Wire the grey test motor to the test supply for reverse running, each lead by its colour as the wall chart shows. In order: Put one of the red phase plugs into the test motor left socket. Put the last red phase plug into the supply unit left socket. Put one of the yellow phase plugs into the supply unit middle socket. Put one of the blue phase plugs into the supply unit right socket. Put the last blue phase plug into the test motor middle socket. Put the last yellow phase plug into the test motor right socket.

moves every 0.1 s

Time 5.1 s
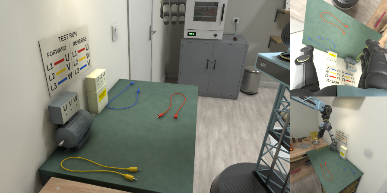C526 R522528497500600500515500401152t500408676i530590678m500590678r470590678e634425493

hold
Ri500503499r500503499
Ri500513494r500513494
Ri500520490r500520490
Ri500528482r500528482
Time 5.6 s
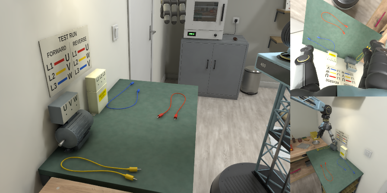C526 R522528497500600500515500401152t500408676i530605672m500590678r470605672e634425493

Ri500522485r500522485
Ri500515489r500515489
Ri500508494r500508494
hold
hold
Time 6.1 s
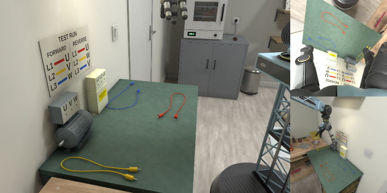C526 R522528497500600500515500401152t500407676i530624658m500590678r470624658e634425493

R501503499500499500500t500504500m500497500
R501508498500497500500t500507500m500493500
R503518496500493501500t500510500m500490500
R504530494499489501500t500511500m500489500
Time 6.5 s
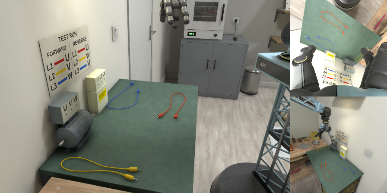C526 R523533496499600500522500403142t500416676i530623658m500581679r470623658e633425493

R506540492499486501500t500510499m500490499
R506546491498484501500t500508499m500490499
R507550490498483502500t500507499m500490499
R508550490498482502500t500506500m500489500
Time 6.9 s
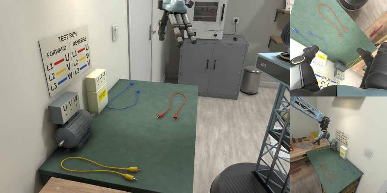C526 R526553492498600497545499411120t500426676i530623658m500569678r470623658e629427494

R508550490498482501500t500507500m500489500
R508550489498482501500t500507500m500488500
R507550490498482501500t500508500m500488500
R508549490498482501500t500509500m500488500
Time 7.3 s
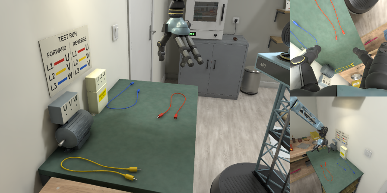C526 R529574487498600494567497426098t500433676i530623658m500555678r470623658e620430495

R507550490498482501500t500509500m500488498
R507550489498482501500t500509500m500488492
R508550490498482501500t500509500m500488487
R508549490498482501500t500509500m500489485
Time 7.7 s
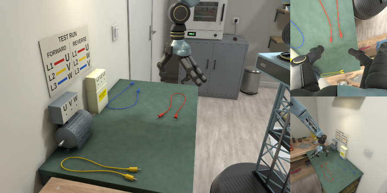C526 R532596483499600492584496447073t500442676i530623658m500538668r470623658e608436499

R507550490498483501500t500509500m500490490
R506550490498484500500t500510497m500490495
R506548492498487500500t500511491m500490498
R505544495498490500500t500512487m500494499e467526513
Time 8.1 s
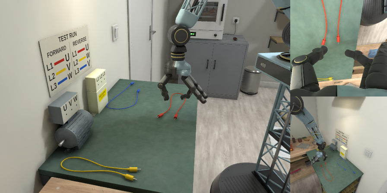C526 R535617479502599489594495466048t500455671i530623658m500527660r470623658e592446503

R503535497499493500500t500511484m500494499e474522511
R501525498t500510489m500496500e482516505
R501514499t500509494e490509501
Rt500507498e497503500
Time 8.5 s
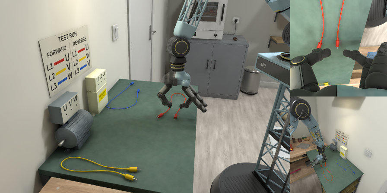C526 R535626478502599489595494470031t500468657i530623658m500522660r470623658e584454506

Rt500506500
R500500500t500505501
Rt500502501m500499500
R500504500t500505498i500499500m500492496r500499500
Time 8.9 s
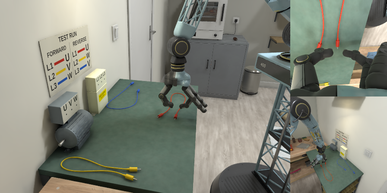C526 R535626478502599489595495470026t500472658i530623658m500522660r470623658e584454505

R500511502t500502500i500501499m500499500r500501499e492508507
R500518502t500502499m500497499
R500523503t500502501i500505496m500504502r500505496
R500522501
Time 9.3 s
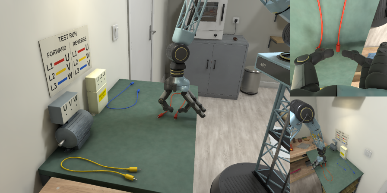C526 R535634479503599489595494470021t500475658i530623658m500519659r470623658e579459507

R500518501
R500513501i500501499r500501499
R500510500
R500507499
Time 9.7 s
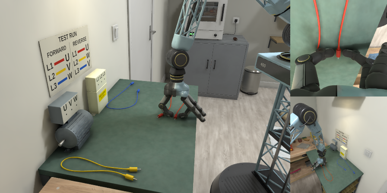C526 R535640479502599489595494470022t500476658i530625657m500521660r470625657e575463507

hold
R500502500
R500502500500499500500
Rt500503501m500496500
Rt500504501m500495500
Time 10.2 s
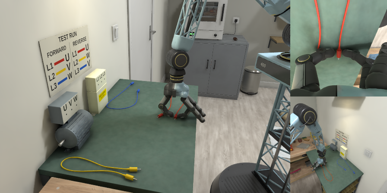C526 R535640479502599489596495471020t500477657i530625657m500521660r470625657e574464507

Rm500495500
Rt500503501m500495500
Rt500503501m500495500
Rm500495500
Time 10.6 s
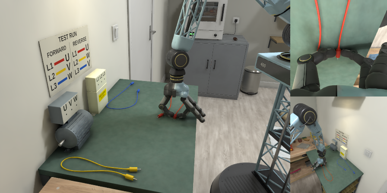C526 R535640479502599489596495471011t500481657i530625657m500515660r470625657e574464507

Rt500498500m500499499
Rt500505497i500497503m500489493r500497503
Rt500512493i500493506m500479486r500493506
R501501500t500516491i500493506m500474482r500493506
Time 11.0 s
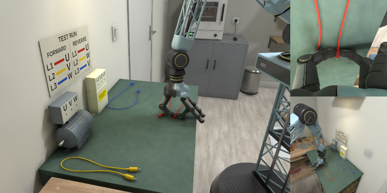C526 R535640479502599489596495471006t500482656i530621661m500512658r470621661e574464507

Ri500492506r500492506
Rt500517491i500492506m500475483r500492506
Ri500492506r500492506
Ri500492505m500474484r500492505
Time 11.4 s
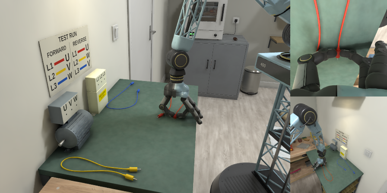C526 R535640479502599489596495471005t500483656i530612667m500512659r470612667e574464507

Ri500492505m500474483r500492505
R500496500i500492505r500492505
R500489500i500492505r500492505
R498479498499503500500
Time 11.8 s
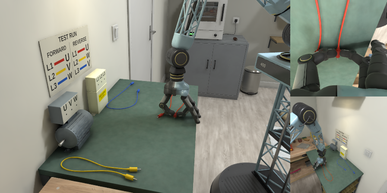C526 R535637479502599489595495471005t500483656i530602673m500512659r470602673e575462507

R496471496499508500500
R487470491500512499500
R477474483500516499500
R467481476500518499500
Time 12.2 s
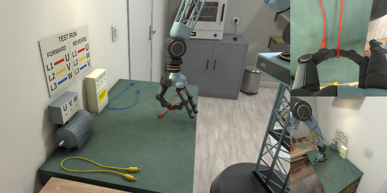C526 R528625474500599488588494453005t500483656i530600675m500512659r470600675e581456505

R462486473499519499500e495503475
R461489472499519499500
R460490471499519499500
R460489472499519499500
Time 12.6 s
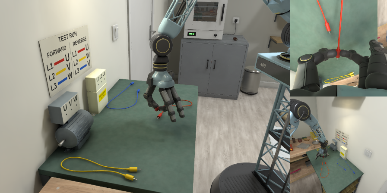C526 R511620462499599487571492430005t500483656i530600675m500512659r470600675e579458494

R460490472499519499500
R460490472499518500500
R460490471500518500500
R461489472499519500500e492512470
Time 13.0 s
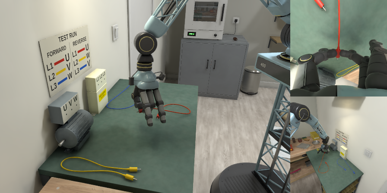C526 R494616450497599487549490414005t500483656i530600675m500512659r470600675e574463484

R460489472499519500500e492513471
R461490472499518500500
R460490472499518500500
R460490471499519501500
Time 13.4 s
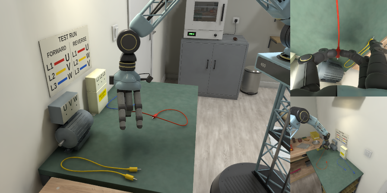C526 R477612439494599486524488404005t500483656i530600675m500512659r470600675e570470473

R460490472499519501500
R460490472499519501500
R460490473499519500500
R461490474499517500500
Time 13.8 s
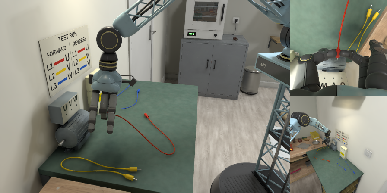C526 R460607427490599488496487401005t500483656i530600675m500512659r470600675e565480462

R462491477499515501500
R464493484499512501500
R468495491499509501500
R473498497500505501500
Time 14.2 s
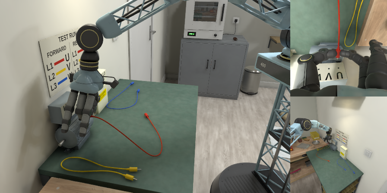C526 R446605421488599489480486403005t500483656i530600675m500512659r470600675e560493457

R478499501500502501500
R486500503
R494500503
hold
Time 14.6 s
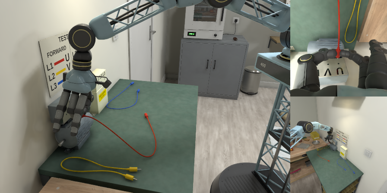C526 R441605421488599489479486403005t500483656i530600675m500512659r470600675e556500457

hold
hold
R494500499
R489500499500500501500
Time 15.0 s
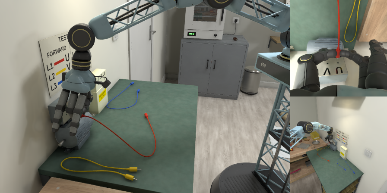C526 R440605421487599489480486403005t500483656i530600675m500512659r470600675e556501457

R487501500
R488500501
R489499502
R491500502
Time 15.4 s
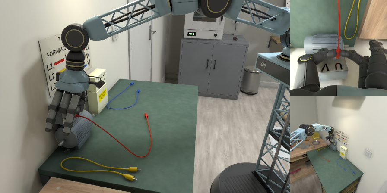C526 R435605422487599489480486403005t500483656i530600675m500512659r470600675e553508457

R492500502
R491499502
R489500503
R490500503
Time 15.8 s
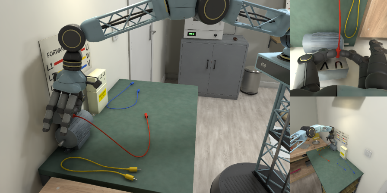C526 R432605422487599489480486403005t500483656i530600675m500512659r470600675e551514458

hold
hold
R495500501
hold
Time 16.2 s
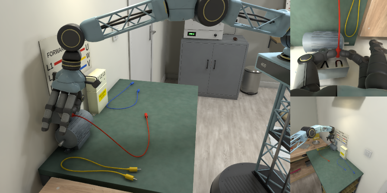C526 R432605422487598489480486403005t500483657i530600675m500512659r470600675e551515458

hold
R497500501
R498500500
R499500500
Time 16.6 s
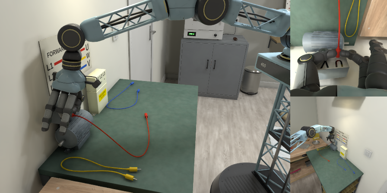C526 R432605422486598489479486403005t500483657i530600675m500512659r470600675e551514458

R500500500
R500500500
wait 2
Rt500508496m500485492
Rt500501500m500499500
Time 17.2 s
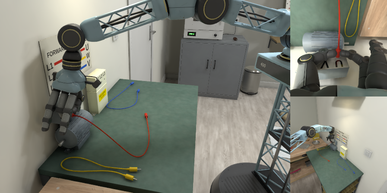C526 R432605422486598489480486403005t500483657i530600675m500512659r470600675e551514458

R500500500t500499500m500499500
Rm500500499
Rt500499499m500500499
Rm500501499
Rt500496499m500504499
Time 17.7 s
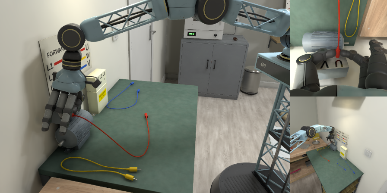C526 R432605422487598489480486403010t500481657i530600675m500514659r470600675e551514458

Rm500504500
Rt500496500
Rt500499501i500508495m500503501r500508495
R503496500t500498501i500514491m500504501r500514491
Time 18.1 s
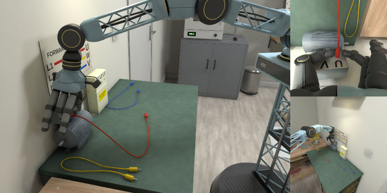C526 R432605422487598489480486403017t500477657i530603673m500518659r470603673e551514458

R508491500t500499501i500519487r500519487
R515486502500502500500e513467495
R524487506500505500500i500512491m500502500r500512491
R532491512501509500500i500507494r500507494
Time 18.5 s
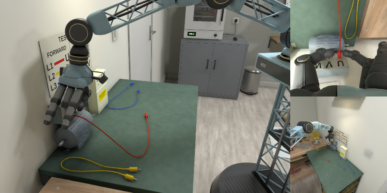C526 R439600423486598489475486404021t500476657i530621660m500521660r470621660e556501457

R537498518501513499500i500505496r500505496
R541503522501515499500
R544506524502517499500
R547506525502518498500
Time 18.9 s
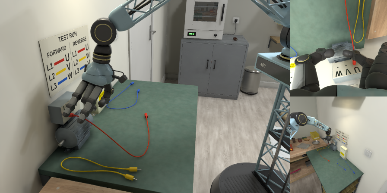C526 R457601433484599494453487412022t500476657i530625657m500522660r470625657e567480456

R547506526502519498500
R545507527502519498500
R543508528502519498500e523477491
R540509528501519498500e519482491
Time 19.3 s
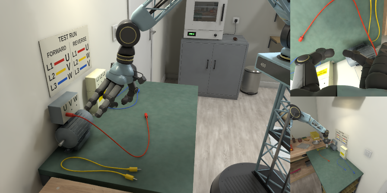C526 R476604445485599500431489429022t500476657i530624657m500522660r470624657e578468453

R536510529501519498500
R533511530501518498500
R530512530502518498500
R527512531502519498500
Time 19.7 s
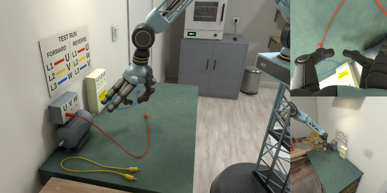C526 R489609457487599505414491450022t500476657i530624657m500522660r470624657e583462452

R525513531501519498500
R523514532501519498500
R522516532501518498500
R519519531501518498500
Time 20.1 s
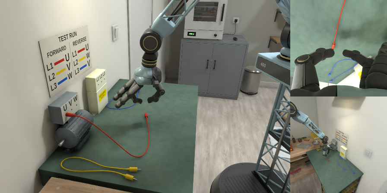C526 R499615471491599508403493475022t500476657i530624657m500522660r470624657e584462452

R512524530500516498500
R505527525500513499500
R498525515500507499500
R495517506
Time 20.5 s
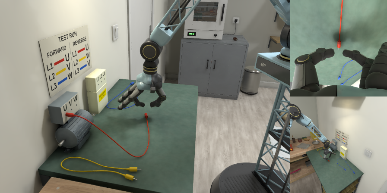C526 R501626479494599509401495491022t500476657i530624657m500522660r470624657e578467453

R496508502
hold
hold
hold
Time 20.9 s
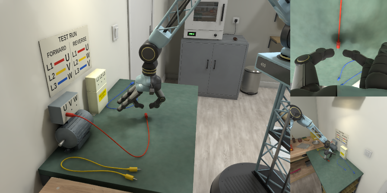C526 R500627480494599509401495490022t500476657i530624657m500522660r470624657e576469454

R499507499
R499514499e494511495
R499520499e491515495
R499522499e490515498
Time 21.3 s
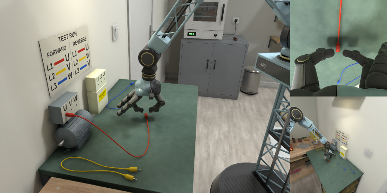C526 R500633479494599510401495490022t500476657i530624657m500522660r470624657e574473452

R499519501e490512501
R499515500e493509501
R500512499e495507501
R501510499e496506501
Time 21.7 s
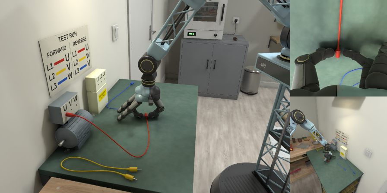C526 R499640479494599510401495490022t500476657i530624657m500522660r470624657e570478453

R500505501e497503501
Rt500501501m500499500e498502500
Rt500504501m500495500
hold
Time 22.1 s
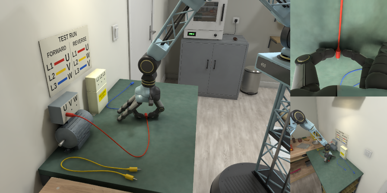C526 R500640479494599509401495490018t500478656i530624657m500519660r470624657e570478453

hold
Rt500502502m500496501
R500503500t500502502m500496501
Rm500496501
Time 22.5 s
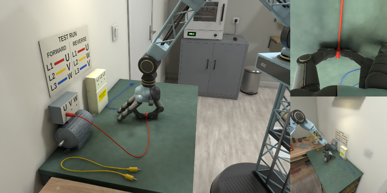C526 R500640479494599509401495490011t500481657i530624657m500515660r470624657e570478453

Rt500503501m500500501
Rt500502499m500495497
Rt500508496i500497503m500484491r500496503
Rt500514492i500493506m500475483r500493506
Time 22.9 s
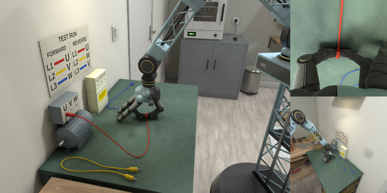C526 R500640479494599509401495490007t500482656i530623658m500513659r470622659e570478453

Rt500515491i500491507m500474482r500493506
Rt500516492i500490508m500474483r500492506
Ri500491506r500492506
Ri500492506r500492506
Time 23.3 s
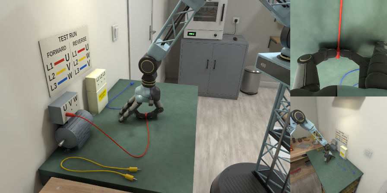C526 R499640479493599509401494490005t500483656i530615665m500512659r470613666e570478453

Rr500492505
Ri500494505r500492505
R501502501
R501496501m500474482r500493504
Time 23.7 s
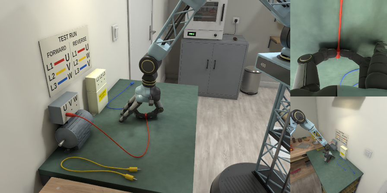C526 R499640479492599509401493490005t500483656i530614666m500512659r470607670e570477453

R501487501501499499500
R500476501501495501500i500494504r500494503
R497469501500490504500i500495503r500496502
R490468503498484507500
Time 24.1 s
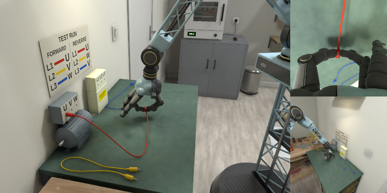C526 R498629479487599508403489480005t500483656i530606671m500512659r470600674e574471455

R483472505497479510500i500496502r500497501
R479478505496478510500i500496502r500497501e505478547
R480484505496479510500e501486547
R480487504495480509500i500496502r500497501e499490550
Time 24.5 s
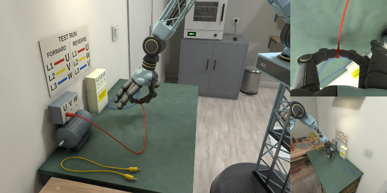C526 R490621481473596497416475452005t500483656i530602673m500512659r470596676e577461473

R481487505495482508500e499493553
R483488505494483508500i500496502e499496554
R483489504493483507500e498500554
R482488504493483507500e498503554
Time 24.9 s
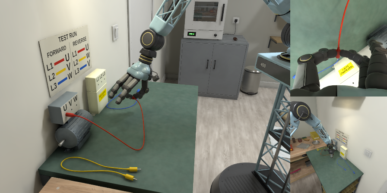C526 R482616483466592482433463435005t500483656i530599675m500512659r470594676e577460493

R481488505493483507500i500498501e498506550
R481487505491481507500e497510546
R478486505489478507500e494515548
R475485506488476507500
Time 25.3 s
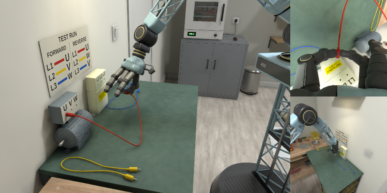C526 R474610484465586462458449425005t500484656i530597676m500512659r470594676e576463511

R472484507488476506500
R472486507488479504500
R471489507490484503500
R473494507493490502500
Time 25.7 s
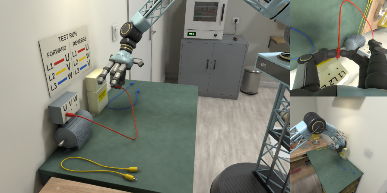C526 R462605487474577442482437424005t500484656i530597676m500512659r470594676e570475525

R477497505497495501500
R484499503
R492500501
R498500501499500500500
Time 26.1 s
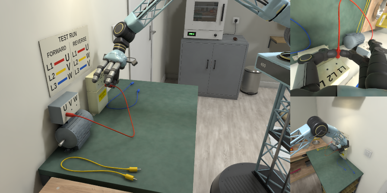C526 R457605488476576440484436425005t500484656i530597676m500512659r470594676e566481526

hold
hold
R500500499500500501500
hold
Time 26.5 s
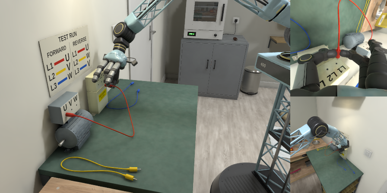C526 R457604488475576440485436425005t500484656i530597676m500512659r470594676e566481527

R496500501
R491501503
R488502503
R489502502
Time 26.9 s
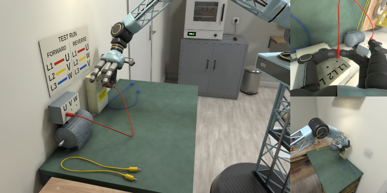C526 R453605489476576440485436425005t500484656i530597676m500512659r470594676e564484527

R490500502
R491499502
R492500502
R491500502
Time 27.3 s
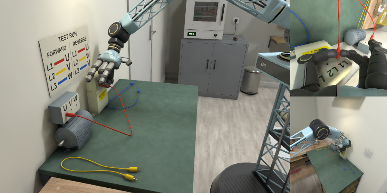C526 R450605490476576440485436425005t500483656i530597676m500512659r470594676e563487526

R491500502
R491499502
hold
R495500501
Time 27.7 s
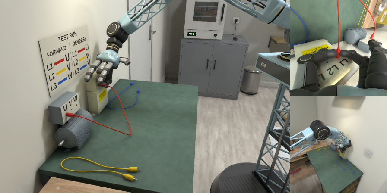C526 R448605490475576440485436425005t500483656i530597676m500512659r470594676e562488526

hold
hold
R497500500
R498500500
R500500500
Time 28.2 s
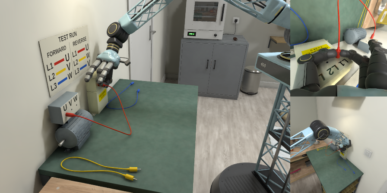C526 R448605490475576440485435425005t500483656i530597676m500512659r470594676e562488526

R501500500
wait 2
Rt500508496m500485492
Rt500500499m500499500
Rt500499500m500499500
R501500499m500500499
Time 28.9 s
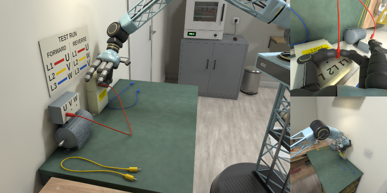C526 R448605490475576440485436425009t500482656i530597676m500514660r470594676e562488526

Rt500499499m500500499
Rm500501499
Rt500497500m500503500
Rt500497500m500503500
Rt500497500
Rm500501500
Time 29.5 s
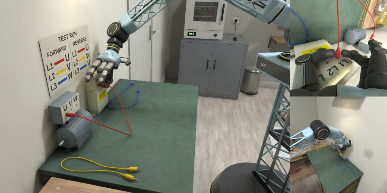C526 R449605490475576440485436425015t500478656i530597676m500517660r470594676e562488526

R503497502t500497501i500513492m500504500r500514493
R509493504i500520488m500504500r500520489e506490499
R517488506t500499502i500520487r500522487
R524485505501502500500i500515489r500516489
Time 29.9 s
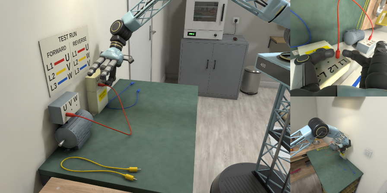C526 R453602492475576440485436425021t500476657i530617664m500521660r470615665e565484527

R524486498501507499500t500500501r500512491
R521492486503515498500i500505496
R518498474504521498500i500505496r500505496
R517500467505526498500i500505496
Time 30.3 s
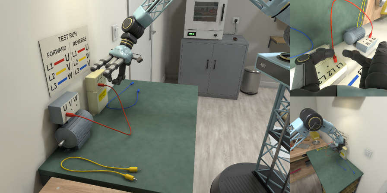C526 R462599485463579450466439429021t500476658i530621661m500521660r470624658e573469522

R518501465505528497500i500505495
R517501466505527496500
R515501469504524496500i500504497
R512501476504519497500i500505496e508485457
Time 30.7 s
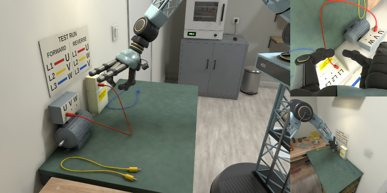C526 R468599472452583471439445443021t500476658i530622659m500521660r470624658e580458505

R509501482503515498500e506490462
R507501484502514498500i500501499e506492461
R507501483502513498500e507494456
R508501484502512498500i500501499e507495454
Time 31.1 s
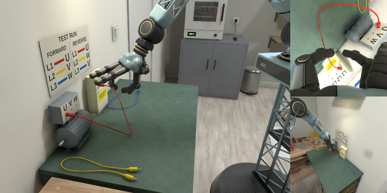C526 R471600466450585483427448456021t500476658i530623659m500521660r470624658e582454490

R507500486502511497500e508497454
R506500487502510497500e509499454
R506501487502510498500e509501452
R506501486501511498500e510503451
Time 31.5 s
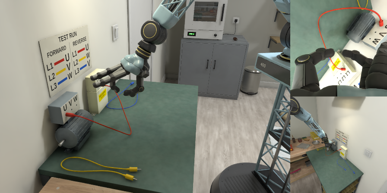C526 R474600460451587492419451467021t500476658i530623659m500521660r470624658e585454472

R506501487501511498500e511505451
R507501487501511498500e512507451
R507501486502511498500e513508452
R507501486502512498500e513510453
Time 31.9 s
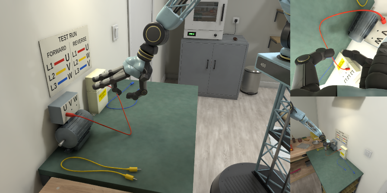C526 R476600455453588500414454480021t500476658i530623659m500521660r470624658e590456453

R507501486501512498500e513512455
R508501484501513497500e515514453
R509501482501515496500e516517452
R509501479501517496500e516519453
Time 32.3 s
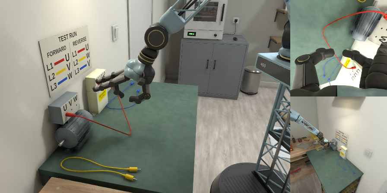C526 R480600448458590509409458498021t500476658i530623659m500521660r470624658e595461435

R510502477501519496500e516523453
R510503475501522496500e517529450
R510503472500524495500e516535449
R509503469499526495500
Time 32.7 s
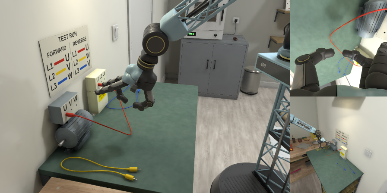C526 R484601437468593521411463528021t500476658i530623659m500521660r470624658e602472415

R508504468499528495500
R506505468498529495500e499534475
R504506468497528495500
R502505470496528495500
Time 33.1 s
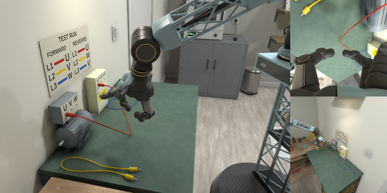C526 R487603423485595527428470563021t500476658i530623659m500521660r470624658e603486403

R502505470496528495500
R502506470496529496500
R502506470495529497500
R502505470494528497500
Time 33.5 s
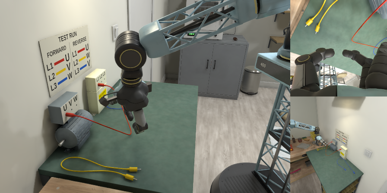C526 R489605410501597524460478589021t500476658i530623659m500521660r470624658e597497400

R502505470494528498500
R501505470494528498500
R502505469494528499500e490516500
R502505469494528499500
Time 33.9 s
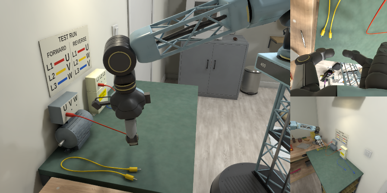C526 R490607397510598515499486599021t500476658i530623659m500521660r470624658e592504401

R501508470494528500500
R498514472494527501500
R496522476494525501500
R493533483496518501500
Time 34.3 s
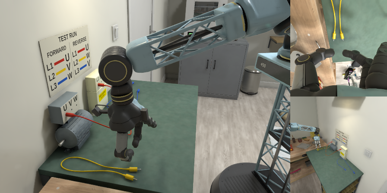C526 R489614385513599503535493593021t500476658i530623659m500521660r470624658e590510401

R490538491497510501500
R491533498498504501500e490523501
R493521502
R497510501
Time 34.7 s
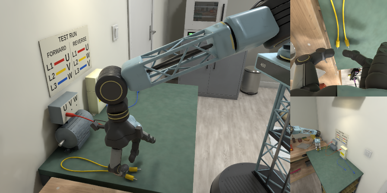C526 R486627384512599501541495591021t500476658i530623659m500521660r470623658e585519401

hold
hold
hold
R504504499
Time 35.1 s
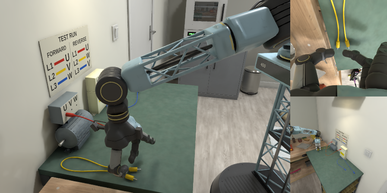C526 R486627384512599500541495591021t500476658i530623659m500521660r470624658e585520401

R508510497
R512517495
R514520494
R510520496
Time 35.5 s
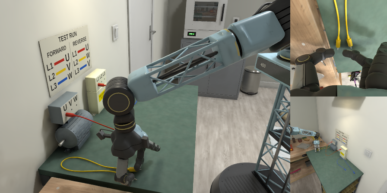C526 R491634382512599500541495591021t500476658i530623659m500521660r470623658e588521399

R505516498
R498513501
R494510503
R489506505
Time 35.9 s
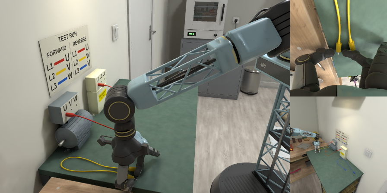C526 R490639382512599500541495591021t500477657i530623659m500521660r470623658e587524399

R487502506
R488502507m500501501
R491504505
R495504503t500499501
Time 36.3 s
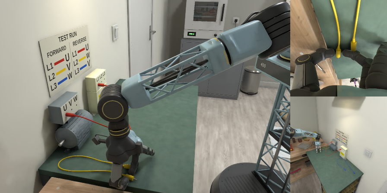C526 R485640384511599500540495591021t500477657i530623659m500521660r470624658e583527402

Rt500499502
Rt500502501m500497500
Rt500504501m500495500
hold
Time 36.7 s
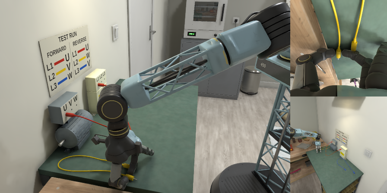C526 R485640384511599500541495591016t500479657i530623659m500518660r470624658e582527402

Rt500503501m500495500
Rt500503501m500496500
Rm500496500
Rt500499501m500501500
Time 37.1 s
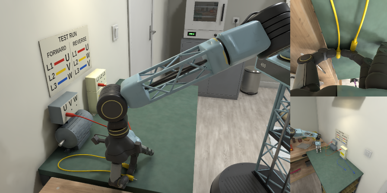C526 R485640384511599500541495591010t500482657i530623659m500515660r470624658e582527402

Rt500504498i500499500m500490495r500499500
Rt500510494i500497503m500480488r500496503
Rt500516491i500493506m500473482r500493506
Ri500493506m500476484r500493506
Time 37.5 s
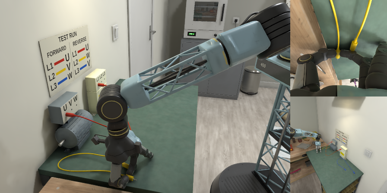C526 R485640384511599500541495591006t500482656i530619662m500512658r470615665e582527402

Rt500517491i500491507m500475484r500494504
Ri500491507r500495504
Ri500491507r500495503
Ri500491506r500494504
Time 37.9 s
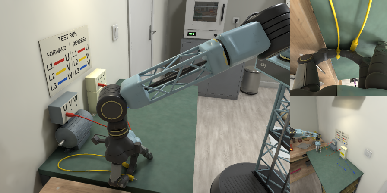C526 R485640385512599501541494591005t500483656i530616664m500512659r470609669e582527402

hold
Ri500492506m500474483r500495503
hold
R500501499
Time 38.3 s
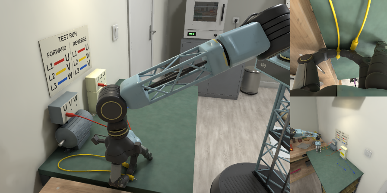C526 R485640385512599502541493591005t500483656i530615666m500512659r470607671e582528402

R500494499e503496498
R501485499498498500500r500496502
R504474499499493500500
R507464500501489500500m500475483r500496502
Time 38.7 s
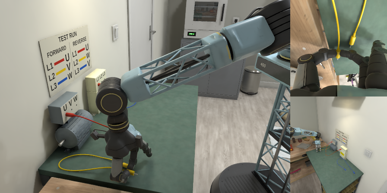C526 R486632384512599502535494594005t500483656i530608670m500512659r470602673e584524401

R509453498502485499500t500513493i500498501m500479488r500495502
R511448497503482499500m500478487e516471495
R511445498504481499500t500515491m500476484r500496502e519471495
R511446499504480500500t500516490i500498501m500474482r500496502e518472495
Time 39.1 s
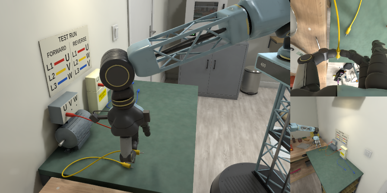C526 R490610383511599509510490599005t500483657i530606671m500512659r470597675e590512399

R509448502504478500500i500497502
R506456509504476500500t500518490i500497502m500473482
R500474521505474500500r500499500
R495492533505473501500
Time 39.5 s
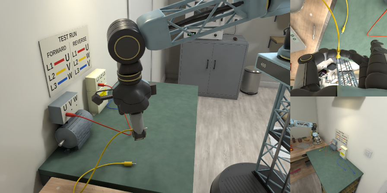C526 R492595390505598518474483595005t500484657i530603673m500512659r470594677e597500399

R491502539505472501500i500501499e508489500
R491503540505472502500
R491504540505472503500
R491504540504472504500t500517489i500498501
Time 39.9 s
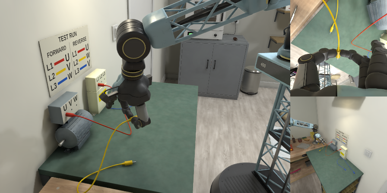C526 R488597406494597525439477576005t500484657i530604672m500512659r470594676e600494400

R490503541504472505500
R490504541504471505500i500496502
R491504541503471505500
R490504541502472505500
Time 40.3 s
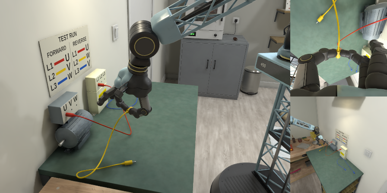C526 R483598423478595523415469543005t500484657i530600674m500512659r470594676e602483406

R491503541502472505500i500497501
R491503539501473506500e491468536
R492503535500475505500
R493502532500478504500i500497501
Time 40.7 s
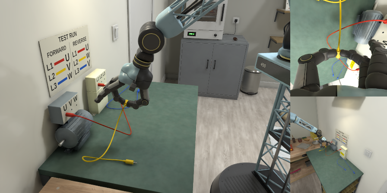C526 R479600439464592513407463508005t500484657i530598675m500512659r470594676e598470420

R493502529500480504500
R494502526499482504500e485480544
R494501524499483503500e486484543
R494501523499484503500e485485546
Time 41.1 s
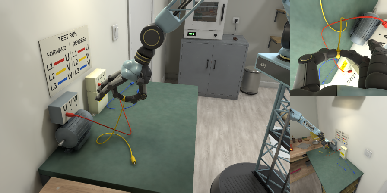C526 R476601449458591503410459483005t500484657i530595676m500512659r470594676e592461439

R495501522499485503500e485487547
R496501520498486502500e486489547
R496501518498487502500e487491547
R495501518499487502500e488493548
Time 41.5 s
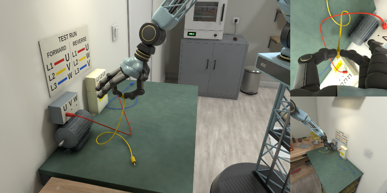C526 R474602457455589493417455467005t500484657i530595676m500512659r470594676e587457458

R495501519499487502500e488495549
R496500519498487502500e489497549
R496501518498487502500e490499547
R496501518498487502500e491502544
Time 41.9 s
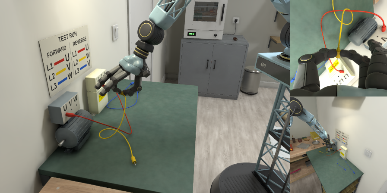C526 R473602465455588484426453452005t500484657i530595676m500512659r470594676e582455477

R495502520498485502500e491504542
R494502526497482502500e490507543
R493502530496479503500e488510540
R491502535496476503500e486515541
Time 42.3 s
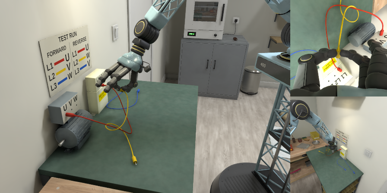C526 R470603476458585469443448436005t500484657i530595676m500512659r470594676e579458493

R490503538496473503500e484521545
R489504539495473503500
R488504538495474502500
R485503533496479501500
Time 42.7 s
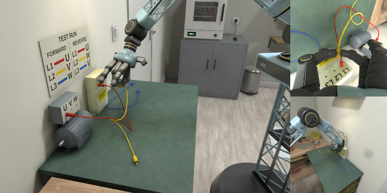C526 R466604491471582450472443423005t500484657i530595676m500512659r470594676e572467511

R481502525497485500500
R480502517498491500500
R481501510
R487500504t500515490i500498501m500475484r500499500
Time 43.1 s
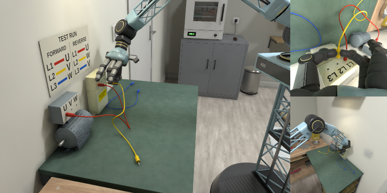C526 R458605497477581445481441421005t500484657i530595676m500512659r470594676e565478517

Rt500512493i500495502m500480489r500496502
R500500500t500509495i500494503m500485493r500495502
Rt500508496i500497501m500487494r500498501
Rt500508495i500501500m500486493r500501500
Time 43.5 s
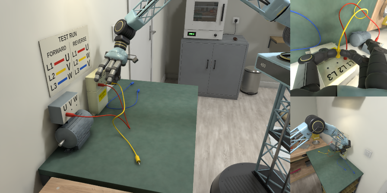C526 R457605497476581446481441421006t500483658i530590678m500513661r470591678e565479517

R497500501500500501500i500503499m500486492r500503499
R494499503
R492499504500499501500
R491500503
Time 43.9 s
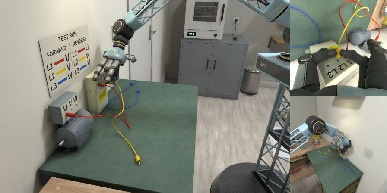C526 R455605499476580445482441421006t500483657i530593677m500513661r470593677e564480518

R492500502
R493500502
R493499502i500501499r500501499
R491500502t500510495m500484491
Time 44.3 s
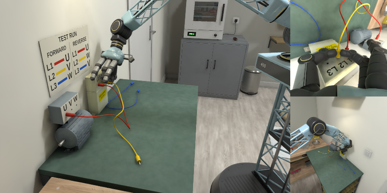C526 R452604499476580445482441421006t500483657i530593677m500513661r470593677e563483518

R490500503t500512493m500481488
R491500503t500513492m500478486
R492500502t500515491m500476485r500501500
Rt500517489m500474483
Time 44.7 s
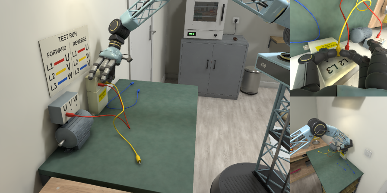C526 R450605500476580445482441421005t500484657i530594676m500512660r470595676e562485518

Rt500518488m500473481
hold
hold
hold
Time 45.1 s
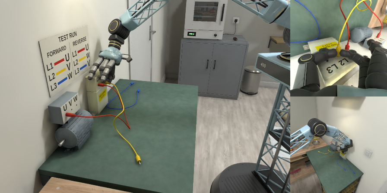C526 R450605500476580445482441421005t500484657i530594676m500512660r470595676e561485518

R499500501t500513492m500478487
R501500500t500505497m500492496
R503500499t500499500m500499500
R505501498m500501500
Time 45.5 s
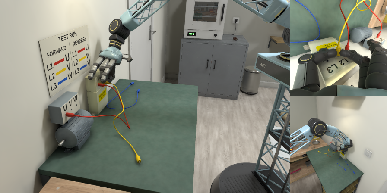C526 R450604500476580445482441421006t500483657i530594676m500513660r470595676e562484518

R507503497t500499500
R507503497t500499500m500501500
R505502498t500496500m500502500
Rt500494500i500510495m500506499r500510495
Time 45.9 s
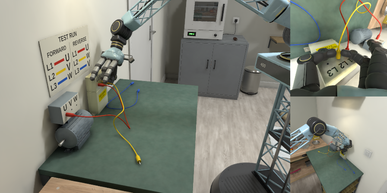C526 R453605499476580445482441421011t500481657i530594676m500516661r470595676e563483518

Rt500493500i500517491m500506499r500518490
Rt500502501i500529481m500500499r500528481
Rt500506500m500501500
hold
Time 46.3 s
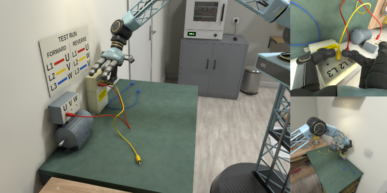C526 R453605499476580445482441421014t500481658i530622659m500519660r470621659e563483518

Rt500506500
hold
Rt500502498i500499501m500493497r500499501
R500500499t500507495i500495504m500484492r500497503
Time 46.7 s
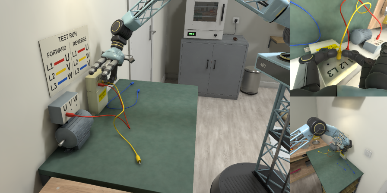C526 R453605499476580445482441421009t500484657i530624657m500517659r470623657e563483518

Rt500513491i500493506m500475485r500494505
Rt500514490i500492506m500476484r500492506
Rt500516490i500492506m500475485r500492506
Ri500492506r500492506
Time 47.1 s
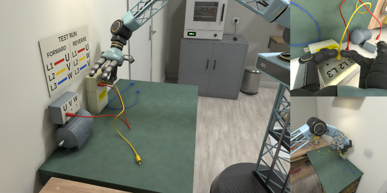C526 R453605499476580445482441421005t500486656i530615665m500514658r470615664e563483518

Rt500516491i500492505r500492505
Ri500492505r500492505
R499500500i500492505r500492505
R497500501i500492505m500475484r500493504
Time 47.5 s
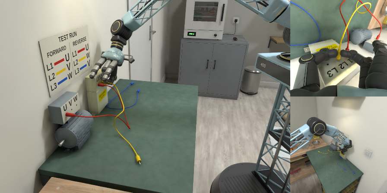C526 R453605499476580445482441421005t500486657i530605671m500514658r470606670e563483518

R494500502i500492504r500493504
R490500502i500491504r500493504
R488499503
Ri500496502r500494503
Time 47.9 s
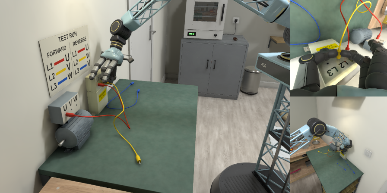C526 R451605499476580445482441421005t500486657i530596675m500515659r470599674e562484518

R490499502
R494500499
Ri500499501m500474482r500498501
R497501498
R497501499
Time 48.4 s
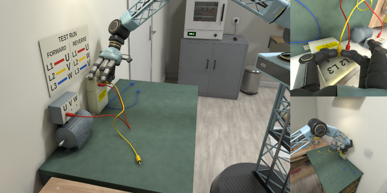C526 R450605500476580445482441421005t500486657i530595676m500515659r470594676e561485519

hold
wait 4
R499500499t500508495m500485492
R500500500t500500499m500499500
R503500499t500499500m500501500
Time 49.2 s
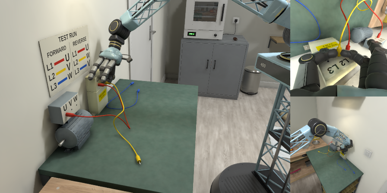C526 R450605500476580445482441421007t500485657i530594676m500515659r470594676e562485519

R505501497t500499500
R508502495t500499500m500501500
R509503494t500498500m500501500
R508502495t500496500m500503500
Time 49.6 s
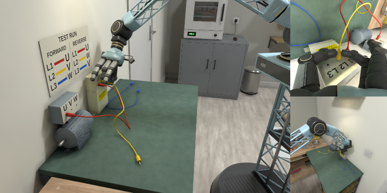C526 R453606498476580445482441421011t500483657i530594676m500517660r470594676e563483519

R507502496
Rt500497500
Ri500506497m500499500r500506497
Rt500498501i500516491m500499500r500518491
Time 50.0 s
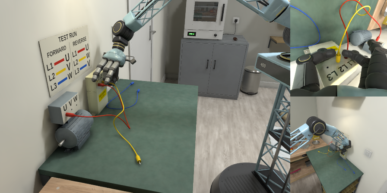C526 R455606498476580445482441421015t500480656i530597675m500519660r470597675e564482519

Ri500520488r500520489
Rt500501501i500525483r500524483
Rt500505501m500496501
hold
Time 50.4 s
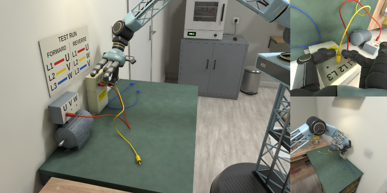C526 R455606498476580445482441421012t500481658i530623659m500517660r470622659e564482519

Rm500495500
Rt500504500m500495500
Rt500499500m500495500
Rt500503497i500497502m500492496r500498502
Rt500507495i500493506m500487492r500494505
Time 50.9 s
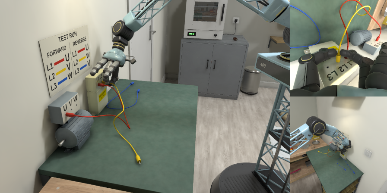C526 R455606498476580445482441421006t500483658i530624658m500512661r470624657e564482519

R500500500i500493506m500488491r500493506
R499499501t500510495i500492506m500485491r500492506
R498498502t500511494i500492506m500483490r500492506
R496498502t500513493i500492506m500481488r500492506
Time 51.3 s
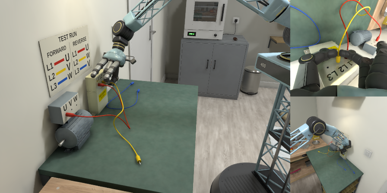C526 R455606498476580445482441421001t500485657i530615665m500510659r470616664e564482519

R494498502t500514492i500492505m500478486r500492505
R492498502t500516491i500492505m500476484r500492505
R491499503t500517490i500492505m500474482r500492505
R492499502i500492505r500492505
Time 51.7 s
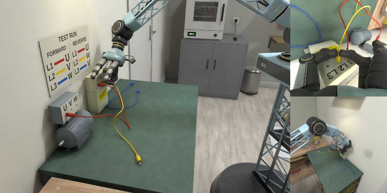C526 R454606498476580445482441421000t500486656i530605671m500510659r470606670e563483519

Ri500492504r500492504
Ri500495502r500491504
hold
Ri500497501r500496502
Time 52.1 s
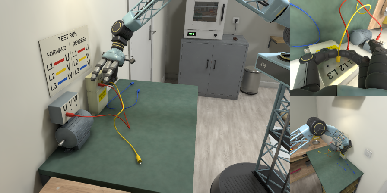C526 R454606498476580445482441421000t500487656i530598675m500510659r470596675e563483519

R497499501
R498499501
R500499500
R501499500
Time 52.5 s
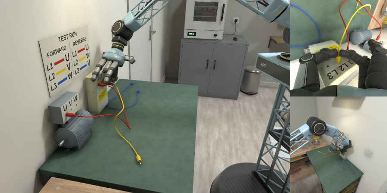C526 R454606498476580446482441421000t500487656i530596676m500510659r470595676e563482519

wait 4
R501499500
hold
hold
Rt500514491i500502499m500476484r500503499
Rt500506496i500513493m500488492r500513494
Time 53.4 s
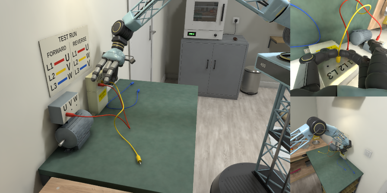C526 R454606498476580445482441421000t500487656i530596676m500510659r470595676e563482519

Rt500496500i500520488m500503499r500522488
Rt500492501i500525484m500509501r500517489
R501499500t500492501i500519487m500510501r500514490
Rt500493502
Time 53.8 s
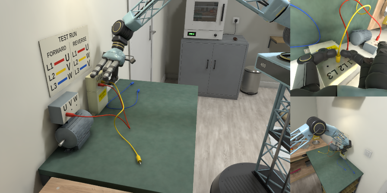C526 R454606498476580445482441421012t500481657i530621660m500517659r470614666e563482519

Rt500497501m500503501r500508493
Ri500502498r500505496
R503497501t500498500m500502500r500505496
R508492503
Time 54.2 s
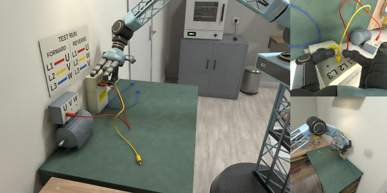C526 R455605498476580445482441421019t500478658i530623659m500520660r470620661e564481519

R515489507501503500500r500505496
R522490512502506499500
R527494516504512498500e520469492
R530500520507518497500
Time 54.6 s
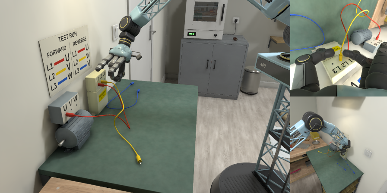C526 R463602503472582450474444422022t500476658i530623659m500522660r470624658e570472518

R532504521508523496500
R534506523509525495500
R534506525509526494500
R533507525509527492500
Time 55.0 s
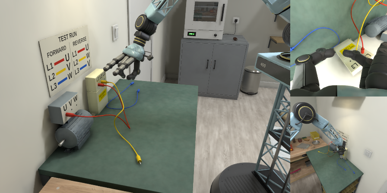C526 R476604513463589472444455430022t500476658i530623659m500522660r470624657e579459511

R529509526508527491500
R525510527507526491500e499497457
R520511529506526491500e492505454
R516512529505527490500
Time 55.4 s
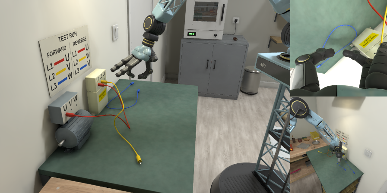C526 R488608526467594494417468454022t500476658i530623659m500522660r470624657e580456495

R511514530505527489500
R507515532504526489500
R505516532503526489500
R504517532502526489500
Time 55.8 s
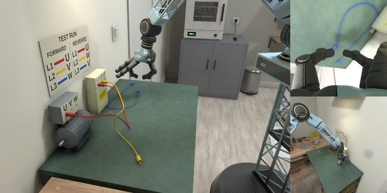C526 R492613539482598507402483489022t500476658i530623659m500522660r470624657e571467481

R500521529501524490500
R495526525501519492500e471545493
R492527519500513495500e475540499
R491523510500506498500e483528503
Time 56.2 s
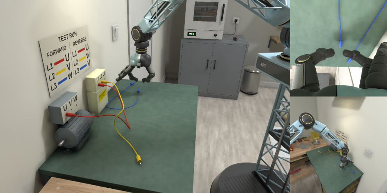C526 R491623549496599511402494517022t500476658i530623659m500522660r470624657e559484478

R493514504
hold
R499501500500500500500
hold
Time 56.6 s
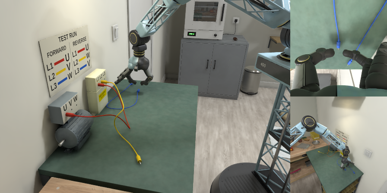C526 R489627551497599511402495519022t500476658i530623659m500522660r470624657e557488479

hold
R500506499
R499513499
R498520499
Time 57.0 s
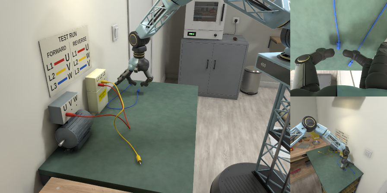C526 R489630550497599511402495519022t500476658i530623659m500522660r470624657e556490479

R498522500
R500519500
R499514500
R500511500
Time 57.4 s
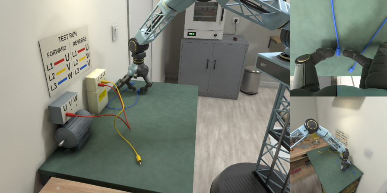C526 R488638550497599511402495519022t500476658i530623659m500522660r470624657e554495481

R500510500
hold
Rt500501501i500502498m500498500
Rt500504501m500495500
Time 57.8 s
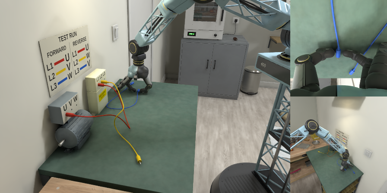C526 R489639550497599511402495519022t500477657i530623659m500522660r470624657e553496481

hold
Rm500495500
Rt500503501m500495500
hold
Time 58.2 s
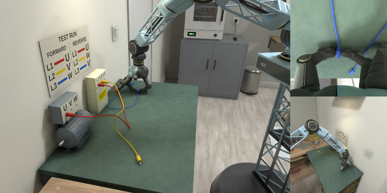C526 R489639550497599511402495519012t500480657i530622659m500516660r470624657e553496481

Rt500502501m500496500
Rt500501500i500502498m500496498r500499500
Rt500507496i500499501m500485491r500496504
Rt500514492i500495504m500476484r500493506
Rt500515492i500492506m500475483r500492506
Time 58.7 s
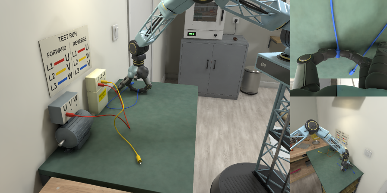C526 R488640550497599511402495519006t500482655i530619662m500512658r470620661e553496481

Rt500516492i500491507m500475484r500492506
Rm500475484r500492506
Rt500516492i500492506r500492505
Rr500492505
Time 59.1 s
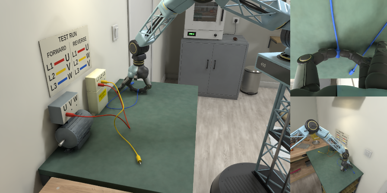C526 R488640550496599511402494519005t500483656i530616664m500512659r470610668e553496482

Ri500492506r500492505
R502495499t500516491i500492506r500492505
R504487499500499499500e505492493
R511478496501496501500m500474482r500492504
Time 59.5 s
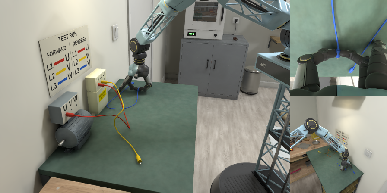C526 R489636550496599511402494518005t500483656i530609670m500512659r470602673e554494481

R517472492501491504500
R514469484500484507500r500495502
R507470479500479509500r500496502
R497476474499476511500
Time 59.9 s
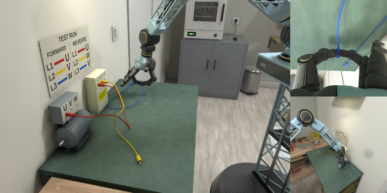C526 R493624543482598509402483493005t500483656i530608670m500512659r470596676e565475483

R490481472498475512500
R487484475497476511500
R487485477496477510500
R488486477495478510500e516486544
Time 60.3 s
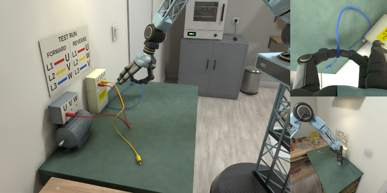C526 R488618532466594497414468461005t500483656i530608670m500512659r470595676e575462500

R488486478494478510500e513491537
R487486477493478509500e511496538
R486485475492476509500
R486483474491475509500
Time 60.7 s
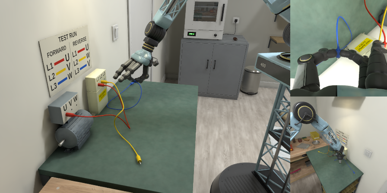C526 R483611521459588476436454439005t500483656i530608670m500512659r470595676e580459515

R485483473489474509500
R484484472488473508500
R483485474488474507500
R482486477488476505500
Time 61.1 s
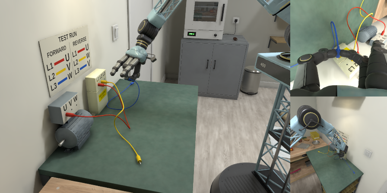C526 R476604509464578449467439428005t500483656i530608670m500512659r470595676e580464527

R478491482490480503500
R474497490492485502500
R471502497494491501500
R472504502497495501500
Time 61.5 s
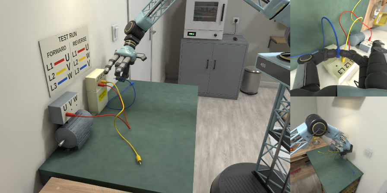C526 R465603505474572436482431430005t500483656i530608670m500512659r470595676e572476532

R476505503
R482505503499500500500
R491503502
R497501502
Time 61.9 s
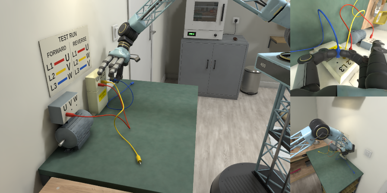C526 R459605506475572435483431430005t500483656i530608670m500512659r470595676e567484532

hold
hold
hold
hold
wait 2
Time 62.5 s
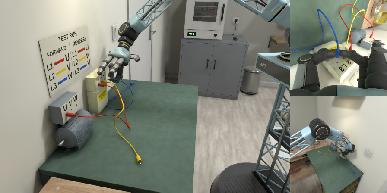C526 R459605506474572435483430430005t500483656i530608670m500512659r470595676e567484533

R495500501500500501500
R491501502
R490501503
R492500502
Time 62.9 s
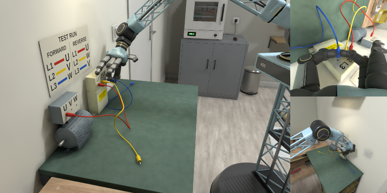C526 R456605507474571435483430430005t500483656i530608670m500512659r470595676e566486533

R493500502
R493500501
R492500502
R491500502
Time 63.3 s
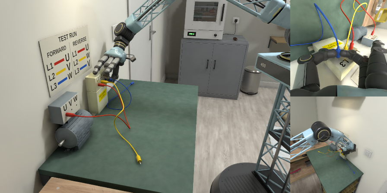C526 R453605508474571435483430430005t500483656i530608670m500512659r470595676e564488533

R491500502
R490500502
hold
R495500501
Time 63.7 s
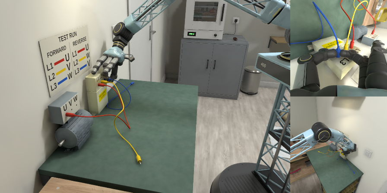C526 R452605508474571435483430430005t500484656i530608670m500512659r470595676e563490533

hold
hold
R496500501
R498500500
R499500500
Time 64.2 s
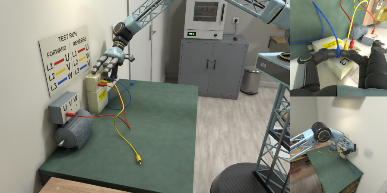C526 R452605508474571435483430430005t500483656i530608670m500512659r470595676e564489533

R500500500
R501500500
hold
R500500500
hold
Rt500512493m500479487
Rt500504498m500492496
Rt500499500m500499500
Rm500500499
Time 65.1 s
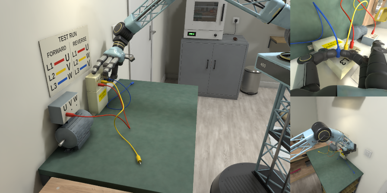C526 R452605508474571435483430430008t500482656i530608670m500514660r470595676e564489533

Rt500499500m500500499
Rm500500499
Rt500497500m500502500
Rt500496500m500503500
Rt500496500
Rt500498500
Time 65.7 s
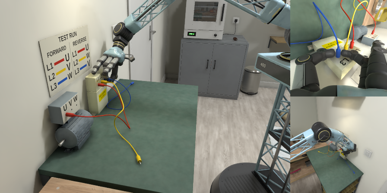C526 R452605508474571435483430430015t500478656i530608670m500517660r470595676e564489533

R501499500i500508494m500502500r500514492
R507496501t500498501i500511491m500504500r500519489
R515493503i500509493r500524485
R523489505r500517488
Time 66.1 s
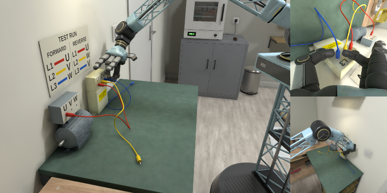C526 R456603509473571435483430430020t500477657i530613667m500520660r470616664e566486533

R528487507t500502501i500512490m500498500r500512490
R529489511502500499500t500502500r500506495
R526492518504501498500t500508497i500508494m500489495r500499501e515477498
R518500530508503497500t500503500i500506494m500499500r500502499e509483494
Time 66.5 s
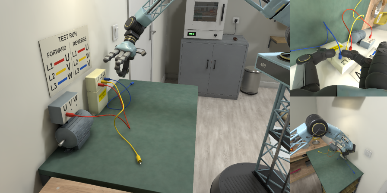C526 R467599515473574438481433428011t500480656i530621660m500515658r470623659e573476535

R510508541512504496500t500503499i500503497m500495498r500499500e503491492
R504513549515505495500t500507497i500498501m500489495r500496503e499497490
R503514552516506495500t500500501i500502498m500501502r500502499e496500488
R503514552516506495500t500503499i500499501m500496499r500500501e493502487
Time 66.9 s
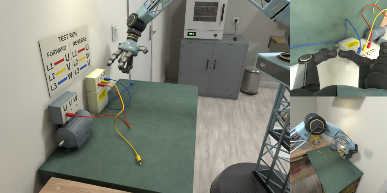C526 R470605536474587457472451418003t500484656i530622659m500510657r470622659e573474532

R503515553517506494500t500497503i500503497m500508505r500504497
R502515554517507494500
R502515553517507494500
R503515552516506493500
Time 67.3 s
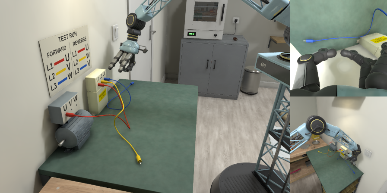C526 R471611559479596480460473412011t500482658i530624657m500516660r470625657e569477527

R503518551515506493500t500499500i500501500m500501500
R502524546514506493500e480526487
R502530538512505494500
R500537523508503496500
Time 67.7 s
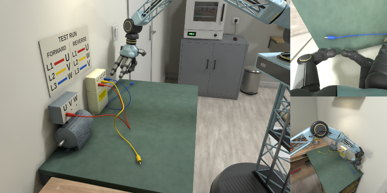C526 R473621577488599498452492413012t500481658i530625656m500516660r470625657e562487524

R501542512505501498500
R500539504
R500531500
R500522499
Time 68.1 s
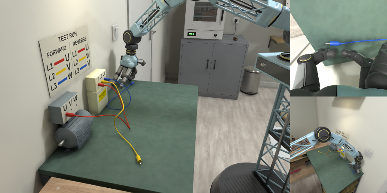C526 R473636579489599500452495413012t500481658i530625657m500516660r470625657e557497526

R502517499
R508511496
R517507492e503490495
R525503489e506482493
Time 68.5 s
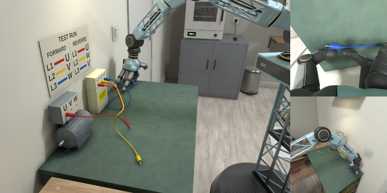C526 R477640577488599501452495412011t500482657i530625657m500516660r470625657e557497525

R528502487e508479494
R527499488e509479495
R523495490t500498502
R511489494t500498502
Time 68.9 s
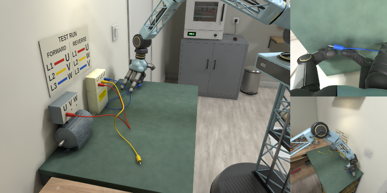C526 R487638573488599501452495412012t500481658i530625657m500516660r470625657e561489523

R501485499t500499501
R498489501
hold
hold
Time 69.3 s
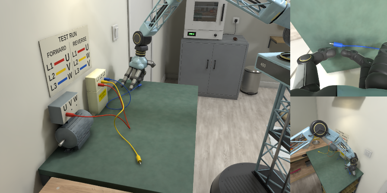C526 R487635573489599500452495413012t500481658i530625657m500516660r470625657e562486522

R500500500
R500498500t500499499m500502500
R500492500t500495499m500505500
R500483500500501500500
R501474500500505500500t500496500
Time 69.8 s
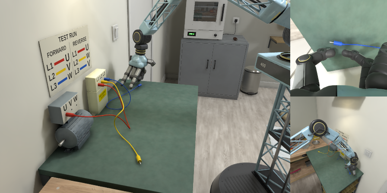C526 R487632573489599501451495413019t500478657i530625657m500520660r470625657e563484522

R501470499500511500500
R501478499500519500500
R501490499500525500500e496498477
R502498499500528499500
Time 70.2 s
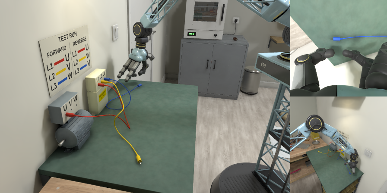C526 R487623573488599503431494428022t500476658i530625657m500521660r470625657e564479515

R502498498500528499500
R502497498500529500500
R503497499500529500500
R502498499500529499500
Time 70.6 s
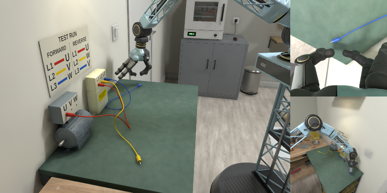C526 R488622572491599507407494463022t500476658i530625657m500521660r470625657e561481506

R502497499500528499500e492510475
R502497499501528499500
R503497499501528499500
R502498499500529500500
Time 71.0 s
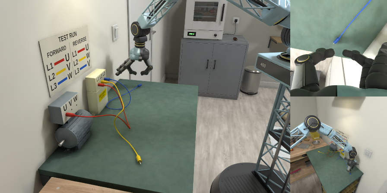C526 R489620572495599511400495504022t500476658i530625657m500521660r470625657e558485496

R503498499500529500500
R502498499500528500500
R502500499500528499500
R502507499500525499500e491519487
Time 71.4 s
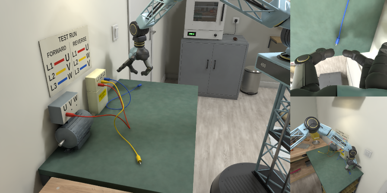C526 R490620571500599511411495544022t500476658i530625657m500521660r470625657e556489491

R502514499500521500500
R501519499500513500500
R501517501500506500500
R500512500
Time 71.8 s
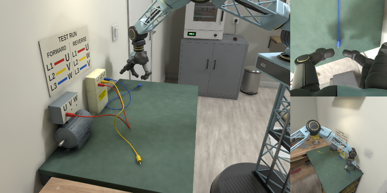C526 R491626571503599511422495563022t500476658i530625657m500521660r470625657e553497489

hold
hold
hold
R500506501
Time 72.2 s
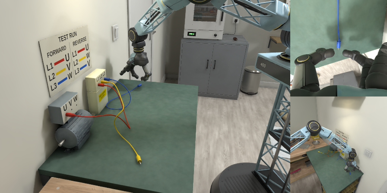C526 R491627571502599511422495563022t500476658i530625657m500521660r470625657e552497489

R498513500
R497519500
R497521499
R499518499
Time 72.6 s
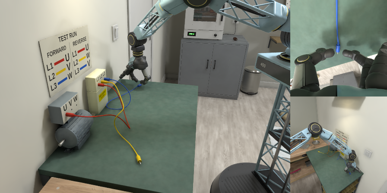C526 R490634571503599511422495562022t500476658i530625657m500521660r470625657e551502490

R500514500
R500511500
R500509500
R500506500
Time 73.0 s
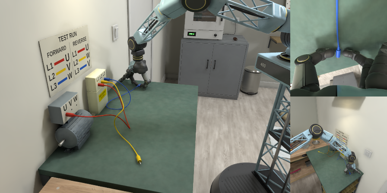C526 R490639571503599511422495562021t500476657i530625657m500521660r470625657e549504491

Rt500500501e498506496
hold
Rt500504501m500497500
Rm500495500
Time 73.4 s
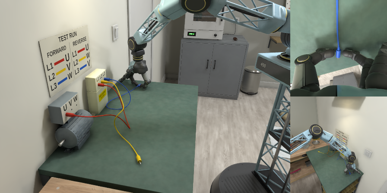C526 R490639571503599511422495562021t500477657i530625657m500521660r470625657e549506490

R499503500501501500500t500504501
Rt500503501m500496500
Rm500496500
Rt500502502m500496501
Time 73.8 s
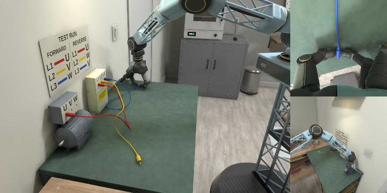C526 R490639571503599511422495563011t500481657i530625657m500516660r470625657e549506490

Rt500503501m500499500
Rt500501500i500499501m500495498r500499501
R500503500t500508496i500496503m500485491r500496503
Rt500514491i500492507m500475483r500492507
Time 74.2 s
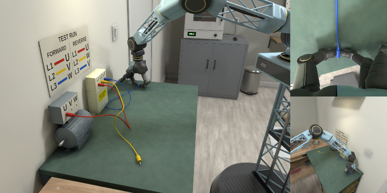C526 R490639571503599511422495563008t500482656i530624658m500513659r470624658e549506490

Rt500515491i500492507m500475482r500492507
Rt500517491i500492506m500474483r500492506
Rt500516492i500492506r500492506
Ri500492506r500492505
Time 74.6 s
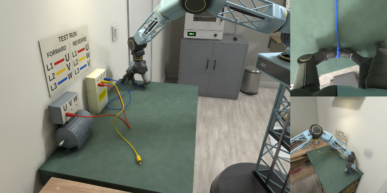C526 R489640571502599512423494563005t500483656i530617663m500512659r470614666e549506490

Ri500492506r500492505
R501498499r500492505
R501491498499499499500i500492506r500492505
R506485491500496500500i500492505r500492504
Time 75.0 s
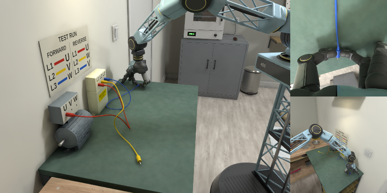C526 R490638571502599512422494563005t500484656i530612668m500512659r470605672e550504489

R514481482501492501500
R521478471501488501500m500474482r500496502
R527476464502485502500i500495503r500495502
R528475460502483503500i500494503r500495502
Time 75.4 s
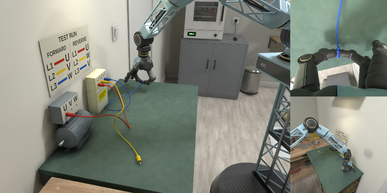C526 R497630560497599514413491549005t500484656i530606671m500512659r470598675e557488482

R529475457501483503500
R526476457501483503500e534454483
R522478455501482503500i500496502e534458484
R516480451501481503500i500495502
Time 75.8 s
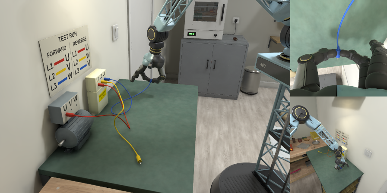C526 R508619542488598514404485525005t500484656i530600674m500512659r470595676e571468475

R511482449501481503500
R505485448500481503500
R501487446500481503500
R499487446500482503500
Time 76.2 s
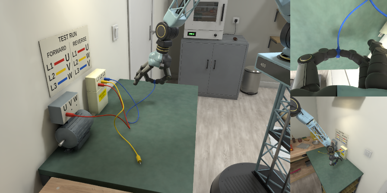C526 R510613520479597511402480497005t500484656i530595676m500512659r470595676e584455472

R499487446499482504500e522481497
R498487446498481504500
R495488448498481504500
R491489449498481504500
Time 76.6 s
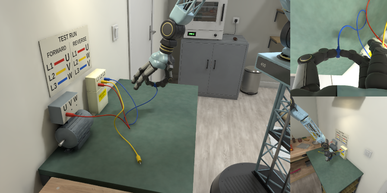C526 R509607497472596503408474471005t500484656i530595676m500512659r470595676e593447471

R486490450498481504500
R481490451498481503500
R475491453497481503500
R470493454497482503500e491506506
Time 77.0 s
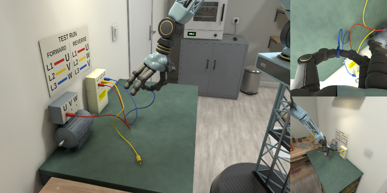C526 R501603475468594493421469448005t500484656i530595676m500512659r470595676e594446473

R466494458497482504500e486510506
R463495459496482504500e482513507
R460495461496482503500
R459495463496483503500
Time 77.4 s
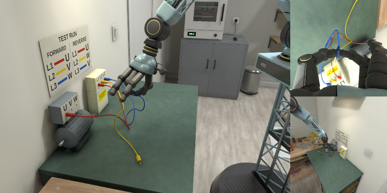C526 R486601458468593480438464430005t500484656i530595676m500512659r470595676e587452473

R458495463496483503500
R459495463496483503500
R459496463496483502500
R459497463495483502500
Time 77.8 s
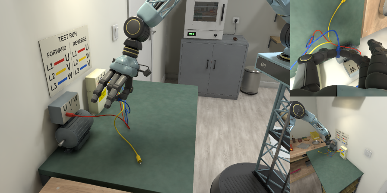C526 R469599441472591469459459419005t500484656i530595676m500512659r470595676e577461474

R458498466495484502500e471534502
R460501474496486502500
R465505481497490501500
R469509490498494501500
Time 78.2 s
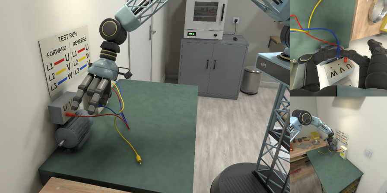C526 R453600429478589460476455414005t500484656i530595676m500512659r470595676e565476474

R471511497498497501500
R475511501498498501500
R480511504
R486508504
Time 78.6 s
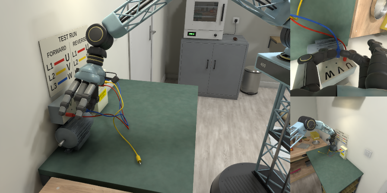C526 R442604429479588457480453414005t500484656i530595676m500512659r470595676e558488475

hold
hold
hold
hold
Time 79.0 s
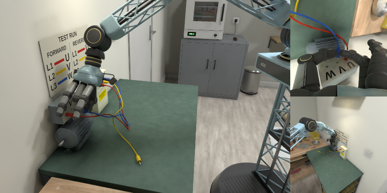C526 R441605429479588457480453414005t500484656i530595676m500512659r470595676e557490475

hold
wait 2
R496499501500500501500
R492499502500501501500
R490499503
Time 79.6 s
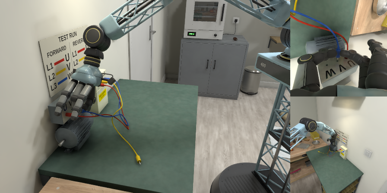C526 R439605430478588457479453414005t500484656i530595676m500512659r470595676e556491475

R491500503
R492500503
R493500502
R492500502
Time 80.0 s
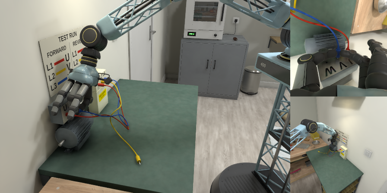C526 R436605430478588457479453414005t500484656i530595676m500512659r470595676e555494476

R491499503
R491500503
R491499503
R491500502
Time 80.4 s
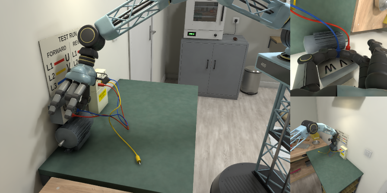C526 R434605431478588457479453414005t500484656i530595676m500512659r470595676e554496476

hold
hold
R495500501
hold
R497500501
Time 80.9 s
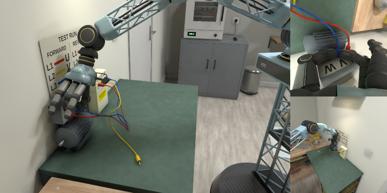C526 R434605431478587457479453414005t500483656i530595676m500512659r470595676e554497476

R498500501
R499500500
R500500500
R500500500
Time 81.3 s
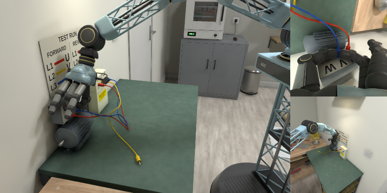C526 R434605431477587457479453414005t500483656i530595676m500512659r470595676e554496476

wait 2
R500500500t500508496m500486492
Rt500500499m500499500
Rt500499500m500499500
Rm500500499
Rt500499500m500500499
Rm500501500
Rt500497500m500503500
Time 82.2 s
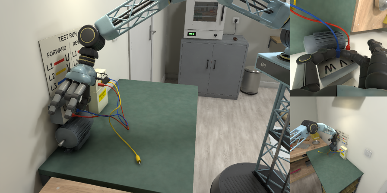C526 R434605431477587457479453414010t500481656i530595676m500514659r470595676e554496476

Rt500496500
Rm500503500
Rt500498500i500502499m500501500r500502499
R503496501t500498500i500515492m500504500r500515492
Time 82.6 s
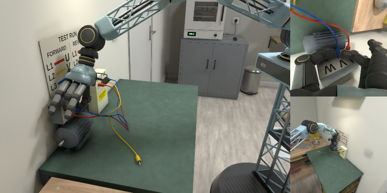C526 R434605431478587457479453414016t500478656i530596675m500517660r470595676e554496476

R508491503t500498501i500520489m500504500r500517491
R516488503501497500500t500499501i500520488r500517490e510480498
R523488500502493500500i500515489r500515490e511479498
R529493494503486499500t500500501i500510492r500513490e509483499
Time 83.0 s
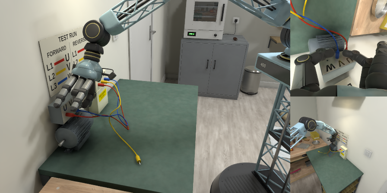C526 R441601431480588457486454412021t500476657i530619662m500521660r470617664e557489476

R533499488504479499500i500507494r500510492
R536503485506475499500r500506495
R538506483506473500500i500502498
R539505482506471500500
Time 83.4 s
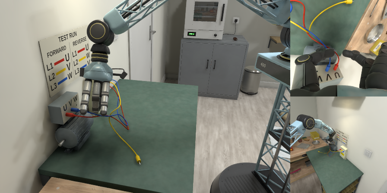C526 R457602425495591460518461410021t500476658i530624657m500521660r470625657e560484475

R540505484506471501500
R539505483506471501500
R538506483506472502500
R534506484505472502500
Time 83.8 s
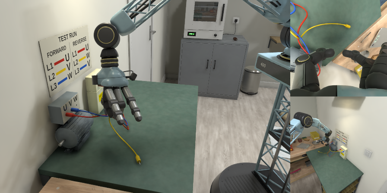C526 R473604418507595468555470422021t500476658i530625657m500521660r470625657e563480471

R531507485505472503500e507495484
R527509486505472503500
R525510486504472504500
R521510488504472505500
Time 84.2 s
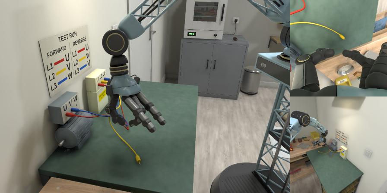C526 R484608413513597479584478450021t500476658i530625657m500521660r470625657e566478465

R519511489503472505500
R517512488503472505500
R516512488502472505500
R516512490501472506500
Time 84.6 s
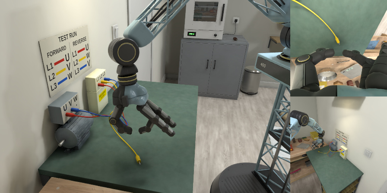C526 R491613408512598488598486488021t500476658i530625657m500521660r470625657e567478462

R515513490500472506500e503499492
R511518491500475505500e498504497
R504524492500479505500e489513507
R498526497500485503500e484519515
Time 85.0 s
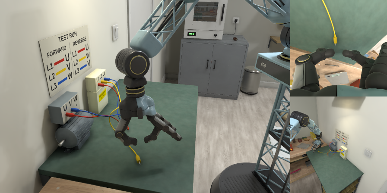C526 R495622405508599491597494523021t500476658i530625657m500521660r470625657e565480462

R494522501e484521515
R494514501500498501500e488515511
Re495506506
hold
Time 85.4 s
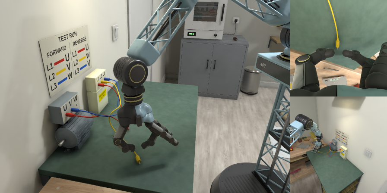C526 R493627405508599492596495526021t500476658i530625657m500521660r470625657e560486466

hold
R499507501
R498515502
R498521502e491515504
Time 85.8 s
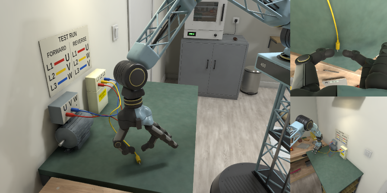C526 R492631405508599492596495526021t500476658i530625657m500521660r470625657e559488466

R499522502e489518508
R500520502e491516506
R500515501499500500500e494511502
R500512500
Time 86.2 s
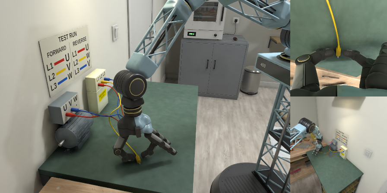C526 R492639406508599491596495526021t500476658i530625657m500521660r470625657e556494468

R500510501
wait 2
R501503501
Rt500500501m500499500
Rt500504501m500496500
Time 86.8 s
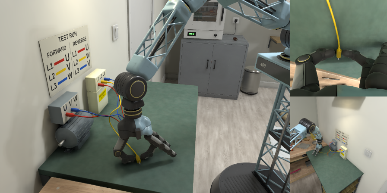C526 R492640406507599491596496526020t500477657i530625657m500521660r470625657e555496468

hold
Rm500496500
Rt500503501m500496500
Rm500496500
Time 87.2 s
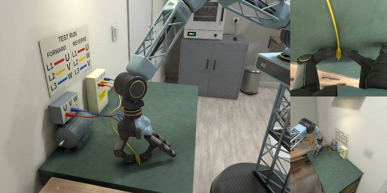C526 R492640406507599491596496526012t500481657i530625657m500517660r470625657e555496468

Rt500502501m500496500
Rt500498501m500499500
R501503500t500505497i500496503m500490494r500497502
Rt500511493i500493506m500480487r500494505
Rt500516491i500493506m500474482r500493506
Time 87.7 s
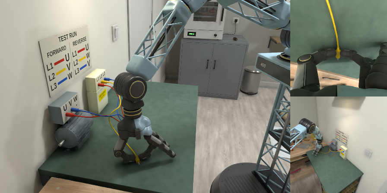C526 R492640406507599491596495526007t500482656i530621659m500513658r470622659e555496468

Ri500492506m500476484r500492506
Rt500516492i500492506m500475484r500492506
Rt500516492i500492506r500492506
Ri500492506r500492505
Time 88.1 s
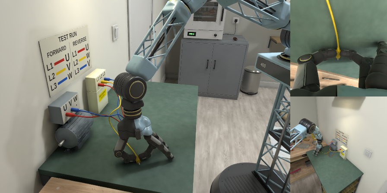C526 R492640406508599491596495526005t500483656i530617664m500512658r470613666e555496468

R501501501r500492505
R499496504i500492505r500492505
R497490508i500492505r500492505
R495481515500502500500i500492505r500492505
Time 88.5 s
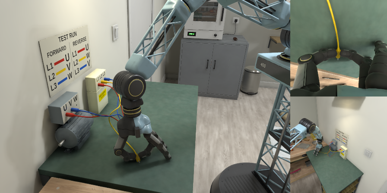C526 R492639407508599491596494526005t500484656i530610668m500512659r470604672e556495469

R495473520500506498500i500492505r500495503
R496462518501511496500i500492505
R497454513501516495500i500492505
R497448510501518494500
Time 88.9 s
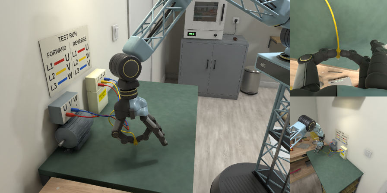C526 R490624414511599491599490511005t500484656i530601674m500512659r470599675e559486475

R497447510500519493500
R496448511500519492500e512479508
R495450511500520492500
R491461511499522492500
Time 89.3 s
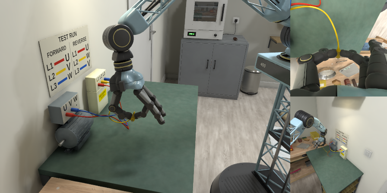C526 R489602419518598487597480483005t500484656i530598675m500512659r470599675e564477478

R486476511498525491500
R482493511497526490500
R479503510496526491500
R479507510495526492500
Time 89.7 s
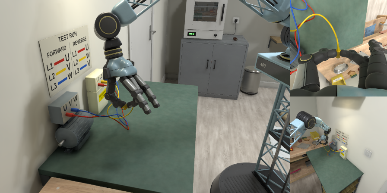C526 R482596423523594475581468451005t500484656i530598676m500512659r470599675e562480483

R479507510494527493500
R479506510493527494500
R479506510493526494500
R479506511492526495500
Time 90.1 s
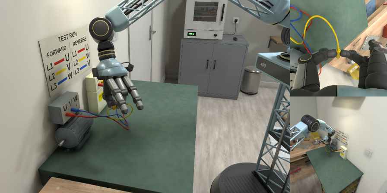C526 R473599427519589459553455428005t500484656i530598676m500512659r470599675e558485490

R479506510492527496500
R479506510491527497500
R480506510491526498500e500500520
R479506510491526498500e503498520
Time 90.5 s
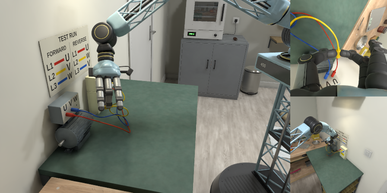C526 R464601430505582444520444420005t500484656i530598676m500512659r470599675e557487499

R479505510491527499500e503497521
R478505510491526501500e503498522
R477505511492524502500
R476504510494519502500
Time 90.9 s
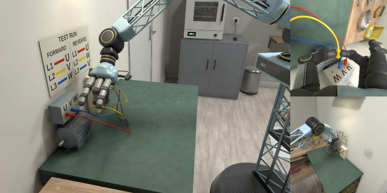C526 R454604435483575436490434426005t500484656i530598676m500512659r470599675e558487507

R475503508495513501500
R477501506497507501500
R482501504
R490500502
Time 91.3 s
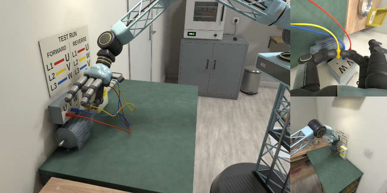C526 R444604438474572435481431431005t500484656i530598676m500512659r470599675e556491509

hold
hold
hold
hold
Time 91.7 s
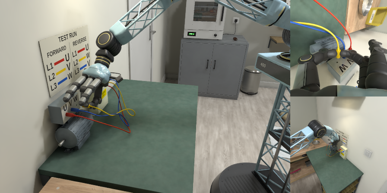C526 R443604438474572435481431430005t500484656i530598676m500512659r470599675e556492509

hold
hold
hold
R496500501
R492501503500501501500
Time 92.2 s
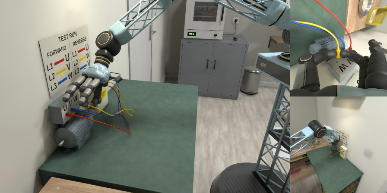C526 R442604438474572435482431430005t500484656i530598676m500512659r470599675e556492509

R491502503
R491501503
R492500502
R492500502
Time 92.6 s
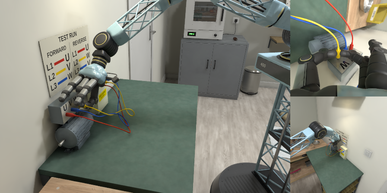C526 R439605439473572436482430430005t500484656i530598676m500512659r470599675e554495508

R492499502
R491499503
R491500502
R491499502
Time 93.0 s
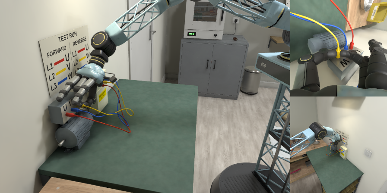C526 R437605440473572436482431430005t500484656i530598676m500512659r470599675e553497508

hold
R495499501
hold
hold
R497499501
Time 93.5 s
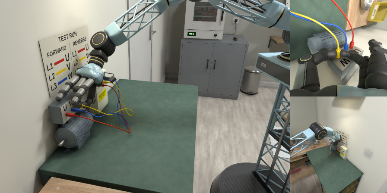C526 R436605440473572436481431431005t500484656i530598676m500512659r470599675e553498507

R498499500
R499499500
R500499500
R500499500
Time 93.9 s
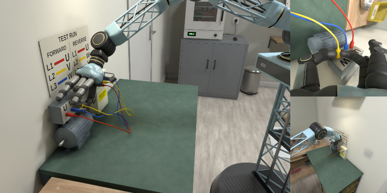C526 R436605440473572436482430431005t500484656i530598676m500512659r470599675e553497508

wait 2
R500500500t500508496m500486492
Rt500501500m500499500
Rt500499500m500500501
Rm500500499
R500500499t500499499m500500499
Rt500499499m500500499
Rt500497499m500503499
Rt500497500
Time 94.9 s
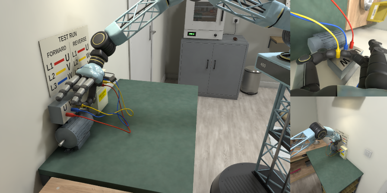C526 R436605440473571436482430431012t500480656i530598676m500515659r470599675e553497508

Rt500497500m500503500
Ri500503498r500503498
R503498501t500497501i500514491m500504501r500514491
R507494504i500516490m500504501r500519487
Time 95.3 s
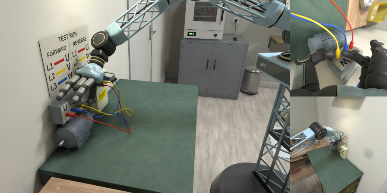C526 R437604440473571436482430431018t500477656i530605671m500519659r470606671e554497508

R513489507501500500500t500498502i500516489r500519487
R518484509503500499500i500515489r500513490
R523477508506499498500i500511491r500508493
R526472507510499497500r500505496
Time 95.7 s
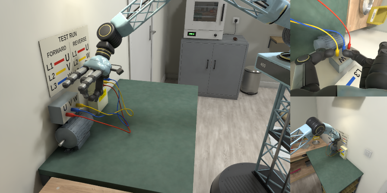C526 R445597444474575440481435427022t500476658i530622659m500521660r470622659e559486509

R528468507513500496500i500504497e526453470
R528466507514500496500e528454464
R529465507515499496500e529457464
R528466508516500496500
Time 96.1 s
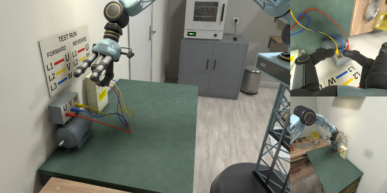C526 R457583447478587456478451416022t500476658i530625657m500521660r470625657e570467497

R527468508515500495500
R525470506514500496500
R520476505511500496500
R514483504508500497500
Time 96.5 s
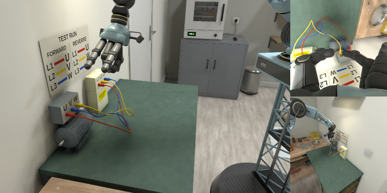C526 R467572450482594471476467409022t500476658i530625657m500521660r470624657e581455486

R507491503
hold
hold
hold
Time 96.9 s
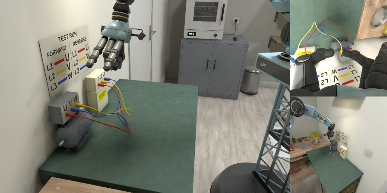C526 R468570450483595473476469408022t500476658i530625657m500521660r470624657e583454485

R500500500501500500500
hold
hold
hold
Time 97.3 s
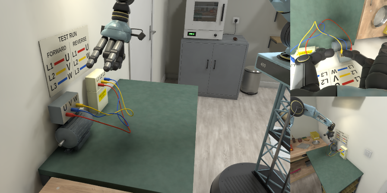C526 R468570450483595474476470408022t500476658i530625657m500521660r470624657e583454484

hold
hold
hold
hold
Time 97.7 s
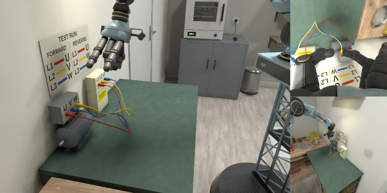C526 R468570450483595474476470408022t500476658i530625657m500521660r470624657e583454484

hold
hold
hold
hold
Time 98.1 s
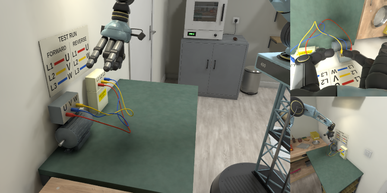C526 R468570450483595474476470408022t500476658i530625657m500521660r470624657e583454484

done
